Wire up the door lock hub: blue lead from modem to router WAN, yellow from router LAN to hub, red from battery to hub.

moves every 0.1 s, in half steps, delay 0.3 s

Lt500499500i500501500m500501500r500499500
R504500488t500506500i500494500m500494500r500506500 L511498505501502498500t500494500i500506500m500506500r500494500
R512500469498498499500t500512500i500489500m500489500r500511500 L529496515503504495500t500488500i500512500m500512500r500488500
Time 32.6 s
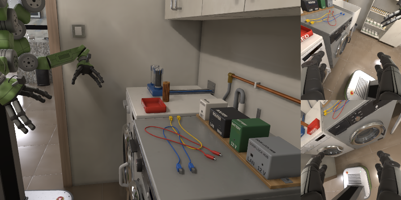C517 R402573452556576533494544410126t518426647i518574647m482574647r482426647e348537505 L417573572530553421415479453126t518574647i518426647m482426647r482574647e336548577

R538498449493486500500t500511500i500489500m500489500r500511500 L558496526516516484500t500489500i500512500m500512500r500488500
R573496434489470502500t500509499i500490499m500490499r500511499 L590498536536534469500t500491500i500511500m500511500r500489500
R601500449484454506500t500506500i500489500m500489500r500511500 L613490527547548457500t500494500i500511500m500511500r500489500
R615508485479440512500t500505500i500489500m500489500r500511500 L622478507548558456500t500495500i500511500m500511500r500489500
R615510527475432514500t500506500i500488500m500488500r500512500 L610468489549560454500t500495500i500511500m500511500r500489500
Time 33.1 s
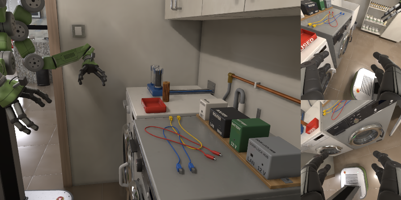C517 R410573442552577536504540408106t518439647i518561647m482561647r482439647e351539491 L428572578527560424407495463105t518561647i518440647m482440647r482560647e348549585

R608506558475432512500t500507500i500489500m500489500r500511500 L584462481548560453500t500493500i500511500m500511500r500489500
R588502583472430512500t500508500i500489500m500489500r500511500 L561464482548560453500t500492500i500511500m500511500r500489500
R561500601466426510500t500508500i500488500m500488500r500512500e550474513 L547466489549560454500t500491500i500512500m500512500r500488500
R542492593458426507500t500508500i500488500m500488500r500512500e537462528 L538476497550562457500t500491500i500512500m500512500r500488500e547494489
R535482568451428507500t500509500i500488500m500488500r500512500e534462531 L533486506552562461500t500491500i500512500m500512500r500488500e539500486
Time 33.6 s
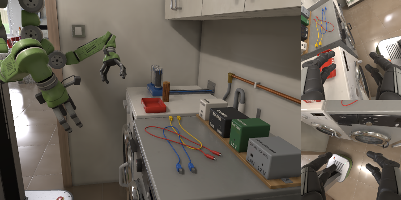C517 R438576450517590539554525419079t518449647i518544647m482544647r482456647e368536473 L455566576519580443411539524079t518551647i518456647m482456647r482544647e374545592

R531470553447430507500t500509500i500488500m500488500r500512500e528464534 L530492509552564463500t500492500i500512500m500512500r500488500e533502484
R526458547444430503500t500510500i500488500m500488500r500512500 L530492509552564468500t500490500i500512500m500512500r500488500
R514450544447436499500t500512500i500488500m500488500r500511500e495476538 L521484508549560471500t500488500i500506500m500506500r500494500
R501442537450444495500t500512500i500494500m500494500r500506500 L511474505545554473500t500488500i500505500m500505500r500495500
R492448526462458495500t500512500i500495500m500495500r500504500 L502472504535540478500t500494499i500502499m500502499r500498499
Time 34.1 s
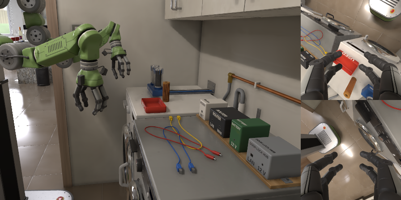C517 R447571467496600498594503465048t518463647i518527647m482527647r482473647e376527482 L465562578525593472459537584048t518537647i518473647m482473647r482527647e383544589

R490462515473474496500t500502499i500497499m500497499r500503499 L499478502523526484500t500489497i500518494m500518494r500482494
R494478505486486500500t500511496i500481493m500481493r500519493 L500486500513514492500t500497500i500501500m500501500r500499500
Rt500503500i500499500m500499500r500501500 L501494498505506496500t500493499i500508498m500508498r500492498
Ri500503501m500503501 Lt500500501i500492502m500492502r500508502
Rt500499502i500507503m500507503r500493503
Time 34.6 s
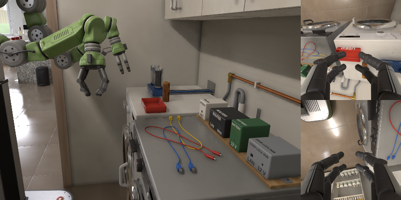C517 R447559473505594467600495499023t518476646i518516645m482516645r482484645e372526488 L467557579535593488495514599020t518522645i518486644m482486644r482514644e384545585

Rt500501501i500505501m500505501r500496501 L497498500
Rt500502500r500498500 Li500497501m500497501r500503501
R496496499
R493496500498500499500 L494496501
L494496501
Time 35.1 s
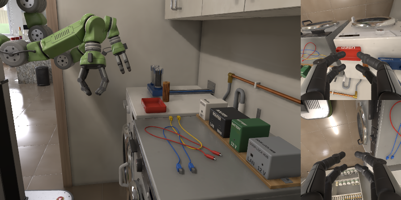C517 R447559473504594467600495500022t518480647i518518646m482518646r482482646e372526488 L467557579535593488495514599027t518522646i518479646m482479646r482521646e384545585

hold
hold
hold
B501499500
B504494501
B510487503
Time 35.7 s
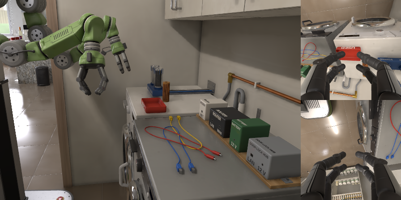C517 R447559472505594466600495500022t518481647i518519646m482519646r482481646e371526488 L467557579535593488495514599027t518522646i518478646m482478646r482522646e383545585

B516479505
B522471506
B527464507
B532458508
B536454510
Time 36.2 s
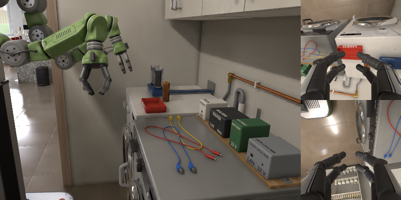C517 R453558467505594466600495501022t518481647i518519646m482519646r482481646e379526480 L472556574535593488494515599027t518522646i518478646m482478646r482522646e390545578

B539450511
B541447511
B542445511
B542445512
B542445512
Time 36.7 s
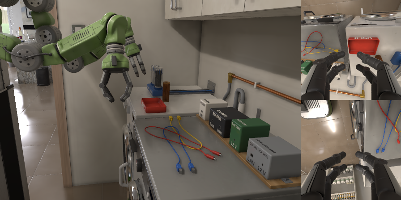C517 R477559447506594466600495505022t518481647i518519646m482519646r482481646e401526458 L492557554535593490490514599027t518522646i518478646m482478646r482522646e409545556

B540447511
B538450510
B535453510
B532458509
B527465507
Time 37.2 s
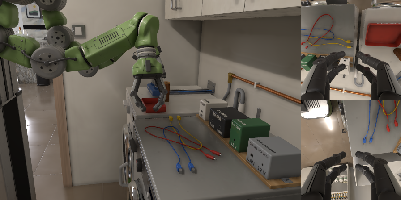C517 R505559425508594467599495509022t518481647i518519646m482519646r482481646e428526434 L515557533536593492486514598027t518522646i518478646m482478646r482522646e431545532

B522471506
B516478505
B511486503
hold
hold
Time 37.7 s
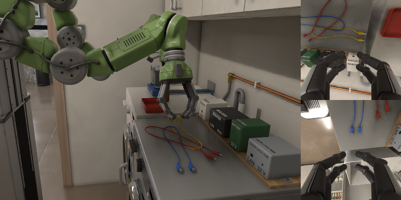C517 R522559413508594467599495511022t518481647i518519646m482519646r482481646e445526420 L530557521536593493484514598027t518522646i518478646m482478646r482522646e446545518

hold
hold
hold
hold
hold
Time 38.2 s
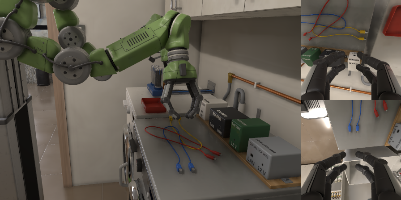C517 R523559413509594467599495512022t518481647i518519646m482519646r482481646e446526419 L530556521536593492483514598027t518522646i518478646m482478646r482522646e447545517

hold
hold
hold
R497500500 L497502500
R498512499e503512500 L498512499e502512501
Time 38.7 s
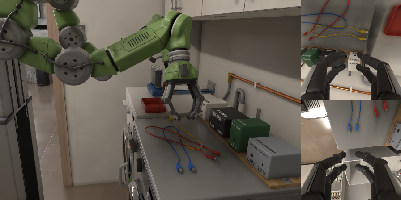C517 R524559412509594467599495512022t518481647i518519646m482519646r482481646e447526419 L531557520536593493483514598027t518522646i518478646m482478646r482522646e447545517

R498526499e503528500 L498526499e503528500
R498540499e502542501 L500540500e502540501
R500550500e500546500 L499548502e497544500
R497550500e500546500 L497548500e497544500
R497546500e500546500 L496546499e500544500
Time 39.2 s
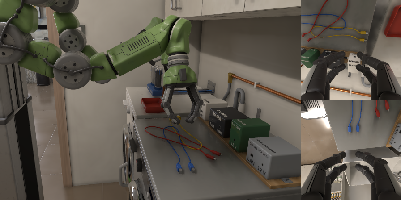C517 R523564412509594467599495512022t518481647i518519646m482519646r482481646e447532419 L531562520536593493484514598027t518522646i518478646m482478646r482522646e447550517

R497544500e502546501 L497544500e500546500
R497544500e502546501 L497544500e502546501
R497542500e502544501 L498542499e503544500
R498542499e502544501 L498544499e503544500
R498542499e503544500 L498542499e503544500
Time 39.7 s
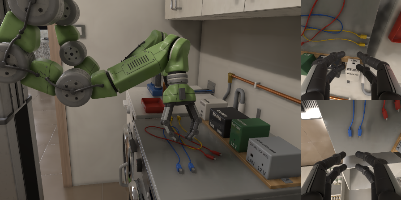C517 R523578412509594467599495512022t518481647i518519646m482519646r482481646e446544419 L530575520536593493484514598027t518522646i518478646m482478646r482522646e446563517

R497540500e503542500 L497538500e504544501
R497528500e504536501 L497528500e507536500
R497514500 L497514500e506520502
hold
L498498499
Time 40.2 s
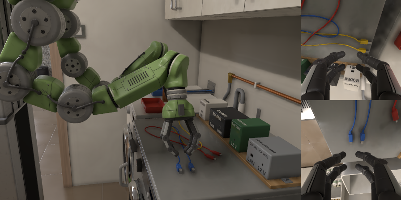C517 R523588412509594467599495512022t518481647i518519646m482519646r482481646e447555419 L530586520536593493484514598027t518522646i518478646m482478646r482522646e447574517

hold
hold
R501512498499500502500
R503526495499500504500
R505540493499500504500e506506499
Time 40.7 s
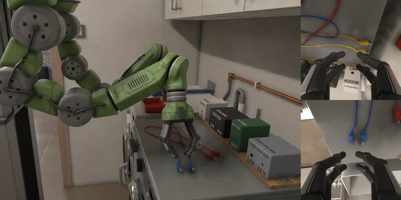C517 R523589412509594467599495512022t518481647i518519646m482519646r482481646e447556419 L530586520536593493483514598027t518522646i518478646m482478646r482522646e447575517

R505548493499500504500
R502546494499500504500
R498540496
R498526499
R498516499500498500500
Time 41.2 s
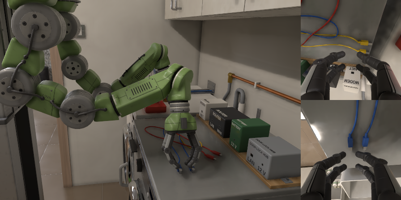C517 R525599411504594466599500511022t518481647i518519646m482519646r482481646e448559418 L531586520536593493484514598027t518522646i518478646m482478646r482522646e447575517

hold
R497502500
hold
hold
Rt500505500i500496500m500495500r500504500
hold
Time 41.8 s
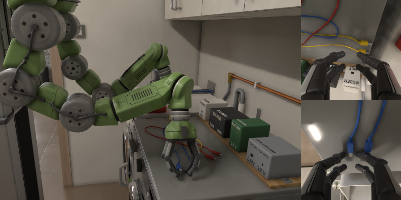C517 R525603411504594466599500512022t518481646i518519646m482519646r482481646e448560418 L530586520536593493484514598027t518522646i518478646m482478646r482522646e447575517

Ri500496500r500504500
Rt500505500i500496500m500495500r500505500
Rt500505500i500496500m500495500
Rt500505500i500496500m500495500r500505500
Rt500505500i500496500m500495500r500505500
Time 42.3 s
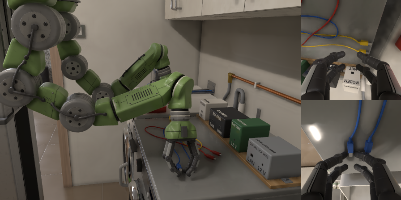C517 R525603411504594466599500512013t518486647i518515646m482514647r482486646e448560418 L530586520536593493483514598027t518522646i518478646m482478646r482522646e447575517

Rt500505500i500496500m500495500r500505500
Rt500501500i500500501m500495500r500505500
Rm500496500r500505500
Rt500515492i500479489m500480489r500519489
Rt500529482i500461474m500463472r500537473
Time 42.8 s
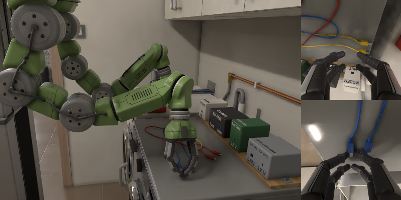C517 R525603411504594466599500512005t518491647i518512647m482508647r482492647e448560418 L530586520536593493483514598027t518522646i518478646m482478646r482522646e447575517

Rt500537472i500451458m500453455r500546456
Ri500452459m500455457r500545458
R497492500t501535474m500455458 L497498498498500499500
R499478502500498500500t501534475r500544460 L499496492494500498500
R506458516502490494500t501530480i500456467m500460467r500540468 L497492483488500499500
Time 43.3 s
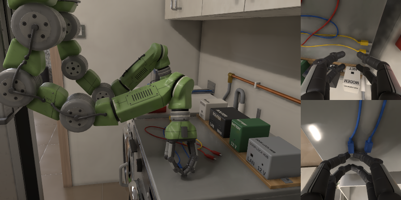C517 R525603411504594466599500512001t518494645i518511646m482504645r482496645e448560418 L531586520536593493483514598027t518522646i518478646m482478646r482522646e447575517

R513442541502474487500t500524485i500462475m500466475r500533476 L495488472482500497500
R521440564505458479500t500519490i500470483m500473483r500526483 L495486465476500496500
R529454581510446475500t500516492i500474486m500477486r500522487 L496484461472500495500
R535470590514438473500t500520489i500469482m500472482r500528482 L496484461472500495500
R539482595517434473500t500524485i500464477m500468477r500533477 L496484461475500494500
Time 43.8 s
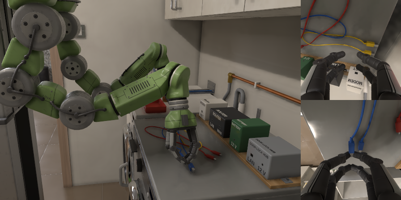C517 R528592419518594470595491530001t518493645i518511646m482504645r482495645e446559419 L530584514538591481484527595027t518522646i518478646m482478646r482522646e446575517

R540490596520434475500t500528482i500460472m500463472r500537472 L497486459475500494500
R541492595523434477500t500531479i500456467m500460467r500540467 L497486459472500495500
R541494595528434481500t500534476i500453462m500457461r500543462 L496488461472500495500
R543496596531432483500t500535474i500452459m500455458r500545459 L497488459473500496500
R544498594532432486500 L500490458475500494500
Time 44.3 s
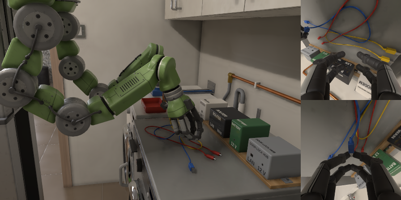C517 R539587445547588504559465573001t518493646i518510646m482504645r482495645e443565420 L530580503542582460485550585027t518522646i518478646m482478646r482522646e443576518

R544496594534432490500m500456459r500544460 L503494458476500496500
R543496589533438494500 L504502459481500496500
R540496579528444498500 L507508466485500497500
R531496561523456499500 L507510476
R521494539517472500500 L505508486497500498500
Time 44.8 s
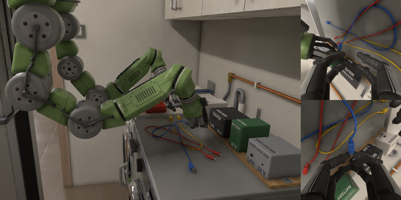C517 R551586471538574555506439579001t518494645i518510646m482504645r482495645e456566421 L530578492545569444487568573027t518522646i518478646m482478646r482522646e439578517

R510496521510484502500 L500504493498500499500
Rt500532477i500454462m500458462r500542463
Rt500527482i500459471m500463471r500537472
Rt500522488i500466479m500470480r500530480 L498498499
Rt500516492i500474486m500477487r500523487
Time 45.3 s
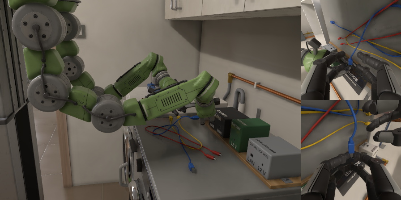C517 R556586482522567571488429570001t518494645i518510646m482504645r482495645e468562423 L532580488545567441487571570027t518522646i518478646m482478646r482522646e438579516

hold
Rm500477486
R501498498 L500500500
L500500500
hold
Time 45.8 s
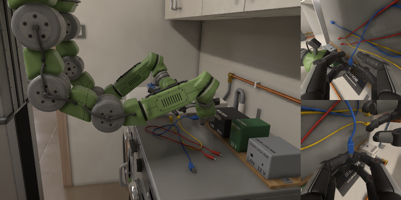C517 R556586482522566571488429570002t518493646i518510646m482505646r482495645e468562423 L532580488545567441487571570027t518522646i518478646m482478646r482522646e438579516

hold
L503506495500500497500
L508514489498500496500
L513520482498502496500
L516524477498502496500
L516526477500500497500
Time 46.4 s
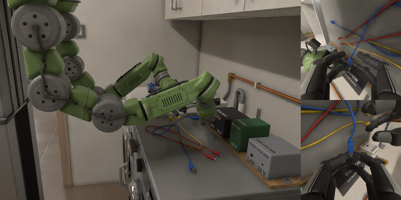C517 R556586482522566571488429570002t518493646i518510646m482505646r482495645e469562423 L533582487546566441488571570027t518522646i518478646m482478646r482522646e438579516

L514522480
L509516484
L504508491
L501502496
hold
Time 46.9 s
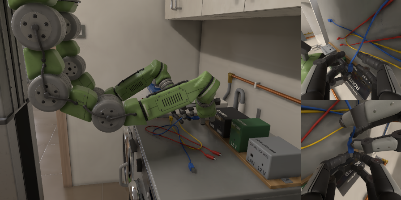C517 R556586482522567571488429570002t518493646i518510646m482505646r482495645e469562423 L538588482547565440490572569027t518522646i518478646m482478646r482522646e438580514

hold
Lm500509500r500491500
Lm500521492r500479492
Lm500521492r500479492
Lm500520490r500480490
R497500500t501520489i500471483m500474483r500526484 Lm500519489r500481489
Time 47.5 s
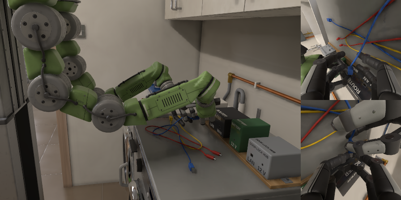C517 R556586482522566571488429570002t518493646i518510646m482505646r482495645e469562423 L538589481547565440490572569027t518522646i518478646m482482647r482518647e438580514

Rt501518491i500474486m500477486r500523486
hold
Rt500521488i500469481m500472481r500528482
Rt500525485i500464477m500467477r500533478
Rt500528482i500460472m500463472r500537473
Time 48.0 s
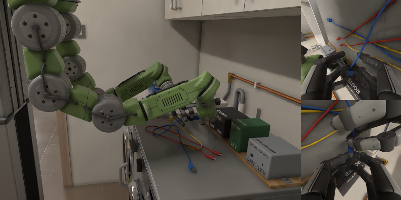C517 R556586482522566571488429570002t518493646i518510646m482505645r482495645e469562423 L538589481547565440490572569027t518522646i518478646m482490643r482510643e438580514

Rt500531479i500457467m500460467r500540467
Rt500534475i500454461m500457461r500543462
Rt500535474i500452459m500455459r500544460
Rr500544460
hold
Rt500529481i500458469m500461469r500538470
R498498499t500512494i500481491m500483491r500517491
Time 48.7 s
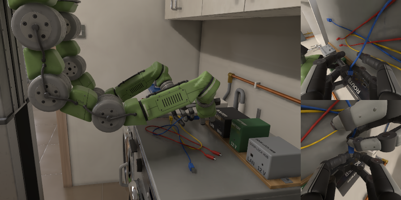C517 R556586482522566571488429570001t518494645i518510646m482504645r482495645e469562423 L538589481547565440490572569027t518522646i518478646m482490643r482510643e438580514

R500498500t500499500i500500501m500500501r500500501
Rt500499500i500501500m500501500r500499500
R500498500t500499500i500501500m500501500r500499500
R502498501t500499499i500502499m500501499r500499499
R503498500t500496499i500504499m500505499r500495499
R502492494t500490500i500509500m500510500r500490500
R502484487i500507501m500510501r500490501
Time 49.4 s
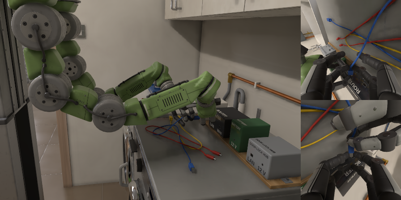C517 R557586482522567571488429570006t518491646i518513646m482507646r482493646e469562423 L538589481547565440490572569027t518522646i518478646m482490643r482510643e438580514

R502472472498500499500t500494501i500504501m500508501
R504464459497500498500i500500501r500496501 L497498500
R499462448490500498500i500499500 L496500512507500500500
R492466441485500497500e506492487 L495502528516500501500
R481480440476500496500 L491506552530500506500
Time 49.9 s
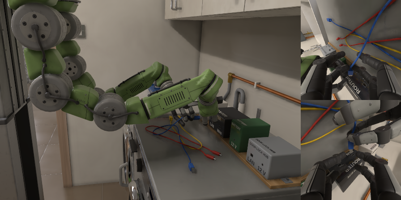C517 R558582478522567571488430570023t518481646i518520647m482517646r482483646e470560421 L538589481547565440490572569027t518522646i518478646m482490643r482510643e438580514

R471498443469500495500 L487508574543498508500
R461510451465498495500 L487510589552498509500
R456520455461498493500 L487512596555498512500
R452524457461500493500 L490514595557498513500
R454526458460500494500 L495518594556498514500
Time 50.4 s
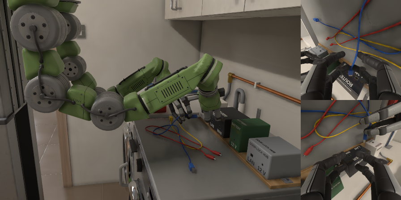C517 R555577463525577559486443581023t518480646i518519647m482519646r482481646e469559419 L537591492545577454488556582027t518522646i518478646m482490643r482510643e441579515

R457528463463500494500 L512518581548498512500
R464524468467500494500 L527516565536498508500
R473518476478500497500 L530514541521498505500
R483508486487500498500 L525508520510500502500
R489504492493500500500 L514504505
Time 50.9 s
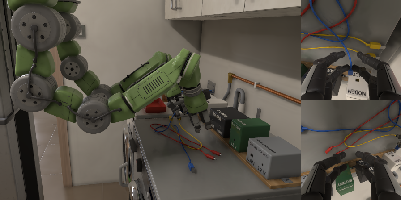C517 R544583451530590530483474595023t518481646i518519647m482519646r482481646e458562420 L536596517536593496483511598027t518522646i518478646m482490643r482510643e447576515

L503500500
hold
hold
hold
hold
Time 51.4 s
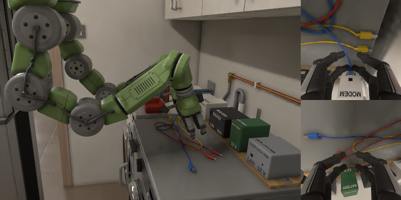C517 R540586447532593519482486597023t518481646i518519647m482519646r482481646e453564420 L541598523533594506483500598027t518522646i518478646m482490643r482510643e452574515

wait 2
L502496501501500498500
L506496502502500497500
L508496503504502498500
L508496503
L508496503501502498500
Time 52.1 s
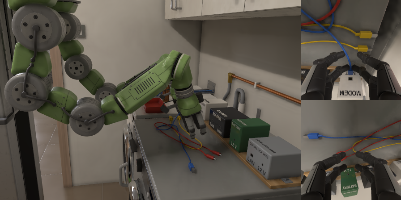C517 R540586447532593519482486597023t518481646i518519647m482519646r482481646e453564420 L542598523535594506482500598027t518522646i518478646m482490643r482510643e452574515

L506498502501502498500
L508498503
L510498502
L513498502
L512498501
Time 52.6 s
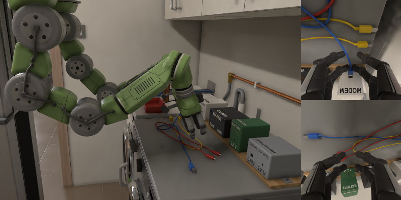C517 R540586447532593519482486597023t518481646i518519647m482519646r482481646e453564420 L545597524535593507484498599027t518522646i518478646m482490643r482510643e454573515

L510498502
L512496504
L512496504
L515498503
R500500500 L516498501
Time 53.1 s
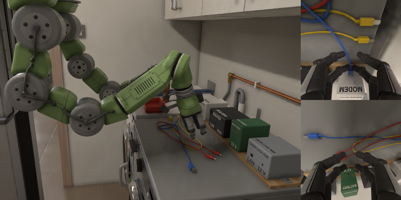C517 R540586447532593519482486597023t518481646i518519647m482519646r482481646e453564420 L548597525535593508484498599027t518522646i518478646m482490643r482510643e456571515

L518498503
L519498504
L521498505
L519496504
hold
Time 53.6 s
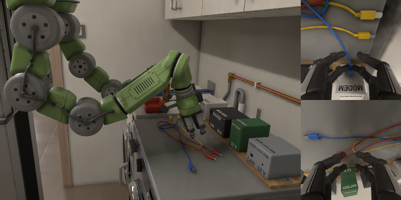C517 R540586447532593519482486597023t518481646i518519647m482519646r482481646e454564420 L551597525535593508484498599027t518522646i518478646m482489643r482510643e459570515

hold
L504496501
L492496497
L490496498
hold
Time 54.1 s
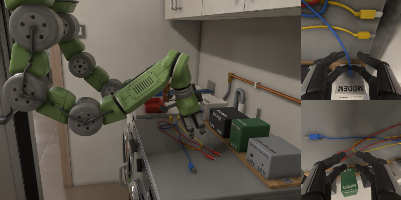C517 R539586447532593519482486597023t518481646i518519647m482519646r482481646e454564420 L550597525535593508484498599027t518522646i518478646m482489643r482509643e459570515

hold
hold
hold
hold
R496498492498508499500 Lm500510495r500490495
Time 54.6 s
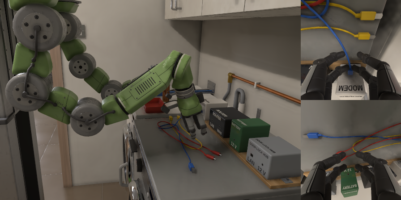C517 R540586447532593519483486597023t518481646i518519647m482519646r482481646e453564420 L550597525536593508484498599027t518522646i518478646m482490643r482510643e457571515

R493498485497522500500 L498498499m500501500r500500501
R491496474496540499500 Lt500501500i500499500m500499500r500501500
R490494462496556499500 L500498500t500499500i500501500
R489494456494566501500 L500498500t500499500i500501500
R490494454493570503500 L500496500i500501500
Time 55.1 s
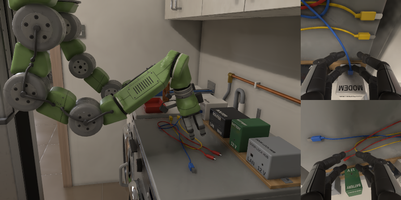C517 R539586445533593514493487599023t518481646i518519647m482519646r482481646e452564420 L550597525535593508484498599027t518522646i518478646m482489643r482510643e458571515

R492494453493570503500 L496490499
R492494453493572503500 L491482499i500499500
R490494452495572504500 L482472497m500499500r500501500
R490494452495572504500e524478504 L473460496498500499500m500493502r500507502e498498499
R491496450495570504500 L465458495496498499500t500501500m500492503r500509503e496502502
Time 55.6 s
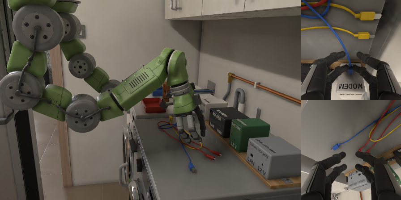C517 R537585432533594488552492585023t518481646i518519647m482519646r482481646e450562421 L550596525535593508484498599026t518521646i518479646m482489643r482511643e458570515

R492500453497570505500 L460462494490498500500m500492503r500509503e493504507
R493508458497564505500 L459476496483498500500m500495502
R495514462498556503500 L458490497480498501500m500497501r500503501
R496520475499536502500 L467498499483500500500
R496522488500518500500 L480498498490500500500
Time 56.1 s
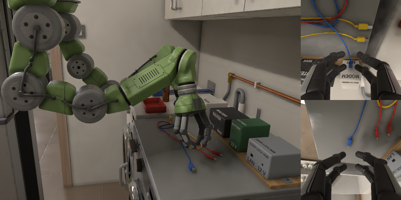C517 R535584419514594469593498536023t518481646i518519647m482519646r482481646e455555422 L542586523536593503483503599028t518522646i518478646m482481646r482519646e456571516

R496514495 Lm500499500r500501500
R497504498500502500500 L496500499
hold
hold
hold
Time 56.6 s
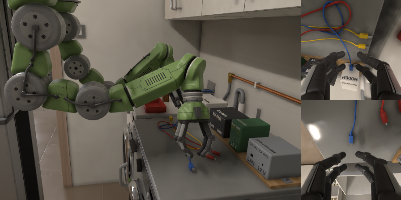C517 R534589414505594466599500513023t518481646i518519647m482519646r482481646e458552421 L536586523536593494482513598028t518522646i518478646m482478646r482521646e451573518

hold
hold
R497498500
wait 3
R498510499
R501524496
R500538493500502500500
R501544491
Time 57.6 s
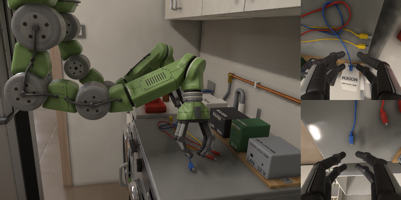C517 R534590414504594465599500513023t518481646i518519647m482519646r482481646e458552421 L536586523536593494482513598028t518522646i518478646m482478646r482522646e451573518

R500544493
R500538497503500500500
R498526499
R498514499
hold
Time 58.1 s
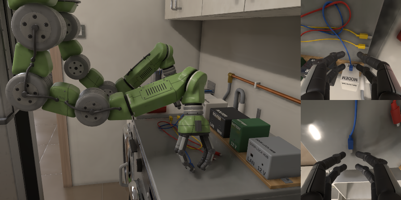C517 R535601412504594466599500512023t518481646i518519647m482519646r482481646e458557420 L536586523536593494482513598028t518522646i518478646m482478646r482522646e451573518

R497500500
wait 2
Rt500505500i500495500m500495500r500505500
hold
Rt500505500r500505500
Rt500505500i500495500m500495500r500505500
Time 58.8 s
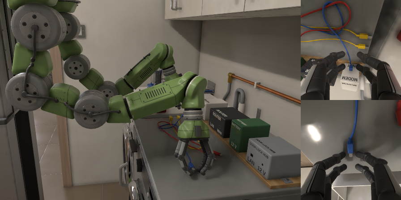C517 R535603412504594467599500512021t518481646i518519647m482518646r482482647e457558420 L536586523536593494482513598028t518522646i518478646m482478646r482522646e451573518

Rt500505500i500495500m500495500r500505500
Rt500505500i500495500m500495500r500505500
Rt500505500i500495500m500495500r500505500
Rt501500500i500499500m500495500r500505500
Rt500499500m500495500r500505500
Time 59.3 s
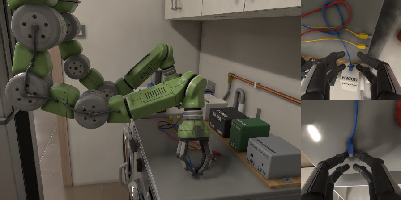C517 R535603412504594467599500512007t518490647i518512647m482510647r482490647e457558420 L536586523536593494482513598028t518522646i518478646m482478646r482522646e451573518

Rt500509496i500488495m500490495r500511495
Rt500524487i500467481m500470480r500530480
Rt500535476i500454464m500457462r500543462
R498492499t500536473i500451458m500455458r500545457 L499496494496500499500
R499478502498498499500t500531478i500456466m500460467r500540466 L497494483494500498500
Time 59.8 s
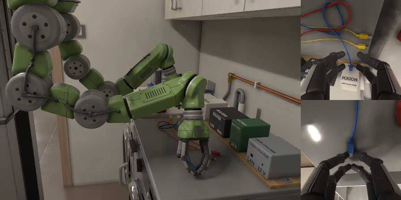C517 R535603412504594467599500512003t518491646i518511646m482506646r482494646e457558420 L536586523536593494482513598028t518522646i518478646m482478646r482522646e451573518

R504458512500488493500t500525485i500462475m500466476r500534476 L496492468490500498500
R511438527503472485500t500519490i500469482m500474484r500527483 L496490446482500497500
R519436540508456479500t500516492i500473486m500477487r500523487e481514503 L495486433476500496500
R525452552510442475500r500523486 L494484425475500494500
R529472557514436473500t500521488i500468481m500472482r500528481 L495484423475500494500
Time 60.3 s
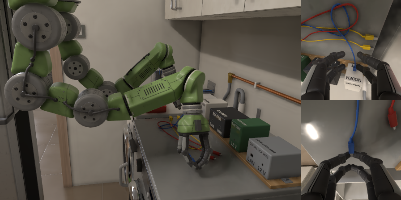C517 R536595415512594468597495522001t518493646i518510646m482505645r482495645e455557420 L536585516537592486482521596028t518522646i518478646m482478646r482522646e451573517

R532482556517436473500t500525485i500464476m500467477r500533477 L497484424475500494500
R532490556520436475500t500528482i500459471m500463472r500537472 L495486423473500496500
R533494554522434479500t500531479i500456466m500460467r500540467 L495486423473502496500
R533498554525434481500t500534475i500453460m500457461r500543461 L495486423473502493500
R534498556530434485500t500535473i500451458m500455459r500545458 L497488424475500494500
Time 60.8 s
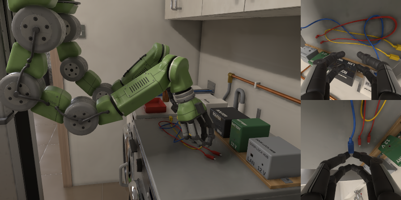C517 R545587431545589497567469567001t518493646i518510646m482505645r482496645e449564419 L535581495541585466483544588028t518522646i518478646m482478646r482522646e448575514

R534498556532434488500t500535474 L497490424473500496500
R537496555533434491500m500456460 L498492423473500496500
R537496552531438495500 L502498428477500494500
R532496545528446498500 L506504436482500495500
R524496536523456502500 L507508451487500498500
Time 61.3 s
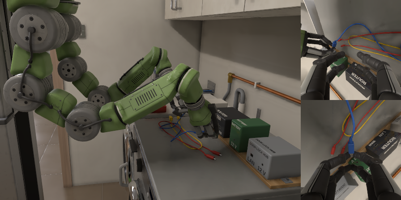C517 R555586447542578547514443581001t518494645i518510646m482504645r482496645e456566416 L535578474544573447486564576028t518522646i518478646m482478646r482522646e444577510

R514496525516470501500 L506510470
R507498515509484501500t501532477i500453461m500458463r500543462 L502506487
Rt501527483i500458470m500463472r500537471 L500502497
Rt501522488i500465478m500470480r500530479 L497498500498502499500
Rt500516492i500473485m500478487r500523486
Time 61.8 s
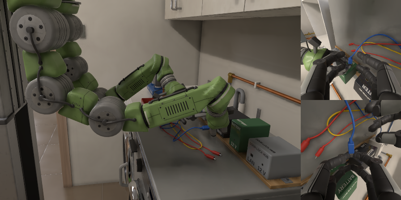C517 R560586456521567571488430570001t518494645i518510646m482504645r482496645e471560414 L537580462546567441487571569028t518522646i518478646m482478646r482522646e443578508

hold
Rm500477487 L501504498500500497500
L505510493
L509518487498500496500
L514524480496500495500
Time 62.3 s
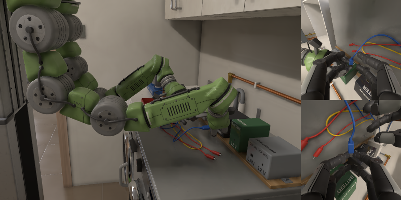C517 R560586456521567571488429570002t518492646i518510646m482505645r482495645e471560414 L537580462546566440488571569028t518522646i518478646m482478646r482522646e443578508

L515528479
L515524479
L513518482
L508510489500500497500
L503506495
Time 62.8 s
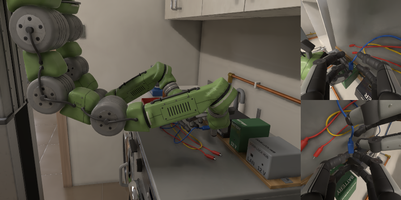C517 R560586456521567571488429570002t518492646i518510646m482505645r482495645e471560414 L541586457547564439490573568028t518522646i518478646m482478646r482522646e443579507

Rt500522488i500468481m500472482r500528482
Rt500525485i500464476m500467477r500533477
Rt500529482i500460471m500463472r500537472 Lt500500501
Rt501532479i500456466m500460468r500540467
Rt501536473i500452457m500455459r500545458 Lm500515498r500485498
Ri500451458 Lm500521492r500479492
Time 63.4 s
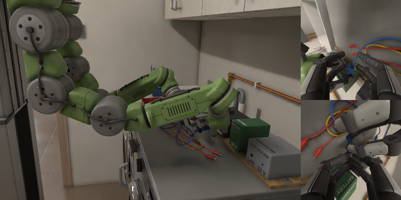C517 R560586456521567571488429570001t518493646i518510646m482505645r482495645e471560414 L543588455548563439490573568028t518522646i518478646m482478646r482522646e443579506

Rr500545459 Lm500521491r500479491
Rt500530479i500456466m500460468r500540467 Lm500520490r500480490
Rt500529482i500458469m500462471r500538470 Lm500519489r500481489
Rt500532478i500454463m500459465r500542464
R497498500t500535474i500451457m500456459r500545458
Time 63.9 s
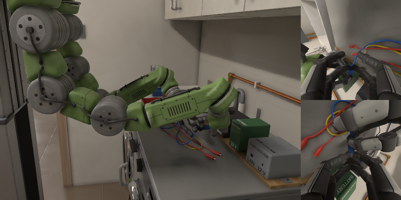C517 R561585456521567571488429570001t518493646i518510646m482504645r482495645e472560414 L542588455548563439490573568028t518522647i518478646m482490643r482510643e443579506

Rr500545459
Rm500456460
Rt501531478i500454463m500459465r500542464
Rt501534475i500451458m500456460r500545459
hold
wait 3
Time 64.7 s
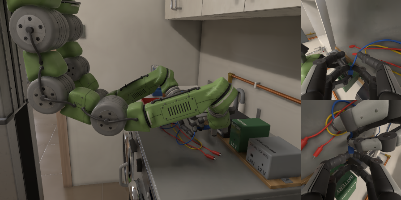C517 R561585456521567571488429570001t518493646i518510646m482504645r482495645e472560414 L543588455548563439490573568028t518522647i518478646m482490643r482510643e443579506

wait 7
Rt500521488i500468481m500472481r500529481
R499498502t500502499i500496499m500497499r500503499
Rt500499500i500501500m500501500r500499500
R500498503t500499500i500501500m500501500r500499500
Rt500499499i500501499m500501499r500499499
R502498501t500498499i500501499m500501499r500499499
R502492494t500492500i500507500m500509500r500491500
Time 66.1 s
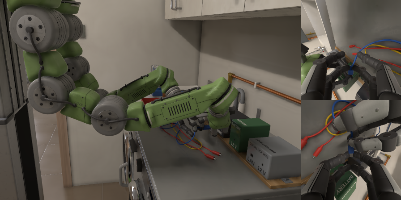C517 R561585456521567571488429570005t518491646i518513647m482507645r482493646e472560414 L543588455548563439490573568028t518522647i518478646m482490643r482510643e443579506

R503482485t500490501i500509500m500510501r500490501
R505470472497500498500t500493501i500506500m500510501r500491501
R507460459494500498500i500501500m500506501r500495501 L496500502502500501500
R505460447490500498500m500503501 L496502509510500502500
R500468441481500496500r500498500 L497504518522500503500
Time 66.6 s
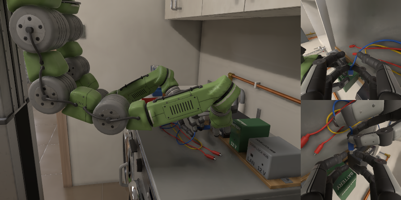C517 R562582453522567571487430570022t518481646i518520646m482516646r482484646e474558412 L543588455548563439490573568028t518522647i518478646m482490643r482510643e443579506

R488486440470500494500 L495508531542500510500
R480504442460500491500r500499500 L495514545559500514500
R472522446452500491500 L496516555571498518500
R470532452450500492500 L502518557573498517500
R471532458454500492500 L519520553565498516500
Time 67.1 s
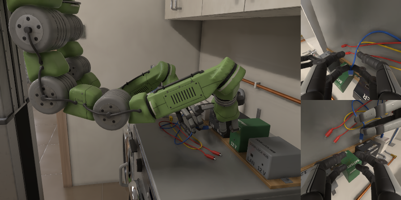C517 R562577439524578558485444581022t518481647i518519646m482519647r482481646e475554410 L542590460544577454487556582028t518522647i518478646m482490643r482510643e446577505

R475528466461500493500 L535520544550498513500
R483520476472500495500 L535514530529500508500
R488512486482500497500 L526508516512500504500
R492504494491500499500
L500500503501500498500
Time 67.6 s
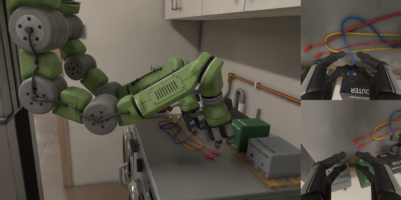C517 R555585425531592523482482597021t518481647i518519646m482519647r482481646e466560414 L548597475532595504482502598028t518522647i518478646m482490643r482510643e460567496

hold
hold
hold
hold
hold
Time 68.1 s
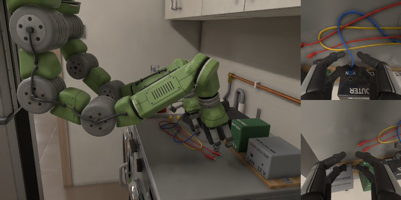C517 R554586424532593519482486597021t518481647i518519646m482519647r482481646e465561414 L550597476532594505482500598028t518522647i518478646m482490643r482510643e461567495

R498498503
R498498503498500499500
hold
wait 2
L502498504498502499500
L508496506500506497500
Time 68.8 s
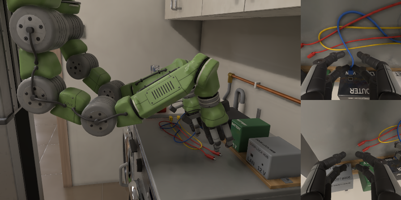C517 R555586425532593519482486597021t518481647i518519646m482519647r482481646e465561414 L550597476532594505482500598028t518522647i518478646m482490643r482510643e461567495

L511496508500508497500
L511496508500508497500
L513496506
L512496504
L512498504
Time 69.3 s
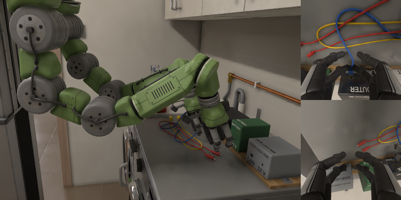C517 R555586425532593519482487597021t518481647i518519646m482519647r482481646e465561414 L552597477534594503487501599028t518522647i518478646m482490643r482510643e462566496

L511500505
L512498504
L512498504
L512498504
L515496503
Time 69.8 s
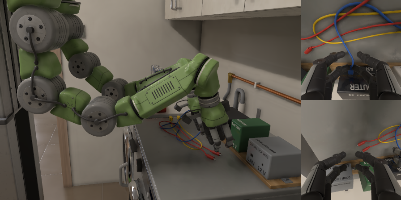C517 R555586425532593519482487597021t518481647i518519646m482519647r482481646e465561414 L556597478534594503488501599028t518522647i518478646m482490643r482510643e464565496

L517496504
L518498505
L520498507
L520498507
L518496505
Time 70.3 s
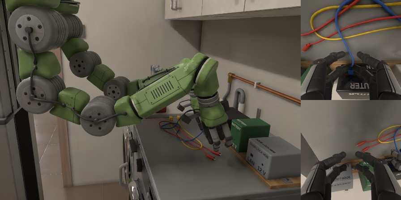C517 R554586425532593519482487597021t518481647i518519646m482519647r482481646e465561414 L558597478534594503488501599028t518522647i518478646m482490643r482511643e467563496

R503502502
hold
L518494505
L517494504
L505494503
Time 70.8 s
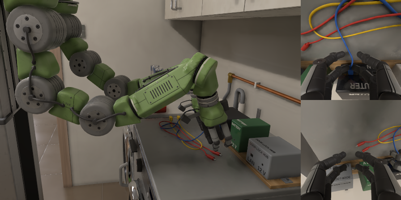C517 R554586425532593519482487597021t518481647i518519646m482519647r482481646e465561414 L559597478534594503488501599028t518522647i518478646m482490643r482510642e468562496

L493496500
L490496500
hold
hold
hold
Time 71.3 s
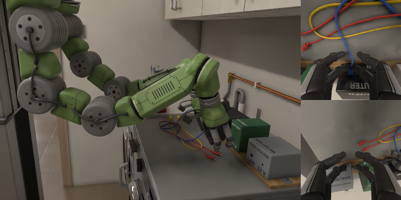C517 R555586425532593519482486597021t518481647i518519646m482519647r482481646e465561414 L559597478534594503488501599028t518522647i518478646m482490643r482510642e467563496

hold
hold
Rt500497500i500503500m500503500r500497500 L497498500t500497499i500501499m500494503r500506503
L499498502i500503500m500489504r500511504
Lm500487505r500512505
L500498503t500499500m500492503
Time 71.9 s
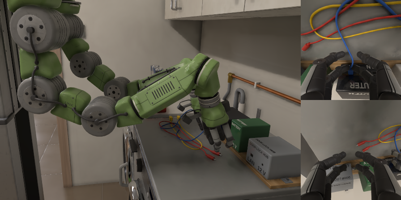C517 R555586425532593519482487597022t518481647i518519646m482519647r482481646e465561414 L558597478534594503488501599028t518522647i518478646m482490643r482510643e466563496

Lm500499500r500502500
L499494502r500499499
L491482503500498500500r500498499
L480468508500492500500
L464452526500472500500
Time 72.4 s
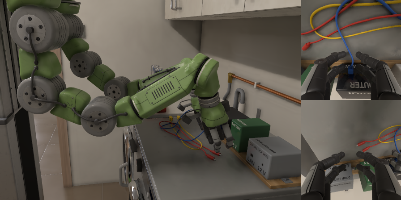C517 R555586425532593519482487597027t518478647i518522646m482522647r482478646e465561414 L559597478534594503488501599022t518519646i518481646m482480647r482521647e467563496

L455444551500450500500
L455454568500434500500
L461468580502426501500
L468478585500424503500
L471482584500424503500
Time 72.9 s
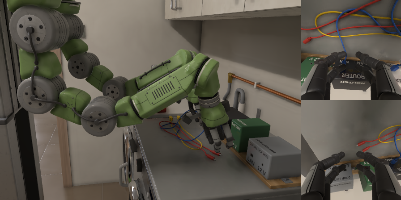C517 R555586425532593519482486597027t518478647i518522646m482522647r482478646e465561414 L551586486533594511463502593022t518519646i518481646m482480646r482519646e464562498

L471486584502422501500
L469486586502422501500
L469488586502424501500
L471492584500424500500
L473502577500432500500
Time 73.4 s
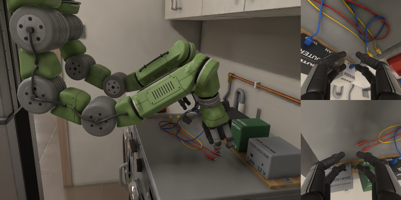C517 R555586425532593519482486597027t518478647i518522646m482522647r482478646e465561414 L543581508517594530412501547022t518519646i518481646m482480646r482519646e465556503

L477508564500442500500
L485516543500460500500
L491518523500480500500
L494512508502492501500
L496504502
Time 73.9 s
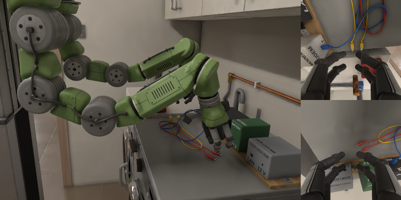C517 R555586425532593519482487597027t518478647i518522646m482522647r482478646e465561414 L536581527498594534400500492022t518519646i518481646m482480646r482519646e465549509

hold
hold
hold
hold
L497508508
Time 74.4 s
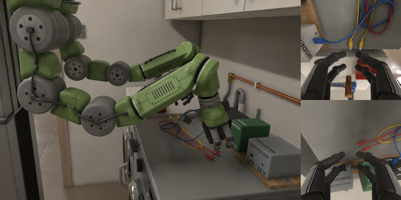C517 R555586425532593519482487597027t518478647i518522646m482522647r482478646e465561414 L535584530494594534402500482022t518519646i518481646m482480646r482519646e466549511

L495518518498500499500e496510509
L492532529e491512513
L492540533e488518514
L491548530
L493550524
L495546514
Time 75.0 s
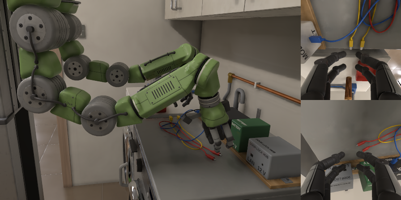C517 R555586425532593519482487597027t518478647i518522646m482522647r482478646e465561414 L535589534494594533402500482022t518519646i518481646m482480646r482519646e464551513

L497540508
L498528503
L497516500
hold
hold
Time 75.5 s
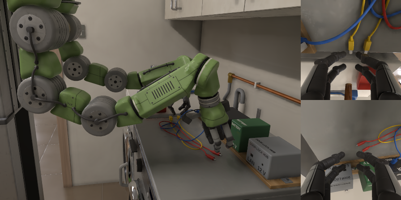C517 R555586425532593519482487597027t518478647i518522646m482522647r482478646e465561414 L534601539494594533402500482022t518519646i518481646m482480646r482519646e462557514

L497500500
hold
Lt500498500i500502500m500502500r500498500
Lt500495500i500504500m500505500r500496500
hold
Lt500495500i500505500m500505500r500496500
Lt500495500i500505500m500505500r500496500
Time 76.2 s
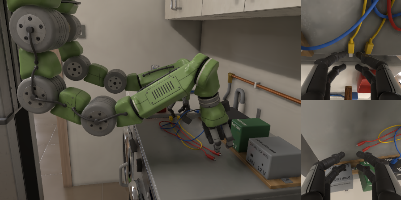C517 R555586425532593519482487597027t518478647i518522646m482522647r482478646e465561414 L534603539494594533402500482021t518519646i518481646m482481646r482519646e462558514

Lt500495500m500505500r500496500
Lt500495500i500505500m500505500r500496500
Lt500495500i500505500m500505500r500496500
Lt500501500i500501500m500505500r500496500
Lt500501500i500500499m500505500r500496500
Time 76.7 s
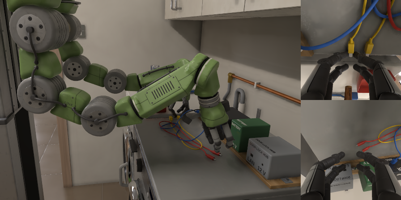C517 R555586425532593519482487597027t518478647i518522646m482522647r482478646e465561414 L534603539494594533402500482007t518511646i518487646m482488647r482513646e462558514

Li500500499r500495500
Lr500495500
Lt500492497i500511496m500511495r500490496
Lt500478488i500532482m500531480r500471481
Lt500466476i500546464m500545460r500457462
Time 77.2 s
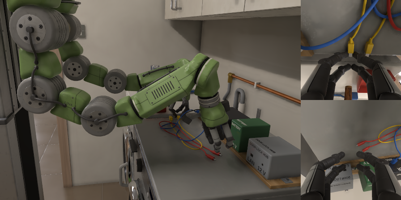C517 R555586425532593519482487597027t518478647i518522646m482522647r482478646e465561414 L534603539494594533402500482006t518510647i518487647m482494647r482508647e462558514

Lt500466475i500546463m500545459r500456461
R496498502 L498496499t500472482i500539472m500539469r500463471
R492496514504500501500 L498484499501502498500t500478487i500533480m500532478r500470479
R487494530509500501500 L500468497500506497500t500484492i500525487m500525485r500477487
R477490554515500503500 L501446491500520490500
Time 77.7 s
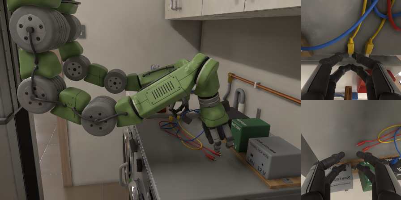C517 R555586425532593519482487597027t518478647i518522646m482522647r482478646e465561414 L534603539494594533402500482001t518507645i518490645m482496646r482505645e462558514

R468488578519500504500 L504434483501536481500r500477486
R462484593524500504500 L510444475501550474500
R460486596525498506500 L512464472498558472500t500479488i500530482m500530480r500471481
R461486597525498506500 L514480473495562469500t500476485i500535478m500534475r500467477
R464486597525500506500 L516488474490562469500t500472482i500539473m500538470r500463472
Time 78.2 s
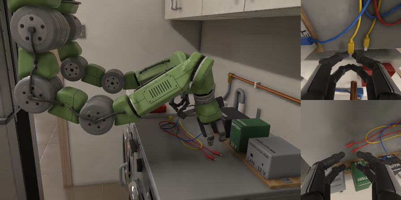C517 R550584439530591529483475595027t518478647i518522646m482522647r482478646e461561417 L536591536510594533401510502002t518508646i518490646m482496646r482506646e455560513

R462486596525500506500 L516492474486562471500t500469479i500542468m500541465r500459467
R462486596527500504500 L516494474484562474500t500467476i500546463m500544460r500456462
R461488597527500504500 L516496474481562475500t500466474i500547460m500546457r500455459
R461488597525498506500e490504508 L517496475477564477500e496518527
R463490599525498506500 L517498475475564480500t500469479i500544466m500543463r500458465
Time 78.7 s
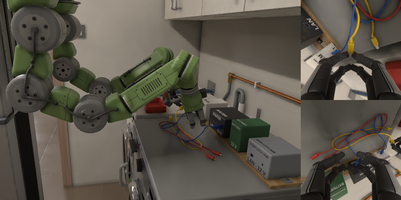C517 R540580465526583549484453587027t518478647i518522646m482522647r482478646e455562421 L541587528548587509423538551001t518507645i518490645m482496645r482505645e443569516

R467494596525500506500 L520498475474562484500t500467475i500548459m500545457r500455459
R474500589522500503500 L519496477475556487500
R481506577518500503500 L515496481477548491500
R488508552512500501500 L511498488483536493500
R495510528 L506496492489522495500t500469478i500546463m500544461r500457463
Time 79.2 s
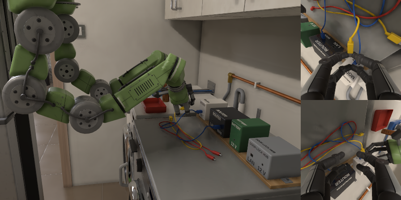C517 R531578492522571567487434574027t518478647i518522646m482522647r482478646e451564424 L547586520554574460468562572001t518506645i518490645m482497645r482505645e446570524

R499506512 L500498493496510499500t500474483i500540472m500538470r500463472
L498498496t500479488i500533479m500532478r500469479
L497498498500500500500t500485493i500525487m500524486r500477487
L498498499
Lt500484492
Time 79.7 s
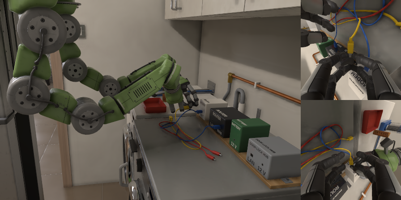C517 R529580503522567571487429570027t518478647i518522646m482522647r482478646e451566426 L549585517546566441488571569001t518507645i518490646m482496645r482505645e451568527

hold
hold
R498498496
hold
hold
hold
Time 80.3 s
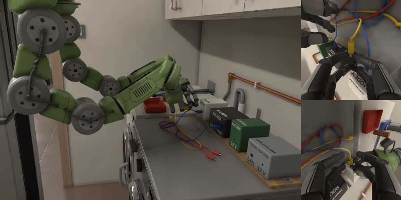C517 R529580503522567571487429570027t518478647i518522646m482522647r482478646e451566426 L549585517546566441488571569002t518508646i518490646m482496646r482506645e451568527

R500508503502496497500e498494499 Le498488499
R503516509505494493500
R506524516503494492500
R506532523503494492500
R508528527502494494500
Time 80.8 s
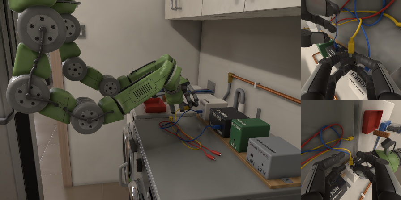C517 R529581503521566572485429569027t518478647i518522646m482522647r482478646e450565426 L549585517546566441488571570002t518508646i518490646m482496646r482506645e451567527

R507524525
R503514517501500498500
R499508509
R499502504
hold
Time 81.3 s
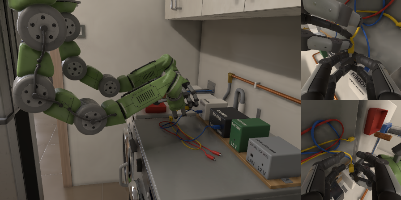C517 R532588510521563574479429567027t518478647i518522646m482522647r482478646e452567428 L549585517546566441488571569002t518508646i518490646m482496646r482506645e451566527

R498498499
hold
Rm500491500r500509500
Rm500479492r500521492
Rm500479492r500521492
Rm500480490r500520490
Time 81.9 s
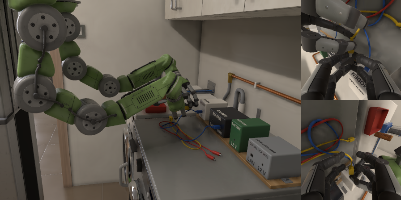C517 R532589511521563574479429567027t518478647i518522646m482521647r482479647e452567428 L549585517546566441488571569002t518508646i518490646m482496646r482506645e451566527

Rm500481489r500519489
hold
hold
hold
hold
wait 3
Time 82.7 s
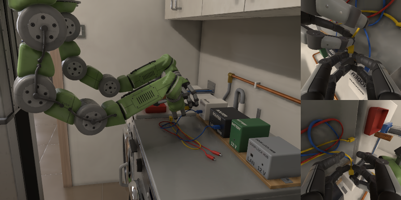C517 R532589511521563574479429567027t518478646i518522646m482510643r482490643e452567428 L549585517546566441488571569002t518508646i518490646m482496646r482506645e451566527

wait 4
Lt501483491i499525487m500525485
Li499525487
Lt501481490i499527485m500527483r500474484
Lt500489495i499516493m500516492r500485493
L498498499t500499500i500502500m500502500r500498500
L500498500t500501500i500499500m500499500r500501500
L501498498t500502500i500499500m500499500r500501500
L501498498t500502499i500499499m500499499r500501499
L503498500t500502499i500498499m500498499r500502499
L500494503t500508500i500492500m500489500r500509500
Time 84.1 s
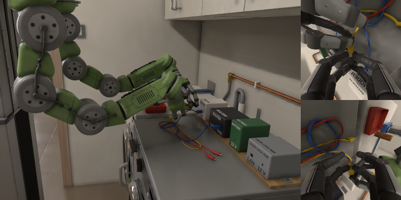C517 R532589511522563574479429567027t518478646i518522646m482510643r482490643e452567428 L549585517546566441488571569005t519510647i518488647m482494647r482508646e451566527

L499488509i500491500m500488500r500510500
L493478520i500494501r500508501
L492466533503500500500i500499500
R499500494496500499500 L486460544509500501500
R502502487485502497500 L479462551515500503500i500501500r500501500
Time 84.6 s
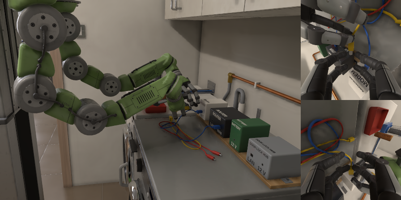C517 R532589511521563574479429567027t518478646i518522646m482510643r482490643e452567428 L549583519546566441488571569022t519518646i518480646m482483646r482517646e452565529

R506506477470502494500 L472476554524500504500
R511510464451504490500 L465496546536500508500
R514514451435506489500 L461514539545500509500
R519518445428508491500 L461526531549500510500
R530518450430508492500 L461532524548500509500
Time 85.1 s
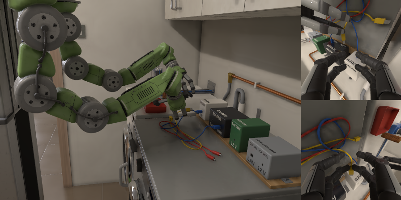C517 R533591506525577559477445581027t518478646i518522646m482510643r482490643e454564430 L543577533544577454485557581022t519519646i518481646m482481646r482519646e453561532

R545520463440508495500 L465530522543500508500
R549518478458506497500 L471524517536500508500
R540512491478502497500 L480516511524500507500
R524506497 L489508505512500504500
R507502497498500499500
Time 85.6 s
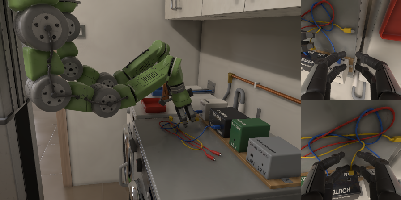C517 R543597494532594509481497598027t518478646i518522646m482510643r482490643e463556442 L534585541538592488482520596022t519519646i518481646m482481646r482519646e448565525

R500498497 L495498497
hold
hold
hold
hold
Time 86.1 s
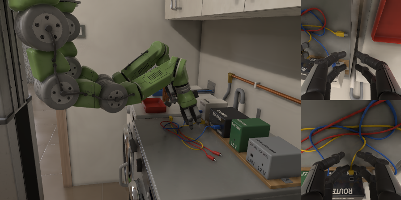C517 R546597493533594506481500598027t518478646i518522646m482510643r482490643e466555444 L533586542536593493482514597022t519519646i518481646m482481646r482519646e447566524

L501500496
hold
hold
hold
R503498500501500498500
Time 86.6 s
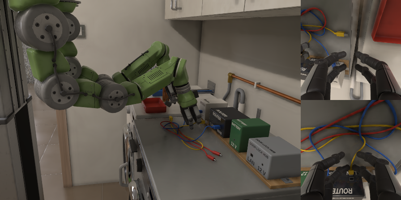C517 R546598494533594506481500598027t518478646i518522646m482510643r482490643e466555444 L533586542536593493482514597022t519519646i518481646m482481646r482519646e447566524

R506498499501500496500
R507498500501500496500
R507498500501500496500
R507498500501500496500
R506498502501500496500
R509498501
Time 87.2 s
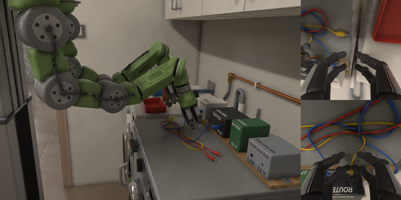C517 R548597494535593506481500598027t518478646i518522646m482510643r482490643e466555444 L533586542536593493482514597022t519519646i518481646m482481646r482519646e447566524

R512498501
R513500499
R513498499
R512498501
R512498501
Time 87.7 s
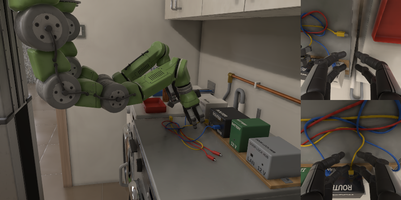C517 R551597495537593507481501598027t518478646i518522646m482510643r482490643e468555445 L533586542536593493482514597022t519519646i518481646m482481646r482519646e447566524

R513498499
R514498500
R516498501
R518498503
R520498502
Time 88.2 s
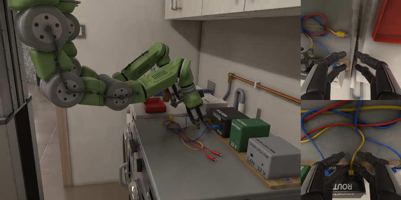C517 R554597495537593506481501598027t518478646i518522646m482510643r482490643e470554446 L533586542536593493482514597022t519519646i518481646m482481646r482519646e447566524

R520498502
hold
hold
hold
R506498499
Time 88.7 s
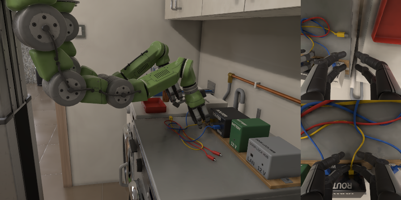C517 R556597495537593506481501598027t518478646i518522646m482510643r482490643e472552447 L532586542536593493482514597022t519519646i518481646m482481646r482519646e447566524

R497498498
R495498497
hold
hold
Rm500506502r500494502 L493496495503492500500
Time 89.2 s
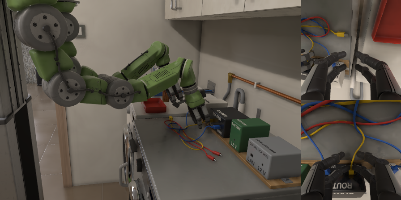C517 R556597495538592507481501598027t518478646i518522646m482510643r482490642e471553446 L533586542536593493482514597022t519519646i518481646m482481646r482519646e447566524

R500498497m500515504r500484505 L493496493503482500500
R501498498m500518505r500481505 L491496491503466502500
R503498500m500515504r500486504 L490496490503452502500
Rm500503500r500498500 L488494486506444502500e496504478
R497494498m500497499r500503499 L486494485506442502500e500502476
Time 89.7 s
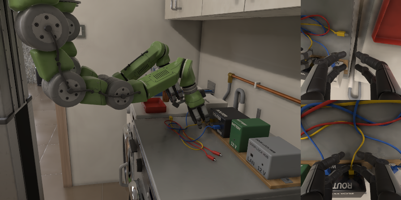C517 R556597495538592506481501598027t518478646i518522646m482518645r482482646e471553446 L532586541537593497473513595022t519519646i518481646m482481646r482519646e446566522

R489482495m500495499r500504499 L488494486505442503500e508498479
R482470487e497498498 L486494488503440502500e513488482
R476458461503500502500 L488494486502440504500
R472452432506502502500r500501500 L489494488504440505500
R478462406508502503500 L489494488504440505500
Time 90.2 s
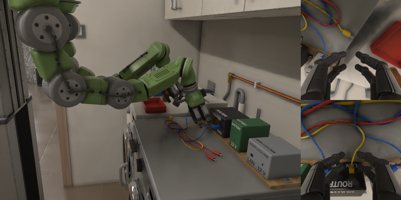C517 R556596495537593507481501598028t518478647i518522646m482524647r482476647e471552446 L530585539531593517433509574022t519519646i518481646m482481646r482519646e445567518

R487478389508500506500 L488494486502440504500
R495492382510500507500 L489498488502440504500
R496496383510500507500 L491504489501442506500
R497498396508500506500 L491510491499448504500
R497498410507500505500 L489516495499454502500
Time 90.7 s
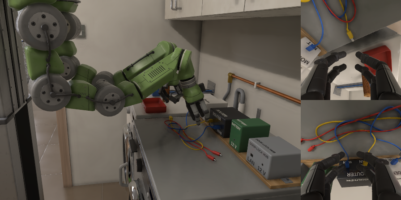C517 R550586477536593512482495598028t518478647i518522646m482522647r482478647e464555435 L526584537513594532404504527022t519519646i518481646m482481646r482519646e449560514

R496500436 L492520497499470502500
R496498463502502501500 L496520499499484502500
R497498483 L497512500500494500500
hold
hold
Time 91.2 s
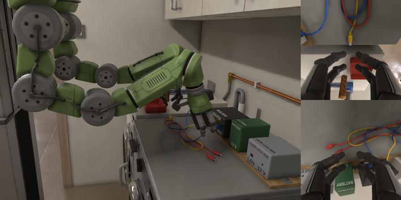C517 R549586451532593519482486597028t518478647i518522646m482522647r482478647e460557422 L524588535494594534401500483022t519519646i518481646m482481646r482519646e454551513

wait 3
L497498500
hold
hold
L497498500
hold
L497500500
L498510503
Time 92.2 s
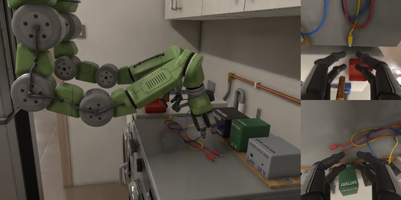C517 R549586449531593519483486598028t518478647i518522646m482522647r482478647e460557422 L524589535494594534402500481022t519519646i518481646m482481646r482519646e453552513

L498522506
L500536507e499514504
L500546507498500499500e493514503
L498546506e493516503
Re503500500 L498538503e496520502
L499524502500502500500
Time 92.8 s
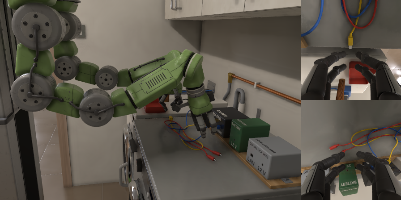C517 R549586449531593519483486598028t518478647i518522646m482522647r482478647e460557422 L524596537494594534402500481022t519519646i518481646m482481646r482519646e453555513

R498498499 L499514502
L497506500
hold
hold
Lt500498500i500502500m500502500r500498500
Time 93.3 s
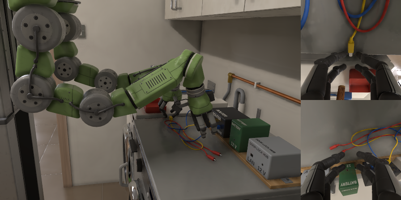C517 R549586449531593519483486598028t518478647i518522646m482522647r482478647e460557422 L524603537494594534402500482022t519519646i518481646m482481646r482519646e452558514

Lt500496500i500504500m500504500r500495500
Lt500496500
Lt500496500i500504500m500504500r500495500
Lt500496500i500504500m500504500r500495500
Lt500496500i500504500m500504500r500495500
Lt500496500i500504500m500504500r500495500
Lt500496500i500504500m500504500r500495500
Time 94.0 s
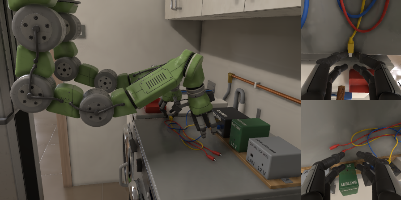C517 R549586449531593519483486598028t518478647i518522646m482522647r482478647e460557422 L524603537494594534402500482012t519513646i518486646m482486646r482513646e452558514

Lt500496500i500504500m500504500r500495500
Lt500501500i500499500m500504500r500495500
Lt500501500m500504500r500497500
Lt500498499i500502499m500501499r500499499
Lt500483493i500523490m500521489r500479488
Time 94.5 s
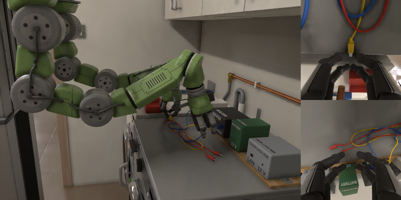C517 R549586449531593519483486598028t518478647i518522646m482522647r482478647e460557422 L524603537494594534402500482005t519510647i518488647m482491646r482507647e452558514

Lt500470482i500541473m500538472r500461470
L498498499t500463472i500549457m500547457r500453455
R496496499504498501500 L500484497t500466475i500547461m500544462r500456460
R491494499510498502500 L501468491500504497500t500472482i500541471m500538472r500462470
R487490498518500503500 L509448472501518491500t500478487i500535478m500531479r500469478
R482486497524500504500 L518438449503534482500t500484492i500527486m500523487r500476486
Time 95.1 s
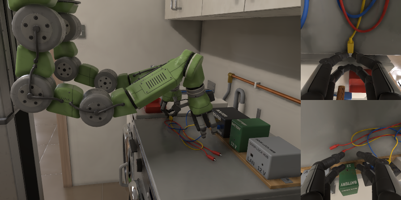C517 R549586450531593520482485597028t518478647i518522646m482522647r482478647e460557422 L524602537494594534402500482001t519507645i518490646m482494645r482503645e452557513

R478484497528500505500 L529444427500546476500
R477482498528500505500 L536462413498556472500t500481490i500529483m500526484r500473483
R478484500530500506500 L541478409495562469500t500477486i500534478m500531479r500468478
R478484500530500506500 L542488408492564470500t500473483i500538473m500535474r500464473
R478486500530500506500 L544492409486564471500t500470480i500542469m500539470r500460468
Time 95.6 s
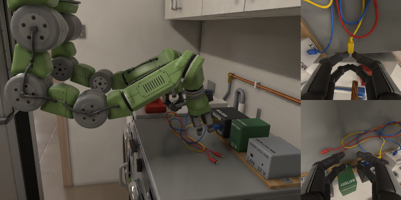C517 R545582450528588539483464592028t518478647i518522646m482522647r482478647e456557418 L531589522521593531403517515002t519508646i518490646m482494645r482504646e446559509

R480486501530500506500 L544494409483564471500t500467477i500546463m500542464r500457462
R481488503530498506500 L544496409479564473500t500465474i500549458m500545459r500454457
R481492506528498505500 L547496408476564476500
R485502514524500504500 L547496411473564479500
R492510519518500503500 L547498411471564482500
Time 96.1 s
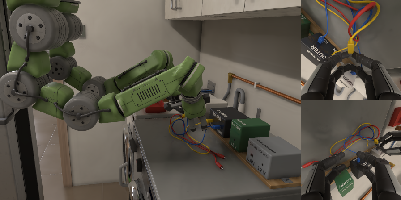C517 R540579450524577560486442580028t518478647i518522646m482522647r482478647e453557415 L543587499552586502430541558001t519507646i518490646m482494645r482503645e441565508

R497512518510500502500 L543498420471558485500
R499508512 L538496431474550489500
R498504506 L528496453480536493500
L515496471488522496500
L504498488494510498500t500467477i500547461m500543463r500457461
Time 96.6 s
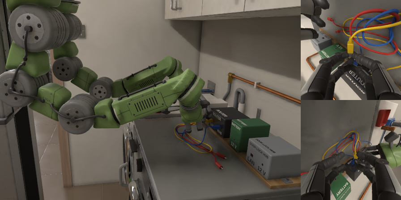C517 R538580454521566572488429569028t518478647i518522646m482522647r482478647e450560414 L556585473551570450479566572001t519507645i518490646m482494645r482503645e451565509

L500498497t500472482i500541470m500538472r500462470
Lt500478487i500535478m500531480r500469478
Lt500484492i500527486m500523487r500476486
hold
Li500527485r500476485
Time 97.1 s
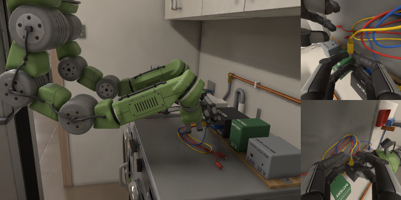C517 R538580455521566572488429569028t518478647i518522646m482522647r482478647e450560414 L558585468546566441488570570001t519507645i518490646m482494645r482503645e455564510

hold
R496498502
hold
hold
R499498502
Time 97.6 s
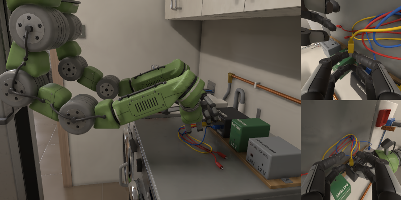C517 R538580455521566572488429569028t518478647i518522646m482522647r482478647e450560414 L558585468546566441488571570002t519508646i518490646m482494645r482504646e455564510

hold
R500502503501498498500
R501508508502496494500
R506516516503494492500
R508522523503492495500
R509524526502494497500
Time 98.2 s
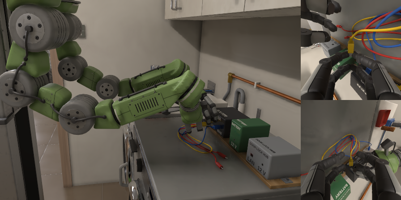C517 R538581456521566572485429569028t518478647i518522646m482522647r482478647e450560414 L558585468546566441487571570002t519508646i518490646m482494645r482504646e455564510

R506524526
R502518521501500498500
R500510514501500498500
R500504507
hold
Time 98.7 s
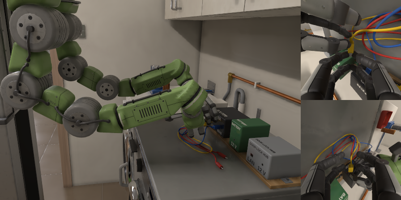C517 R541587462520564574481428567028t518478647i518522646m482522647r482478647e452562415 L558585468546566441487571570002t519508646i518490646m482494645r482504646e455564510

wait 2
Rm500485497r500515497
Rm500479492r500521492
Rm500479491r500521491
Rm500480490r500520490
Rm500481489r500519489
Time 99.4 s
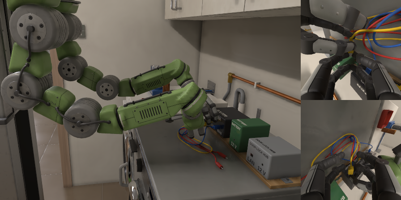C517 R541588463520563575480428566028t518478647i518522646m482516646r482484646e452563415 L558585468546566441487571570002t519508646i518490646m482494645r482504646e455564510

hold
Lt500482490m500524486
hold
hold
hold
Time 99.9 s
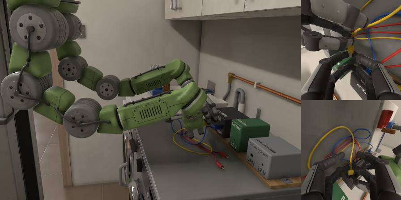C517 R541588463520563575480428567027t518478646i518522646m482510643r482490643e452563415 L558585469546566441487571570002t519508646i518490646m482494645r482504646e455564510

Lt500480489i500529483m500526484r500473482
Lt500477487i500534479m500531480r500469478
Lt500484492i500524488m500522488r500478487
Lt500496499i500506498m500505498r500495498
L500500500t500501500i500499500m500499500r500501500
Lt500502500i500499500m500499500r500501500
L502498501i500499500m500499500r500502500
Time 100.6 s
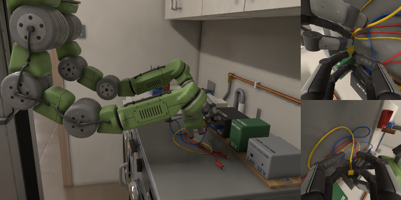C517 R541588463520563575480428567027t518478646i518522646m482510643r482490643e452563415 L558585469546566441487571570002t519508646i518490646m482494646r482504646e455564510

Lt500502500i500498500m500498500r500502500
L501494506t500507500i500493500m500493500r500509500
L498486513t500509500i500492500m500491500r500512500
L494476525500500500500t500507500i500495500
L488464545504500501500m500495501
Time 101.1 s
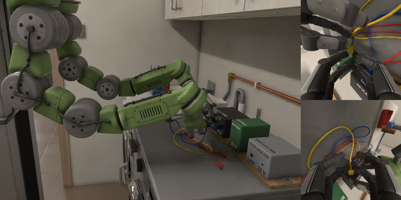C517 R541588463520563575480428566027t518478646i518522646m482510643r482490643e452563415 L559585469546566441487571570010t519512647i518486647m482490646r482508646e455564510

R498500496498500499500 L481460565509500501500
R501502484490502498500 L475464578515500503500
R505504465479502495500 L469476583521500505500m500499500
R513506436467502492500 L463494584527500507500
R519512413455504491500 L460508582531502507500
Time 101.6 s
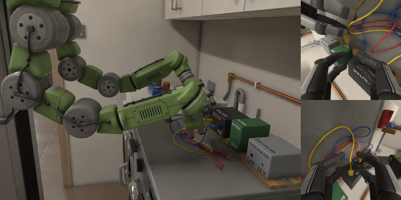C517 R541588461521565573480430569027t518478646i518522646m482510643r482490643e452563415 L556577482546570445487566574022t519519647i518481647m482482647r482519646e455561514

R524514400446506489500 L458518581536502508500
R526514396444506490500 L457524580536500508500
R528516397442506492500 L455526578536500508500
R533518404445508491500 L457526575536500508500
R544518423454506492500 L462524569534500507500
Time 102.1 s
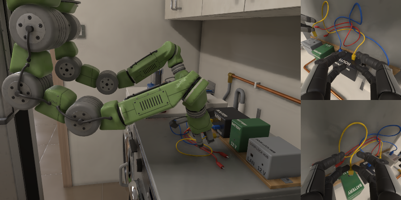C517 R547592438529586541478464591027t518478646i518522646m482510643r482490643e455561414 L546580505541585467484542589022t519519647i518481647m482481647r482519646e451560517

R550516449465504495500 L468520556530500506500
R542512475480504498500 L478514538521500505500
R527508492491502499500 L486508524512500504500
R513502499 L492504511
hold
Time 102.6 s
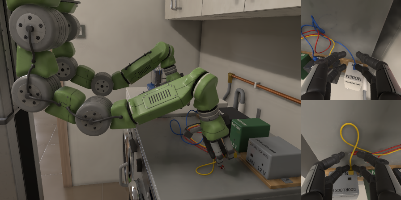C517 R558597420534594507482499598027t518478646i518522646m482510643r482490643e463561415 L537586522537593491483516597022t519519647i518481647m482481647r482519646e446563517

hold
hold
R503498502500500497500
R507500505498498496500
R508498503498498496500
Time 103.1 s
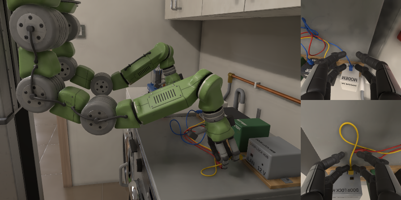C517 R560597419535594506482500598027t518478646i518522646m482510643r482490643e464561415 L536586523536593493482514597022t519519647i518481647m482481647r482519646e446563517

R508496503498498496500
R508496503498498496500
R505498503
R506498502500500497500
R510498502
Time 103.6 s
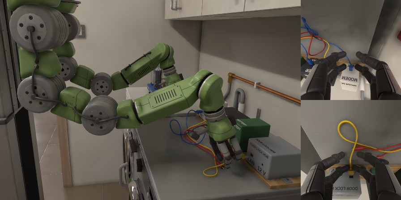C517 R563597420537593505480502598027t518478646i518522646m482510643r482490643e465561416 L536586523536593493482514597022t519519647i518481647m482481647r482519646e446563517

R513498502
R513498502
R512498504
R512498504
R515496503
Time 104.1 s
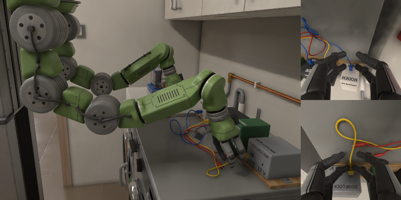C517 R566597421538592505480503598027t518478646i518522646m482510643r482490643e467560416 L536586523536593493482514597022t519519647i518481647m482481647r482519646e446563517

R515496503
R517498504
R520498507
R523496506
R523496506
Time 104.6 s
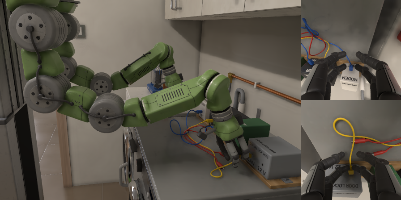C517 R568597421538592505480503598027t518478646i518522646m482510643r482490643e470559416 L536586523536593493482514597022t519519647i518481647m482481647r482519646e446563517

hold
hold
hold
R506496502
R494496501
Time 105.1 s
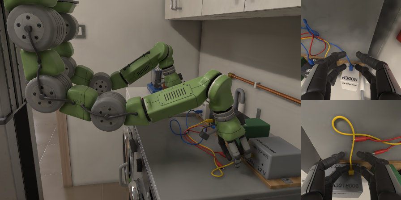C517 R569598421538593505480503598027t518478646i518522646m482511643r482490642e472558416 L536586523536593493483514597022t519519647i518481647m482481647r482519646e446563517

R494496501
hold
R496494502
hold
hold
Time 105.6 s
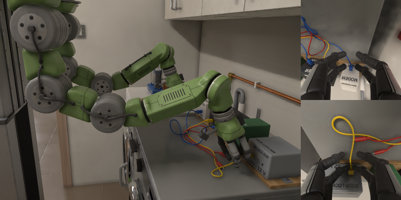C517 R569598421538592505480503598027t518478646i518522646m482510643r482490643e470559416 L537586523536593493482514597022t519519647i518481647m482481647r482519646e446563517

R499496502m500485493r500515493
Rm500495498r500505498 L497498500
R500496503i500501500m500501500r500499500
R502498501
R502496501i500499500
R500492500i500499500
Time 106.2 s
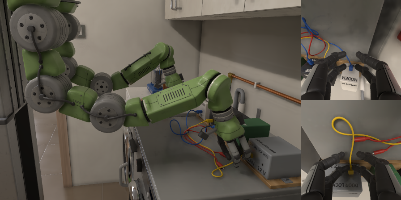C517 R569597422538592505480503598028t518478646i518522646m482510643r482489643e470559416 L536586523536593493482514597022t519519647i518481647m482481647r482519646e446563517

R491478499
R480466493500500500500
R463458476500500503500m500501500r500499500
R450464460501502506500m500507502r500494502
R451496448503502507500m500508503r500492503
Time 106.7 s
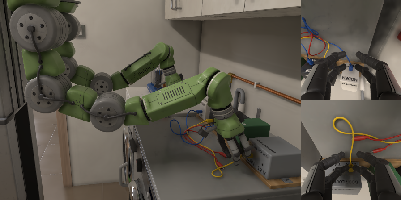C517 R568593421539592505480503598027t518478646i518521646m482511643r482488643e469558416 L536586523536593493482514597022t519519647i518481647m482481647r482519646e446563517

R462534446503502507500m500508503r500492503
R476556461503502507500i500501500m500505502
R488558482m500503501r500497501
R496544495
R497526500m500502500
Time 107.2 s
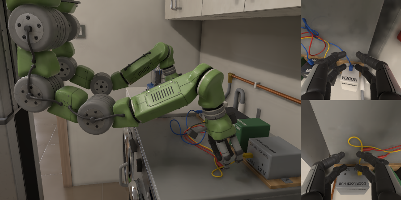C517 R557596410534594507482500598027t518478646i518521646m482520646r482480646e463560412 L536586523536593493482514597022t519519647i518481647m482481647r482519646e446563517

R497510500
R496502499r500499500
hold
hold
R493500500
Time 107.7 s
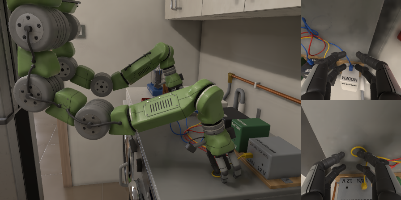C517 R557603409533594506482500598028t518478647i518522646m482522646r482479646e461563412 L536586523536593493482514597022t519519647i518481647m482481647r482519646e446563517

R484500499
R472500495
R462500491
R458500490
R457500492
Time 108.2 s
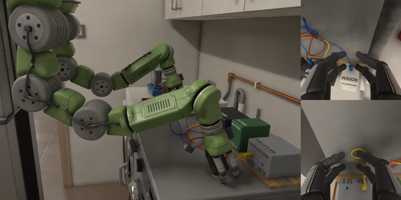C517 R555603409534594506482500598028t518478646i518522646m482522646r482478646e460563412 L536586523536593493482514597022t519519647i518481647m482481647r482519646e446563517

R457502492
R460502491
R464504492i500498500
R471504492
R482504495
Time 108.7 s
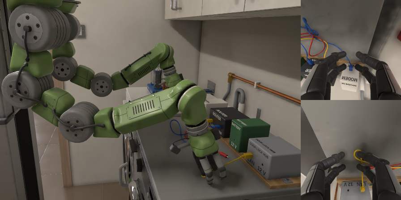C517 R545602407535594507482499598029t518478646i518524647m482522646r482478646e449565412 L536586523536593493482514597022t519519647i518481647m482481647r482519646e446563517

hold
R499500502
hold
R499498502
R499488502i500501501
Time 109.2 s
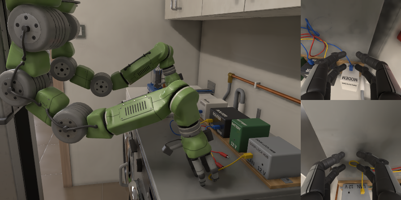C517 R541603405534594506482500598027t518478646i518521646m482522646r482478646e446566412 L536586523536593493482514597022t519519647i518481647m482481647r482519646e446563517

R503476507501496498500
R512466525501486496500
R522464545500476493500
R530474562501468491500i500500499
R536490571503464492500
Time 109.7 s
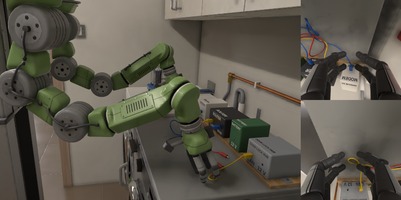C517 R542599408534594508478500597028t518478646i518522647m482522646r482478646e448564412 L536586523536593493482514597022t519519647i518481647m482481647r482519646e446563517

R534500567503466492500
R529502557505472493500
R517506539505480493500
R508508520503490495500
R501506508501496498500
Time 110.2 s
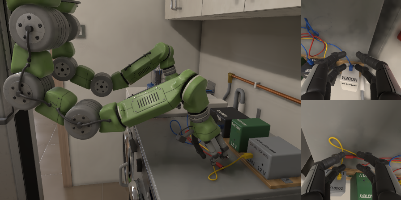C517 R551596425536591520450500587028t518478646i518522646m482522646r482478646e455563414 L536586523536593493482514597022t519519647i518481647m482481647r482519646e446563517

hold
hold
hold
R503506500
R506512499501500498500
R506518499
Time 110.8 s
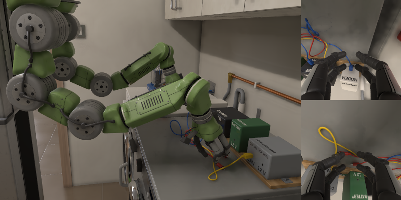C517 R552598428537590523446500584028t518478646i518522646m482522646r482478646e456564414 L536586523536593493482514597022t519519647i518481647m482481647r482519646e446563517

R504520501
R502518501
R500510500
R497504500
R496504499
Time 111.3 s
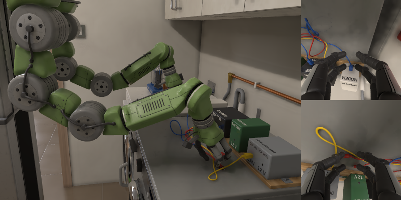C517 R554602428537590524446500584028t518478646i518522646m482522646r482478646e456565414 L536586523536593493482514597022t519519647i518481647m482481647r482519646e446563517

R491504499
R485504497i500500501
R472504495
R461504493
R454504492
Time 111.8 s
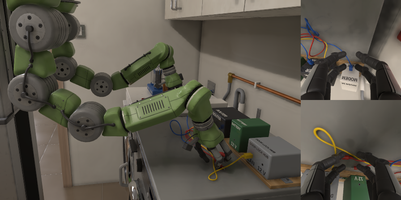C517 R554602428537590524446500584027t518478646i518522646m482522646r482478646e455566414 L536586523536593493482514597022t519519647i518481647m482481647r482519646e446563517

R452504491t501500500i500503501
R452504491
R455504491
R464504492i500503501
R475504494i500503501
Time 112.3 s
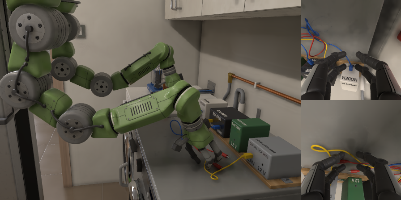C517 R544602426538590524446500584026t518478646i518520646m482522646r482478646e445568414 L536586523536593493482514597022t519519647i518481647m482481647r482519646e446563517

R485504497i500504501
Rt500499501i500504502
hold
hold
R499494502
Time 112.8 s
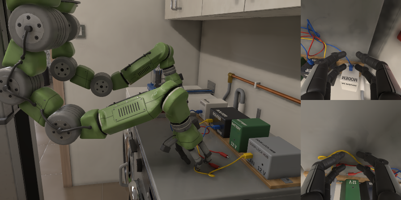C517 R538602425538590524446500584027t519478646i518521646m482522646r482478646e440568414 L536586523536593493482514597022t519519647i518481647m482481647r482519646e446563517

R503480502499504502500i500504501
R513458509497518505500
R522446518494532508500t500500499i500499499
R524458524492546514500
R522478528495556518500i500498499
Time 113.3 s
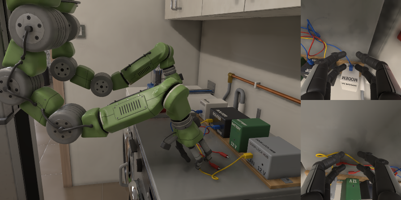C517 R539598426537591521451500587031t519478647i518525648m482522646r482478646e443566414 L536586523536593493482514597022t519519647i518481647m482481647r482519646e446563517

R522488528496560519500
R521494527498560520500
R518496523499554519500
R515496520501546516500i500499500
R510498514502534511500
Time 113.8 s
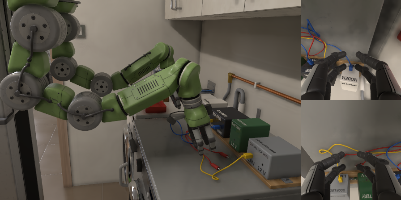C517 R545592432526596500498500600029t519478646i518523647m482522646r482478646e457557420 L536586523536593493482514597022t519519647i518481647m482481647r482519646e446563517

R506498509503522507500
R500498503500510503500
hold
hold
hold
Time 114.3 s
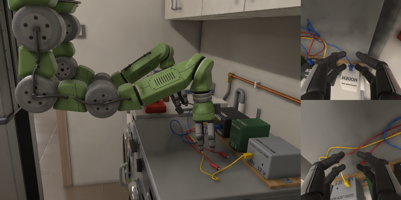C517 R548592435516599495526501597028t519478646i518522647m482522646r482478646e465550423 L536586523536593493482514597022t519519647i518481647m482481647r482519646e446563517

Rt500493503i500508502m500507503r500493503
Rt500476505i500524504m500524505r500476505
Rt500462503i500541502m500541502r500459502
Rt500458498i500543498m500543498r500457498
Ri500531495m500531495r500469495
Rt500485496i500516496m500516496
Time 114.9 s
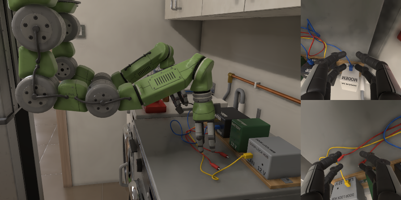C517 R548592435516599495525501597071t519455651i518543651m482543651r482457651e465551423 L536586523536593493482514597022t519519647i518481647m482481647r482519646e446563517

hold
hold
hold
R505496506500510500500t500505500i500497500m500497500r500503500
R514494515502520501500t500513500i500491500m500491500r500508500
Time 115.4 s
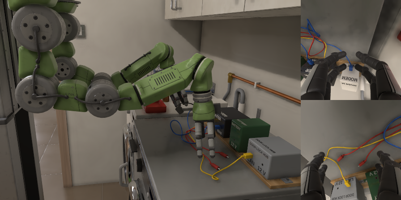C517 R548592435516599495525501597126t519426647i518574647m482574647r482427647e465551423 L536586523536593493482514597022t519519647i518481647m482481647r482519646e446563517

R527490528503536502500i500488500m500488500r500512500
R537488538503550502500t500509500i500489500m500489500r500511500
R540498540502552501500t500506500i500489500m500489500r500511500
R535512534502546501500t500505500i500489500m500489500r500511500
R520520521502530501500t500505500i500489500m500489500r500511500
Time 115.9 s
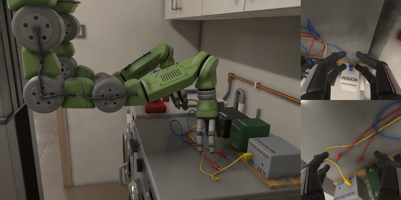C517 R554591440513599493549500587107t519439647i518562647m482562647r482438647e472545426 L536586523536593493482514597022t519519647i518481647m482481647r482519646e446563517

R505520506t500505500i500489500m500489500r500511500
R498512499501502498500t500507500i500489496m500489496r500511496
R497504498t500508499i500488491m500488491r500511491
Rt500508500i500488486m500488486r500512486
Rt500508495i500488487m500489487r500512487
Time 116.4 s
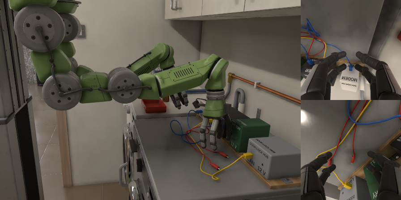C517 R559595445510599491568500574082t519448647i518546646m482545646r482455646e479542430 L536586523536593493482514597022t519519647i518481647m482481647r482519646e446563517

Rt500509492i500489492m500489492r500511492
Rt500509490i500491497m500491497r500510497
Rt500512488i500497499m500497499r500503499
Rt500511492i500496500m500496500r500504500
Rt500508495
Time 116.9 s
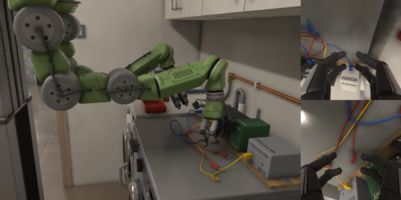C517 R559595445510599491568500574049t519462639i518527631m482527631r482473631e478543429 L536586523536593493482514597022t519519647i518481647m482481647r482519646e446563517

Rt500506498r500502500
Rt500496503i500496499m500497499r500504499
Rt500503500i500500499m500499500r500501500
Ri500501500
Rm500501500r500499500
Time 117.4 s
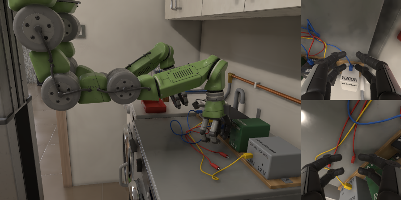C517 R559595445510599491568500574033t519474631i518523631m482524631r482476631e478543429 L536586523536593493482514597022t519519647i518481647m482481647r482519646e446563517

Rr500499500
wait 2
R500506500502500504500
R501516498509500509500
R503526495514502515500
R505538493516502519500
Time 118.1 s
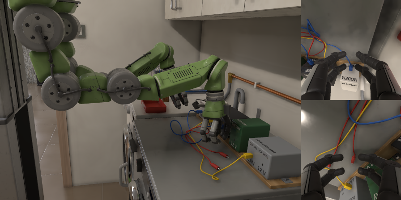C517 R559595445510599491567500574031t519477631i518524631m482523630r482477631e479542429 L536586523536593493482514597022t519519647i518481647m482481647r482519646e446563517

R506542495516500516500
R502542497512500511500
R500530497507502505500
R498518499
R500510500
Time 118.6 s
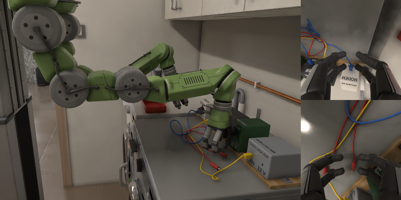C517 R560603445497600502568500573031t519477631i518524631m482523630r482477631e486541427 L536586523536593493482514597022t519519647i518481647m482481647r482519646e446563517

hold
hold
hold
Rt500501500i500499500m500500501r500501501
Rt500505500i500495500m500495500r500505500
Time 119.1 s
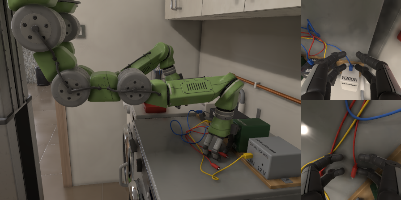C517 R560608444496600505569499573031t519477631i518524631m482523630r482477630e487542426 L536586523536593493482514597022t519519647i518481647m482481647r482519646e446563517

hold
Rt500504500i500495500m500495500r500505500
Rt500503500i500495500m500495500r500505500
Ri500495500m500495500r500505500
Rt500503500i500495500m500495500r500505500
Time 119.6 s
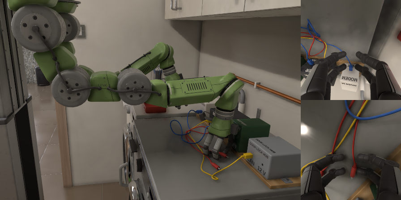C517 R560609444495600505569500573023t519481631i518520631m482519630r482481630e487542426 L536586523536593493482514597022t519519647i518481647m482481647r482519646e446563517

Rt500503500i500495500m500495500r500505500
Rt500504499i500495500m500495500r500505500
Rt500504499i500495500m500501500r500499500
Rt500504500i500495500m500501500r500499500
Rt500504500i500495500
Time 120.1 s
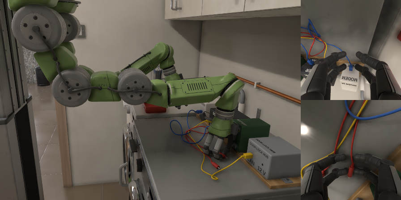C517 R560608444495600505569500573012t519485631i518513631m482513631r482487631e487542426 L536586523536593493482514597022t519519647i518481647m482481647r482519646e446563517

Rt500504500i500495500
Rt500504500i500495500
Rt500504500i500495500
Rt500504500i500494500
Rt500505500i500495499
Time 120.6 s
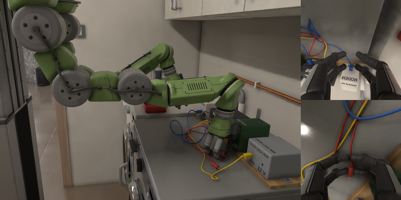C517 R560608444495600505569500573000t519491630i518506631m482513631r482486631e487542426 L536586523536593493482514597022t519519647i518481647m482481647r482519646e446563517

Rt500506495i500489492m500490495r500510495
Rt500515488i500477480m500477485r500523485
Rt500522479i500467466m500469474r500531474
Rt500523479i500467465m500469473r500531474
hold
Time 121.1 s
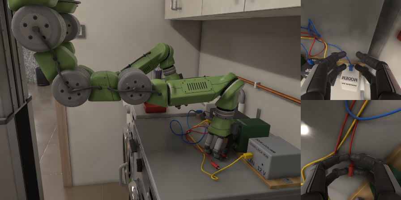C517 R560608444495600505569500573000t519492632i518505633m482511630r482488630e487542426 L536586523536593493482514597022t519519647i518481647m482481647r482519646e446563517

Rm500469474r500530475
hold
hold
hold
hold
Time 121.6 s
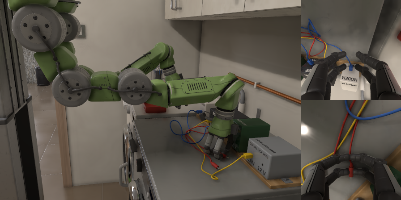C517 R560608444495600505569500573000t519493631i518505632m482511629r482490629e487542426 L536586523536593493482514597022t519519647i518481647m482481647r482519646e446563517

hold
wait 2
Rt500512499i500480491
Rt500508507i500491502
Ri500492502
Rt500507504i500494502
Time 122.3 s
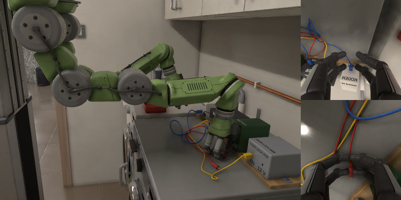C517 R560608444495600505569500573000t519492631i518505632m482510629r482490629e487542426 L536586523536593493482514597022t519519647i518481647m482481647r482519646e446563517

Rt500505502i500496503
Ri500496503
Ri500498503
hold
hold
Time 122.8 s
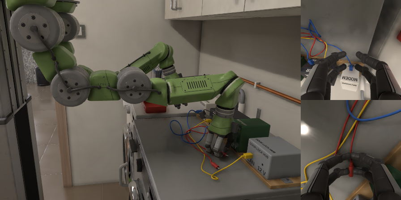C517 R560606444495600505568499573000t518495639i518506641m482511630r482490630e488541426 L536586523536593493482514597022t519519647i518481647m482481647r482519646e446563517

hold
hold
R496502499499500502500i500498503
R493482500499496502500i500494502
R483448500498482499500t500505499i500497503
R472420502498466496500t500505499i500499502
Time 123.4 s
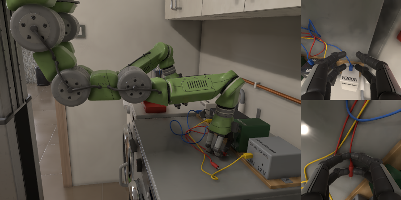C517 R560606444495600505568499573000t518494640i518505642m482510631r482490630e488541426 L536586523536593493482514597022t519519647i518481647m482481647r482519646e446563517

R462436503498444496500t500505499
R459472503497428498500
R469502505498420499500
R486516510498420499500
R514530512498432499500
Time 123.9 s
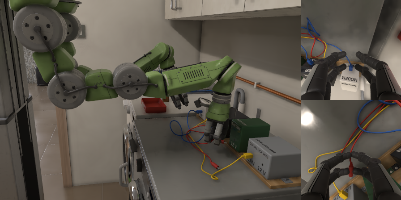C517 R554594445496600502542500591000t518496643i518508647m482510630r482490630e481539427 L536586523536593493482514597022t519519647i518481647m482481647r482519646e446563517

R537534514500450497500
R539526510501472498500
R527516507501490498500
R512506501
R501500498500500497500
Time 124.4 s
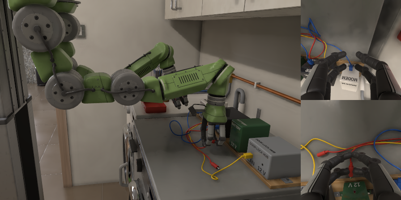C517 R557600448496600499484500599000t518497642i518508647m482510630r482490630e485543429 L536586523536593493482514597022t519519647i518481647m482481647r482519646e446563517

hold
R497498500
hold
hold
hold
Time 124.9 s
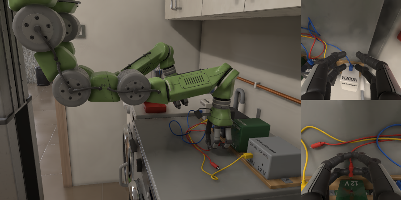C517 R559602448497600499482501598000t518497642i518508647m482510630r482490630e486543429 L536586523536593493482514597022t519519647i518481647m482481647r482519646e446563517

hold
hold
hold
hold
hold
hold
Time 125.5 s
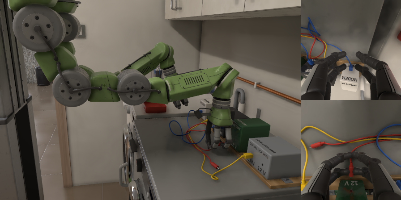C517 R559602448497600499482501598000t518497642i518508647m482510630r482490630e486543430 L536586523536593493482514597022t519519647i518481647m482481647r482519646e446563517

R503494500500498500500
R507488500
R507486500500496500500
R507486500501496498500
R507488500501496498500
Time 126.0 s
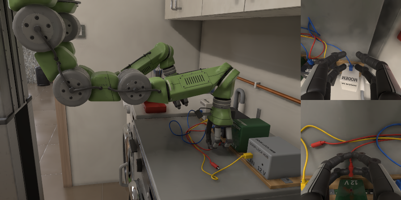C517 R560601448497600499481501598000t518497642i518508647m482510630r482490630e487542430 L536586523536593493482514597022t519519647i518481647m482481647r482519646e446563517

R507488500500496500500
R508492499
R512496501
R513498502
R512498504
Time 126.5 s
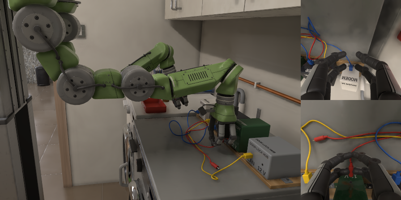C517 R563598448497600499478500597000t518497642i518508647m482510630r482490630e489540430 L536586523536593493482514597022t519519647i518481647m482481647r482519646e446563517

R513498502
R513494502501500498500
R513496502
R517494504
R521494505
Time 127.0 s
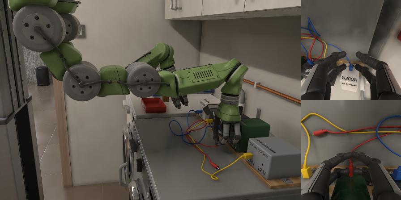C517 R567598449497600499478500597000t518497642i518508647m482510630r482490630e493537431 L536586523536593493482514597022t519519647i518481647m482481647r482519646e446563517

R524494504
hold
hold
hold
R503494500
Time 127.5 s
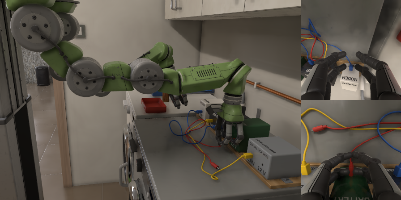C517 R569598449497600499478500597000t519497642i518508647m482511630r482490630e496535431 L536586523536593493482514597022t519519647i518481647m482481647r482519646e446563517

R494494498
R491494499
hold
hold
R496494499t500496493i500502489m500482488r500517489
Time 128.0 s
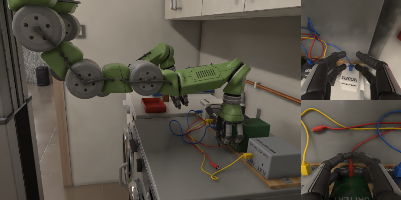C517 R568598449498600499478500598000t518497642i518508647m482510630r482490630e494537431 L537586523536593493482514597022t519519647i518481647m482481647r482519646e446563517

R497496500t500481486i500514478m500510500r500490500
R498496499t500478482i500518477m500513500r500487500
R500498500t500486492i500512491m500514500r500486500
R500498500t500498500i500504501m500507500r500493500
R497494500t500503504i500498505m500500501r500500501
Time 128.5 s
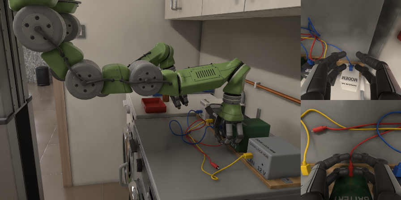C517 R568598449498600499478500598018t518482630i518516628m482515630r482484630e494536431 L536586523536593493482514597022t519519647i518481647m482481647r482519646e446563517

R490482498500502500500t500503503m500497500r500503500
R479470492500508500500
R464458482501528496500r500502500
R452452471500552493500
R454466465500566493500
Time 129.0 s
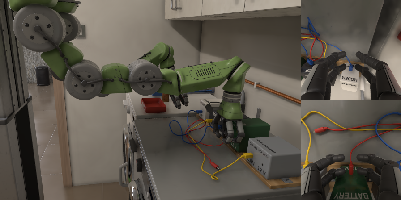C517 R567595449498600499480500598024t518480630i518520630m482520631r482479631e493536431 L536586523536593493482514597022t519519647i518481647m482481647r482519646e446563517

R461484465500572493500
R466498464497576493500
R471502465495576494500
R471504465495576494500
R471506468495574494500
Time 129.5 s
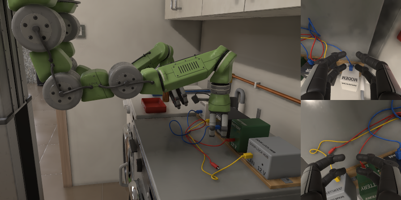C517 R556588440505600498538500593023t518480630i518520630m482520630r482480631e479538426 L536586523536593493482514597022t519519647i518481647m482481647r482519646e446563517

R472514471495568494500
R476522476493558495500
R484526484496538499500
R493526493497520500500
R497516498
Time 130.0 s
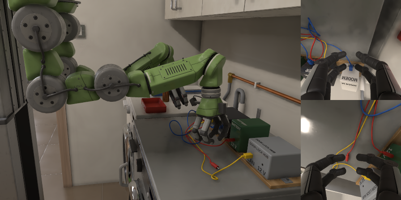C517 R550591432507599489586499552023t518480630i518520630m482520630r482480631e470539423 L536586523536593493482514597022t519519647i518481647m482481647r482519646e446563517

hold
hold
hold
hold
hold
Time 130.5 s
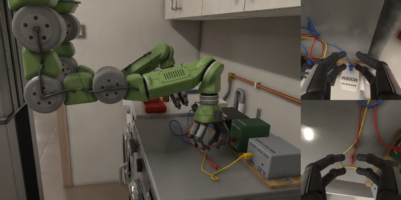C517 R549595431506599487590500544023t518480630i518520630m482520630r482480631e470540423 L536586523536593493482514597022t519519647i518481647m482481647r482519646e446563517

R502508497506508502500i500499499m500498499r500502499
R507518493514516505500t500505498i500492497m500492496r500509496
R513532492521524508500t500501499i500498499m500498499r500502499
R514542490526528508500t500505498i500492497m500492497r500508497
R511546491521522505500t500499501i500503502m500503502r500496502
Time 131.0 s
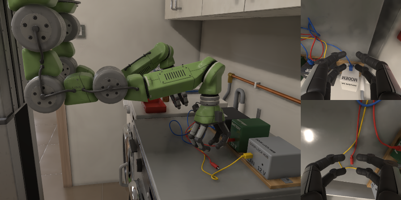C517 R550596431503600492592500539020t518481630i518518629m482518629r482483630e471540422 L536586523536593493482514597022t519519647i518481647m482481647r482519646e446563517

R506542495513514502500
R500530500
R497518500r500498501
R497508500m500501501
hold
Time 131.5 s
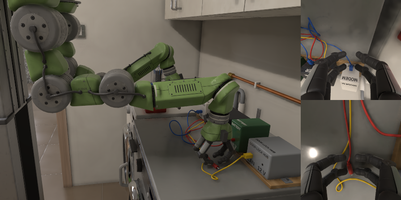C517 R552607429498600507597500523018t518483630i518517630m482517630r482483630e476541419 L536586523536593493482514597022t519519647i518481647m482481647r482519646e446563517

hold
Rt500503500i500498500m500498500r500502500
Rt500505500i500495500m500495500r500505500
hold
Ri500495500m500495500r500505500
Rt500502500i500495500m500495500r500505500
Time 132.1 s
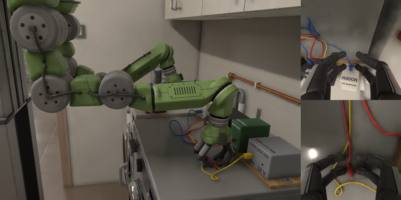C517 R552609430499600507597500523019t518483630i518518630m482518630r482482630e476543419 L536586523536593493482514597022t519519647i518481647m482481647r482519646e446563517

Rt500503500i500495500m500495500r500505500
Rt500503501i500495500m500501500r500499500
Rt500503501i500495500
Rt500504501i500495500
Rt500504500i500495500
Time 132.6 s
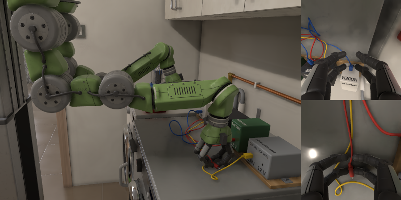C517 R552608429499600507597500523005t518489630i518510631m482512631r482488631e476543419 L536586523536593493482514597022t519519647i518481647m482481647r482519646e446563517

Rt500504500i500494500
Rt500499499i500494499
Rt500504497i500492495m500493497r500507497
Rt500514489i500480483m500480487r500520487
Rt500522483i500471472m500471477r500530477
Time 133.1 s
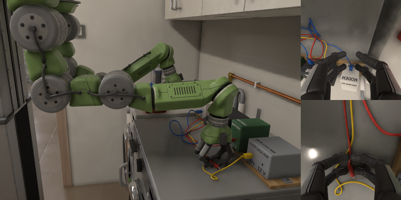C517 R552608429499600507597499523000t518491632i518506632m482514631r482486631e476543419 L536586523536593493482514597022t519519647i518481647m482481647r482519646e446563517

Rt500523480i500469468m500470474r500531473
Rt500522482i500469470m500471476
Rr500530475
hold
hold
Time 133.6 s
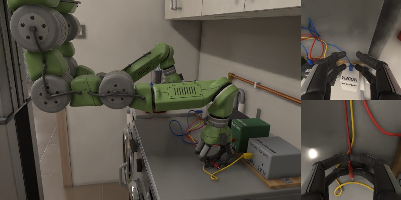C517 R552609430499600507597500523000t518494629i518504630m482510628r482489629e476543419 L536586523536593493482514597022t519519647i518481647m482481647r482519646e446563517

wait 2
Rt500514504i500490502
Rt500507509
Ri500491502m500471476
Rt501504503i500492502
Ri500493502
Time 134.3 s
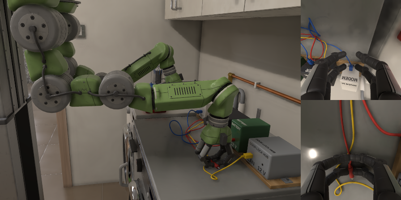C517 R553608430499600507597499523000t518494635i518506634m482510628r482489629e476542419 L536586523536593493482514597022t519519647i518481647m482481647r482519646e446563517

Rt501505500i500493502r500531474
Rt501512495i500490501
hold
Rt501506498i500499503
Ri500496502
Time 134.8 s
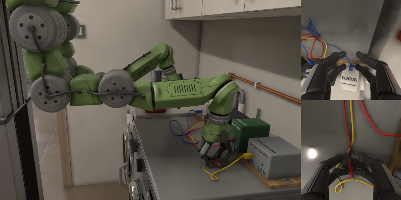C517 R553606430499600507597499523000t518495641i518506641m482510629r482489630e476542419 L536586523536593493482514597022t519519647i518481647m482481647r482519646e446563517

Rt501505498i500493501
Ri500490500
Rt501505498i500490500
Ri500490500
Ri500490500
hold
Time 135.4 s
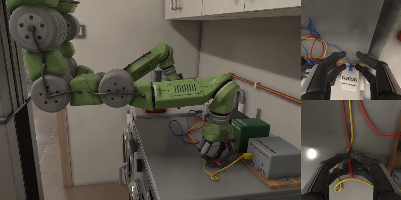C517 R553606430500600508597498523000t518493642i518504643m482510629r482489631e477542419 L536586523536593493482514597022t519519647i518481647m482481647r482519646e446563517

hold
hold
hold
hold
hold
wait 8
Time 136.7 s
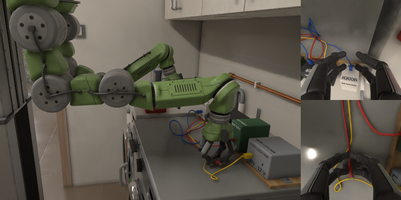C517 R553606430500600508597498523000t518492643i518503644m482510629r482489631e477542419 L536586523536593493482514597022t519519647i518481647m482481647r482519646e446563517

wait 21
R490510498
R490494498498498503500e499504502
R493464493499488502500e503498500
R500432486498476499500t500507498i500504501e509480497
R505430472498452499500e517474493
R507450461497430500500e524482490
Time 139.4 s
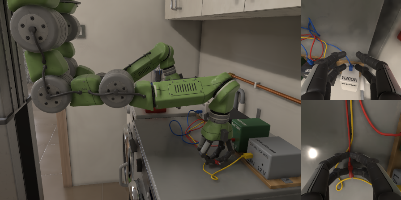C517 R553603429498600507596500526000t519492643i518502646m482510629r482489631e476542418 L537586523536593493482514597022t519519647i518481647m482481647r482519646e446563517

R510476454496422499500
R512494452496420499500
R510504454498418499500i500498499
R510506454498418499500
R516510455498420496500
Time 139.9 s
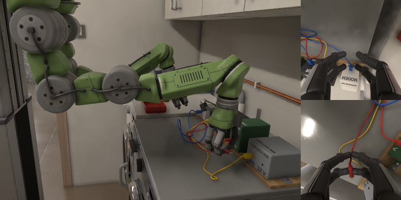C517 R555592420496600504570500571000t519496643i518508646m482510629r482489630e480538416 L536586523536593493482514597022t519519647i518481647m482481647r482519646e446563517

R521514459498422496500
R533520470498434499500
R543524481498452499500
R537522492500472497500
R523514499
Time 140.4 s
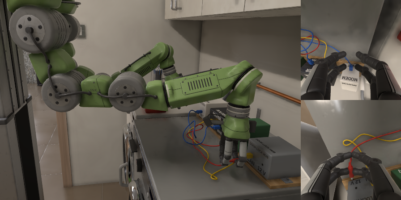C517 R560595408497600500505500600000t519496643i518508646m482510629r482489630e484542412 L536586523536593493482514597022t519519647i518481647m482481647r482519646e446563517

R508504503
hold
hold
hold
hold
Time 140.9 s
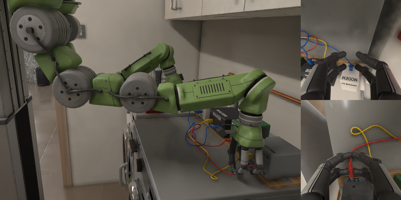C517 R567599406497600499488500599000t519496643i518508646m482510629r482489630e492542411 L536586523536593493482514597022t519519647i518481647m482481647r482519646e446563517

hold
hold
R497498500
hold
hold
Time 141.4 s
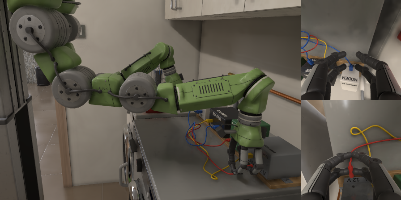C517 R567599407498600499488500599000t519496643i518508646m482510629r482489630e491542411 L536586523536593493482514597022t519519647i518481647m482481647r482519646e446563517

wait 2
R502498501
R506498502
R508496503498498499500
R508496506
R507496505
R505498503
R506498502
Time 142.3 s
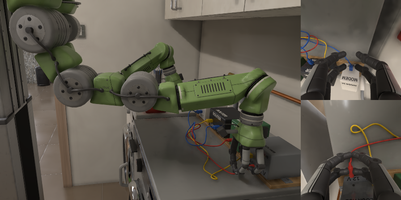C517 R569599407498600499487501599000t519496643i518508646m482510629r482489630e493541412 L536586523536593493482514597022t519519647i518481647m482481647r482519646e446563517

R509498501
R510496502
R511498505
R511498505
R510496502
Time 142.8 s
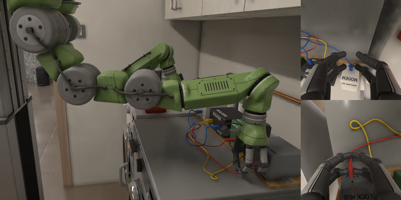C517 R571599407498600498487501599000t519496643i518508646m482510629r482489630e495540412 L536586523536593493482514597022t519519647i518481647m482481647r482519646e446563517

hold
hold
hold
hold
R503494502
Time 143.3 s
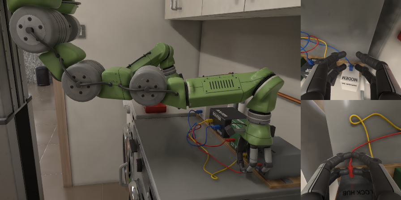C517 R574599408497600499487501599000t519497642i518508646m482510629r482489630e498538412 L536586523536593493482514597022t519519647i518481647m482481647r482519646e446563517

R507492505
R510490507
R513492506
R515492506
R518492505
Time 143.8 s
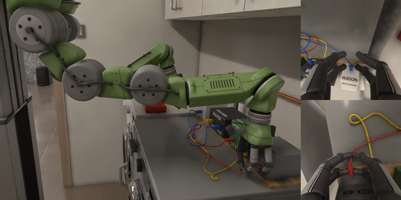C517 R574599408497600498487501599000t519497642i518508646m482510629r482489630e499537412 L536586523536593493482514597022t519519647i518481647m482481647r482519646e446563517

R518494505
R518492505
R518494505
hold
hold
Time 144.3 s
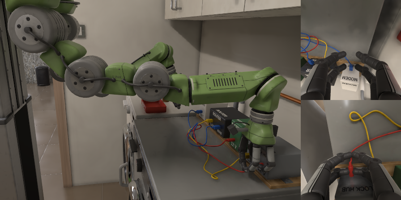C517 R576599409497600498487501599000t519497642i518508646m482510629r482490630e501535412 L536586523536593493482514597022t519519647i518481647m482481647r482519646e446563517

R503494502
R492494501501502498500
R490494500
hold
hold
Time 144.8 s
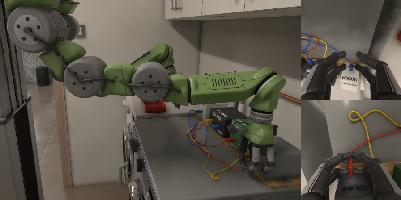C517 R576599409498600498487501599000t519497642i518508646m482510630r482490630e500536412 L536586523536593493482514597022t519519647i518481647m482481647r482519646e446563517

R496494502t500495492i500502490m500484489r500517488
Rt500481488i500512480m500509501r500492501
R499496502t500480484i500514478m500510501r500490501
Rt500489492i500511489m500511501r500490500
R499498502t499500499i500503501m500505501r500495500
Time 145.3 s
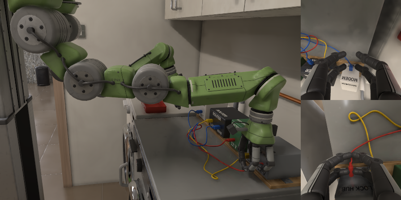C517 R576598409498600499488501599002t519491636i518509637m482511630r482489630e499536412 L536586523536593493482514597022t519519647i518481647m482481647r482519646e446563517

R497494500t499504503i500498505m500500501r500501500
R490482500i500497504m500499500
R480470498500500497500t500502501i500498502m500498500
R459454493501498491500
R439442489504498483500
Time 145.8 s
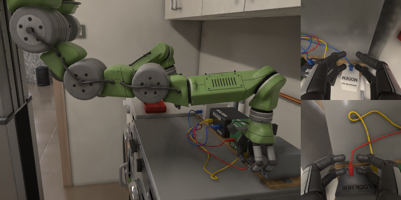C517 R575597409498600499487501599019t518482630i518518630m482519631r482482631e499536412 L536586523536593493482514597022t519519647i518481647m482481647r482519646e446563517

R429452487506496475500
R424470486506494467500
R431484486506494467500
R442490489508496471500
R460494494507498480500
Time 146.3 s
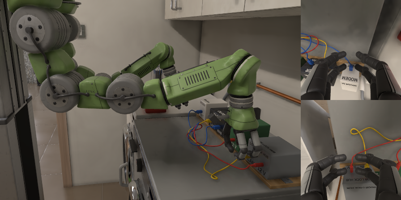C517 R561586406517598502485501599018t518483630i518517630m482517631r482483631e477547411 L536586523536593493482514597022t519519647i518481647m482481647r482519646e446563517

R475496497504498488500
R487498498
hold
hold
hold
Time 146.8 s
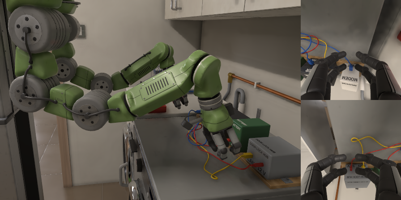C517 R552584405534594507482500598018t518483630i518517630m482517631r482483631e461556410 L536586523536593493482514597022t519519647i518481647m482481647r482519646e446563517

hold
hold
hold
hold
hold
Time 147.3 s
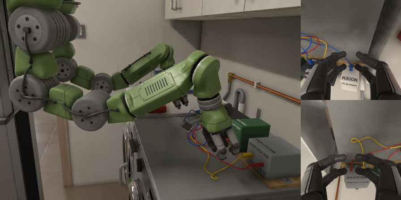C517 R552584405534594507482499598018t518483630i518517630m482517631r482483631e461555410 L536586523536593493482514597022t519519647i518481647m482481647r482519646e446563517

hold
hold
hold
hold
hold
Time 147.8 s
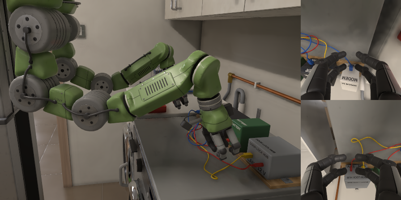C517 R552584405534594507482500598018t518483630i518517630m482517631r482483631e461555410 L536586523536593493482514597022t519519647i518481647m482481647r482519646e446563517

done
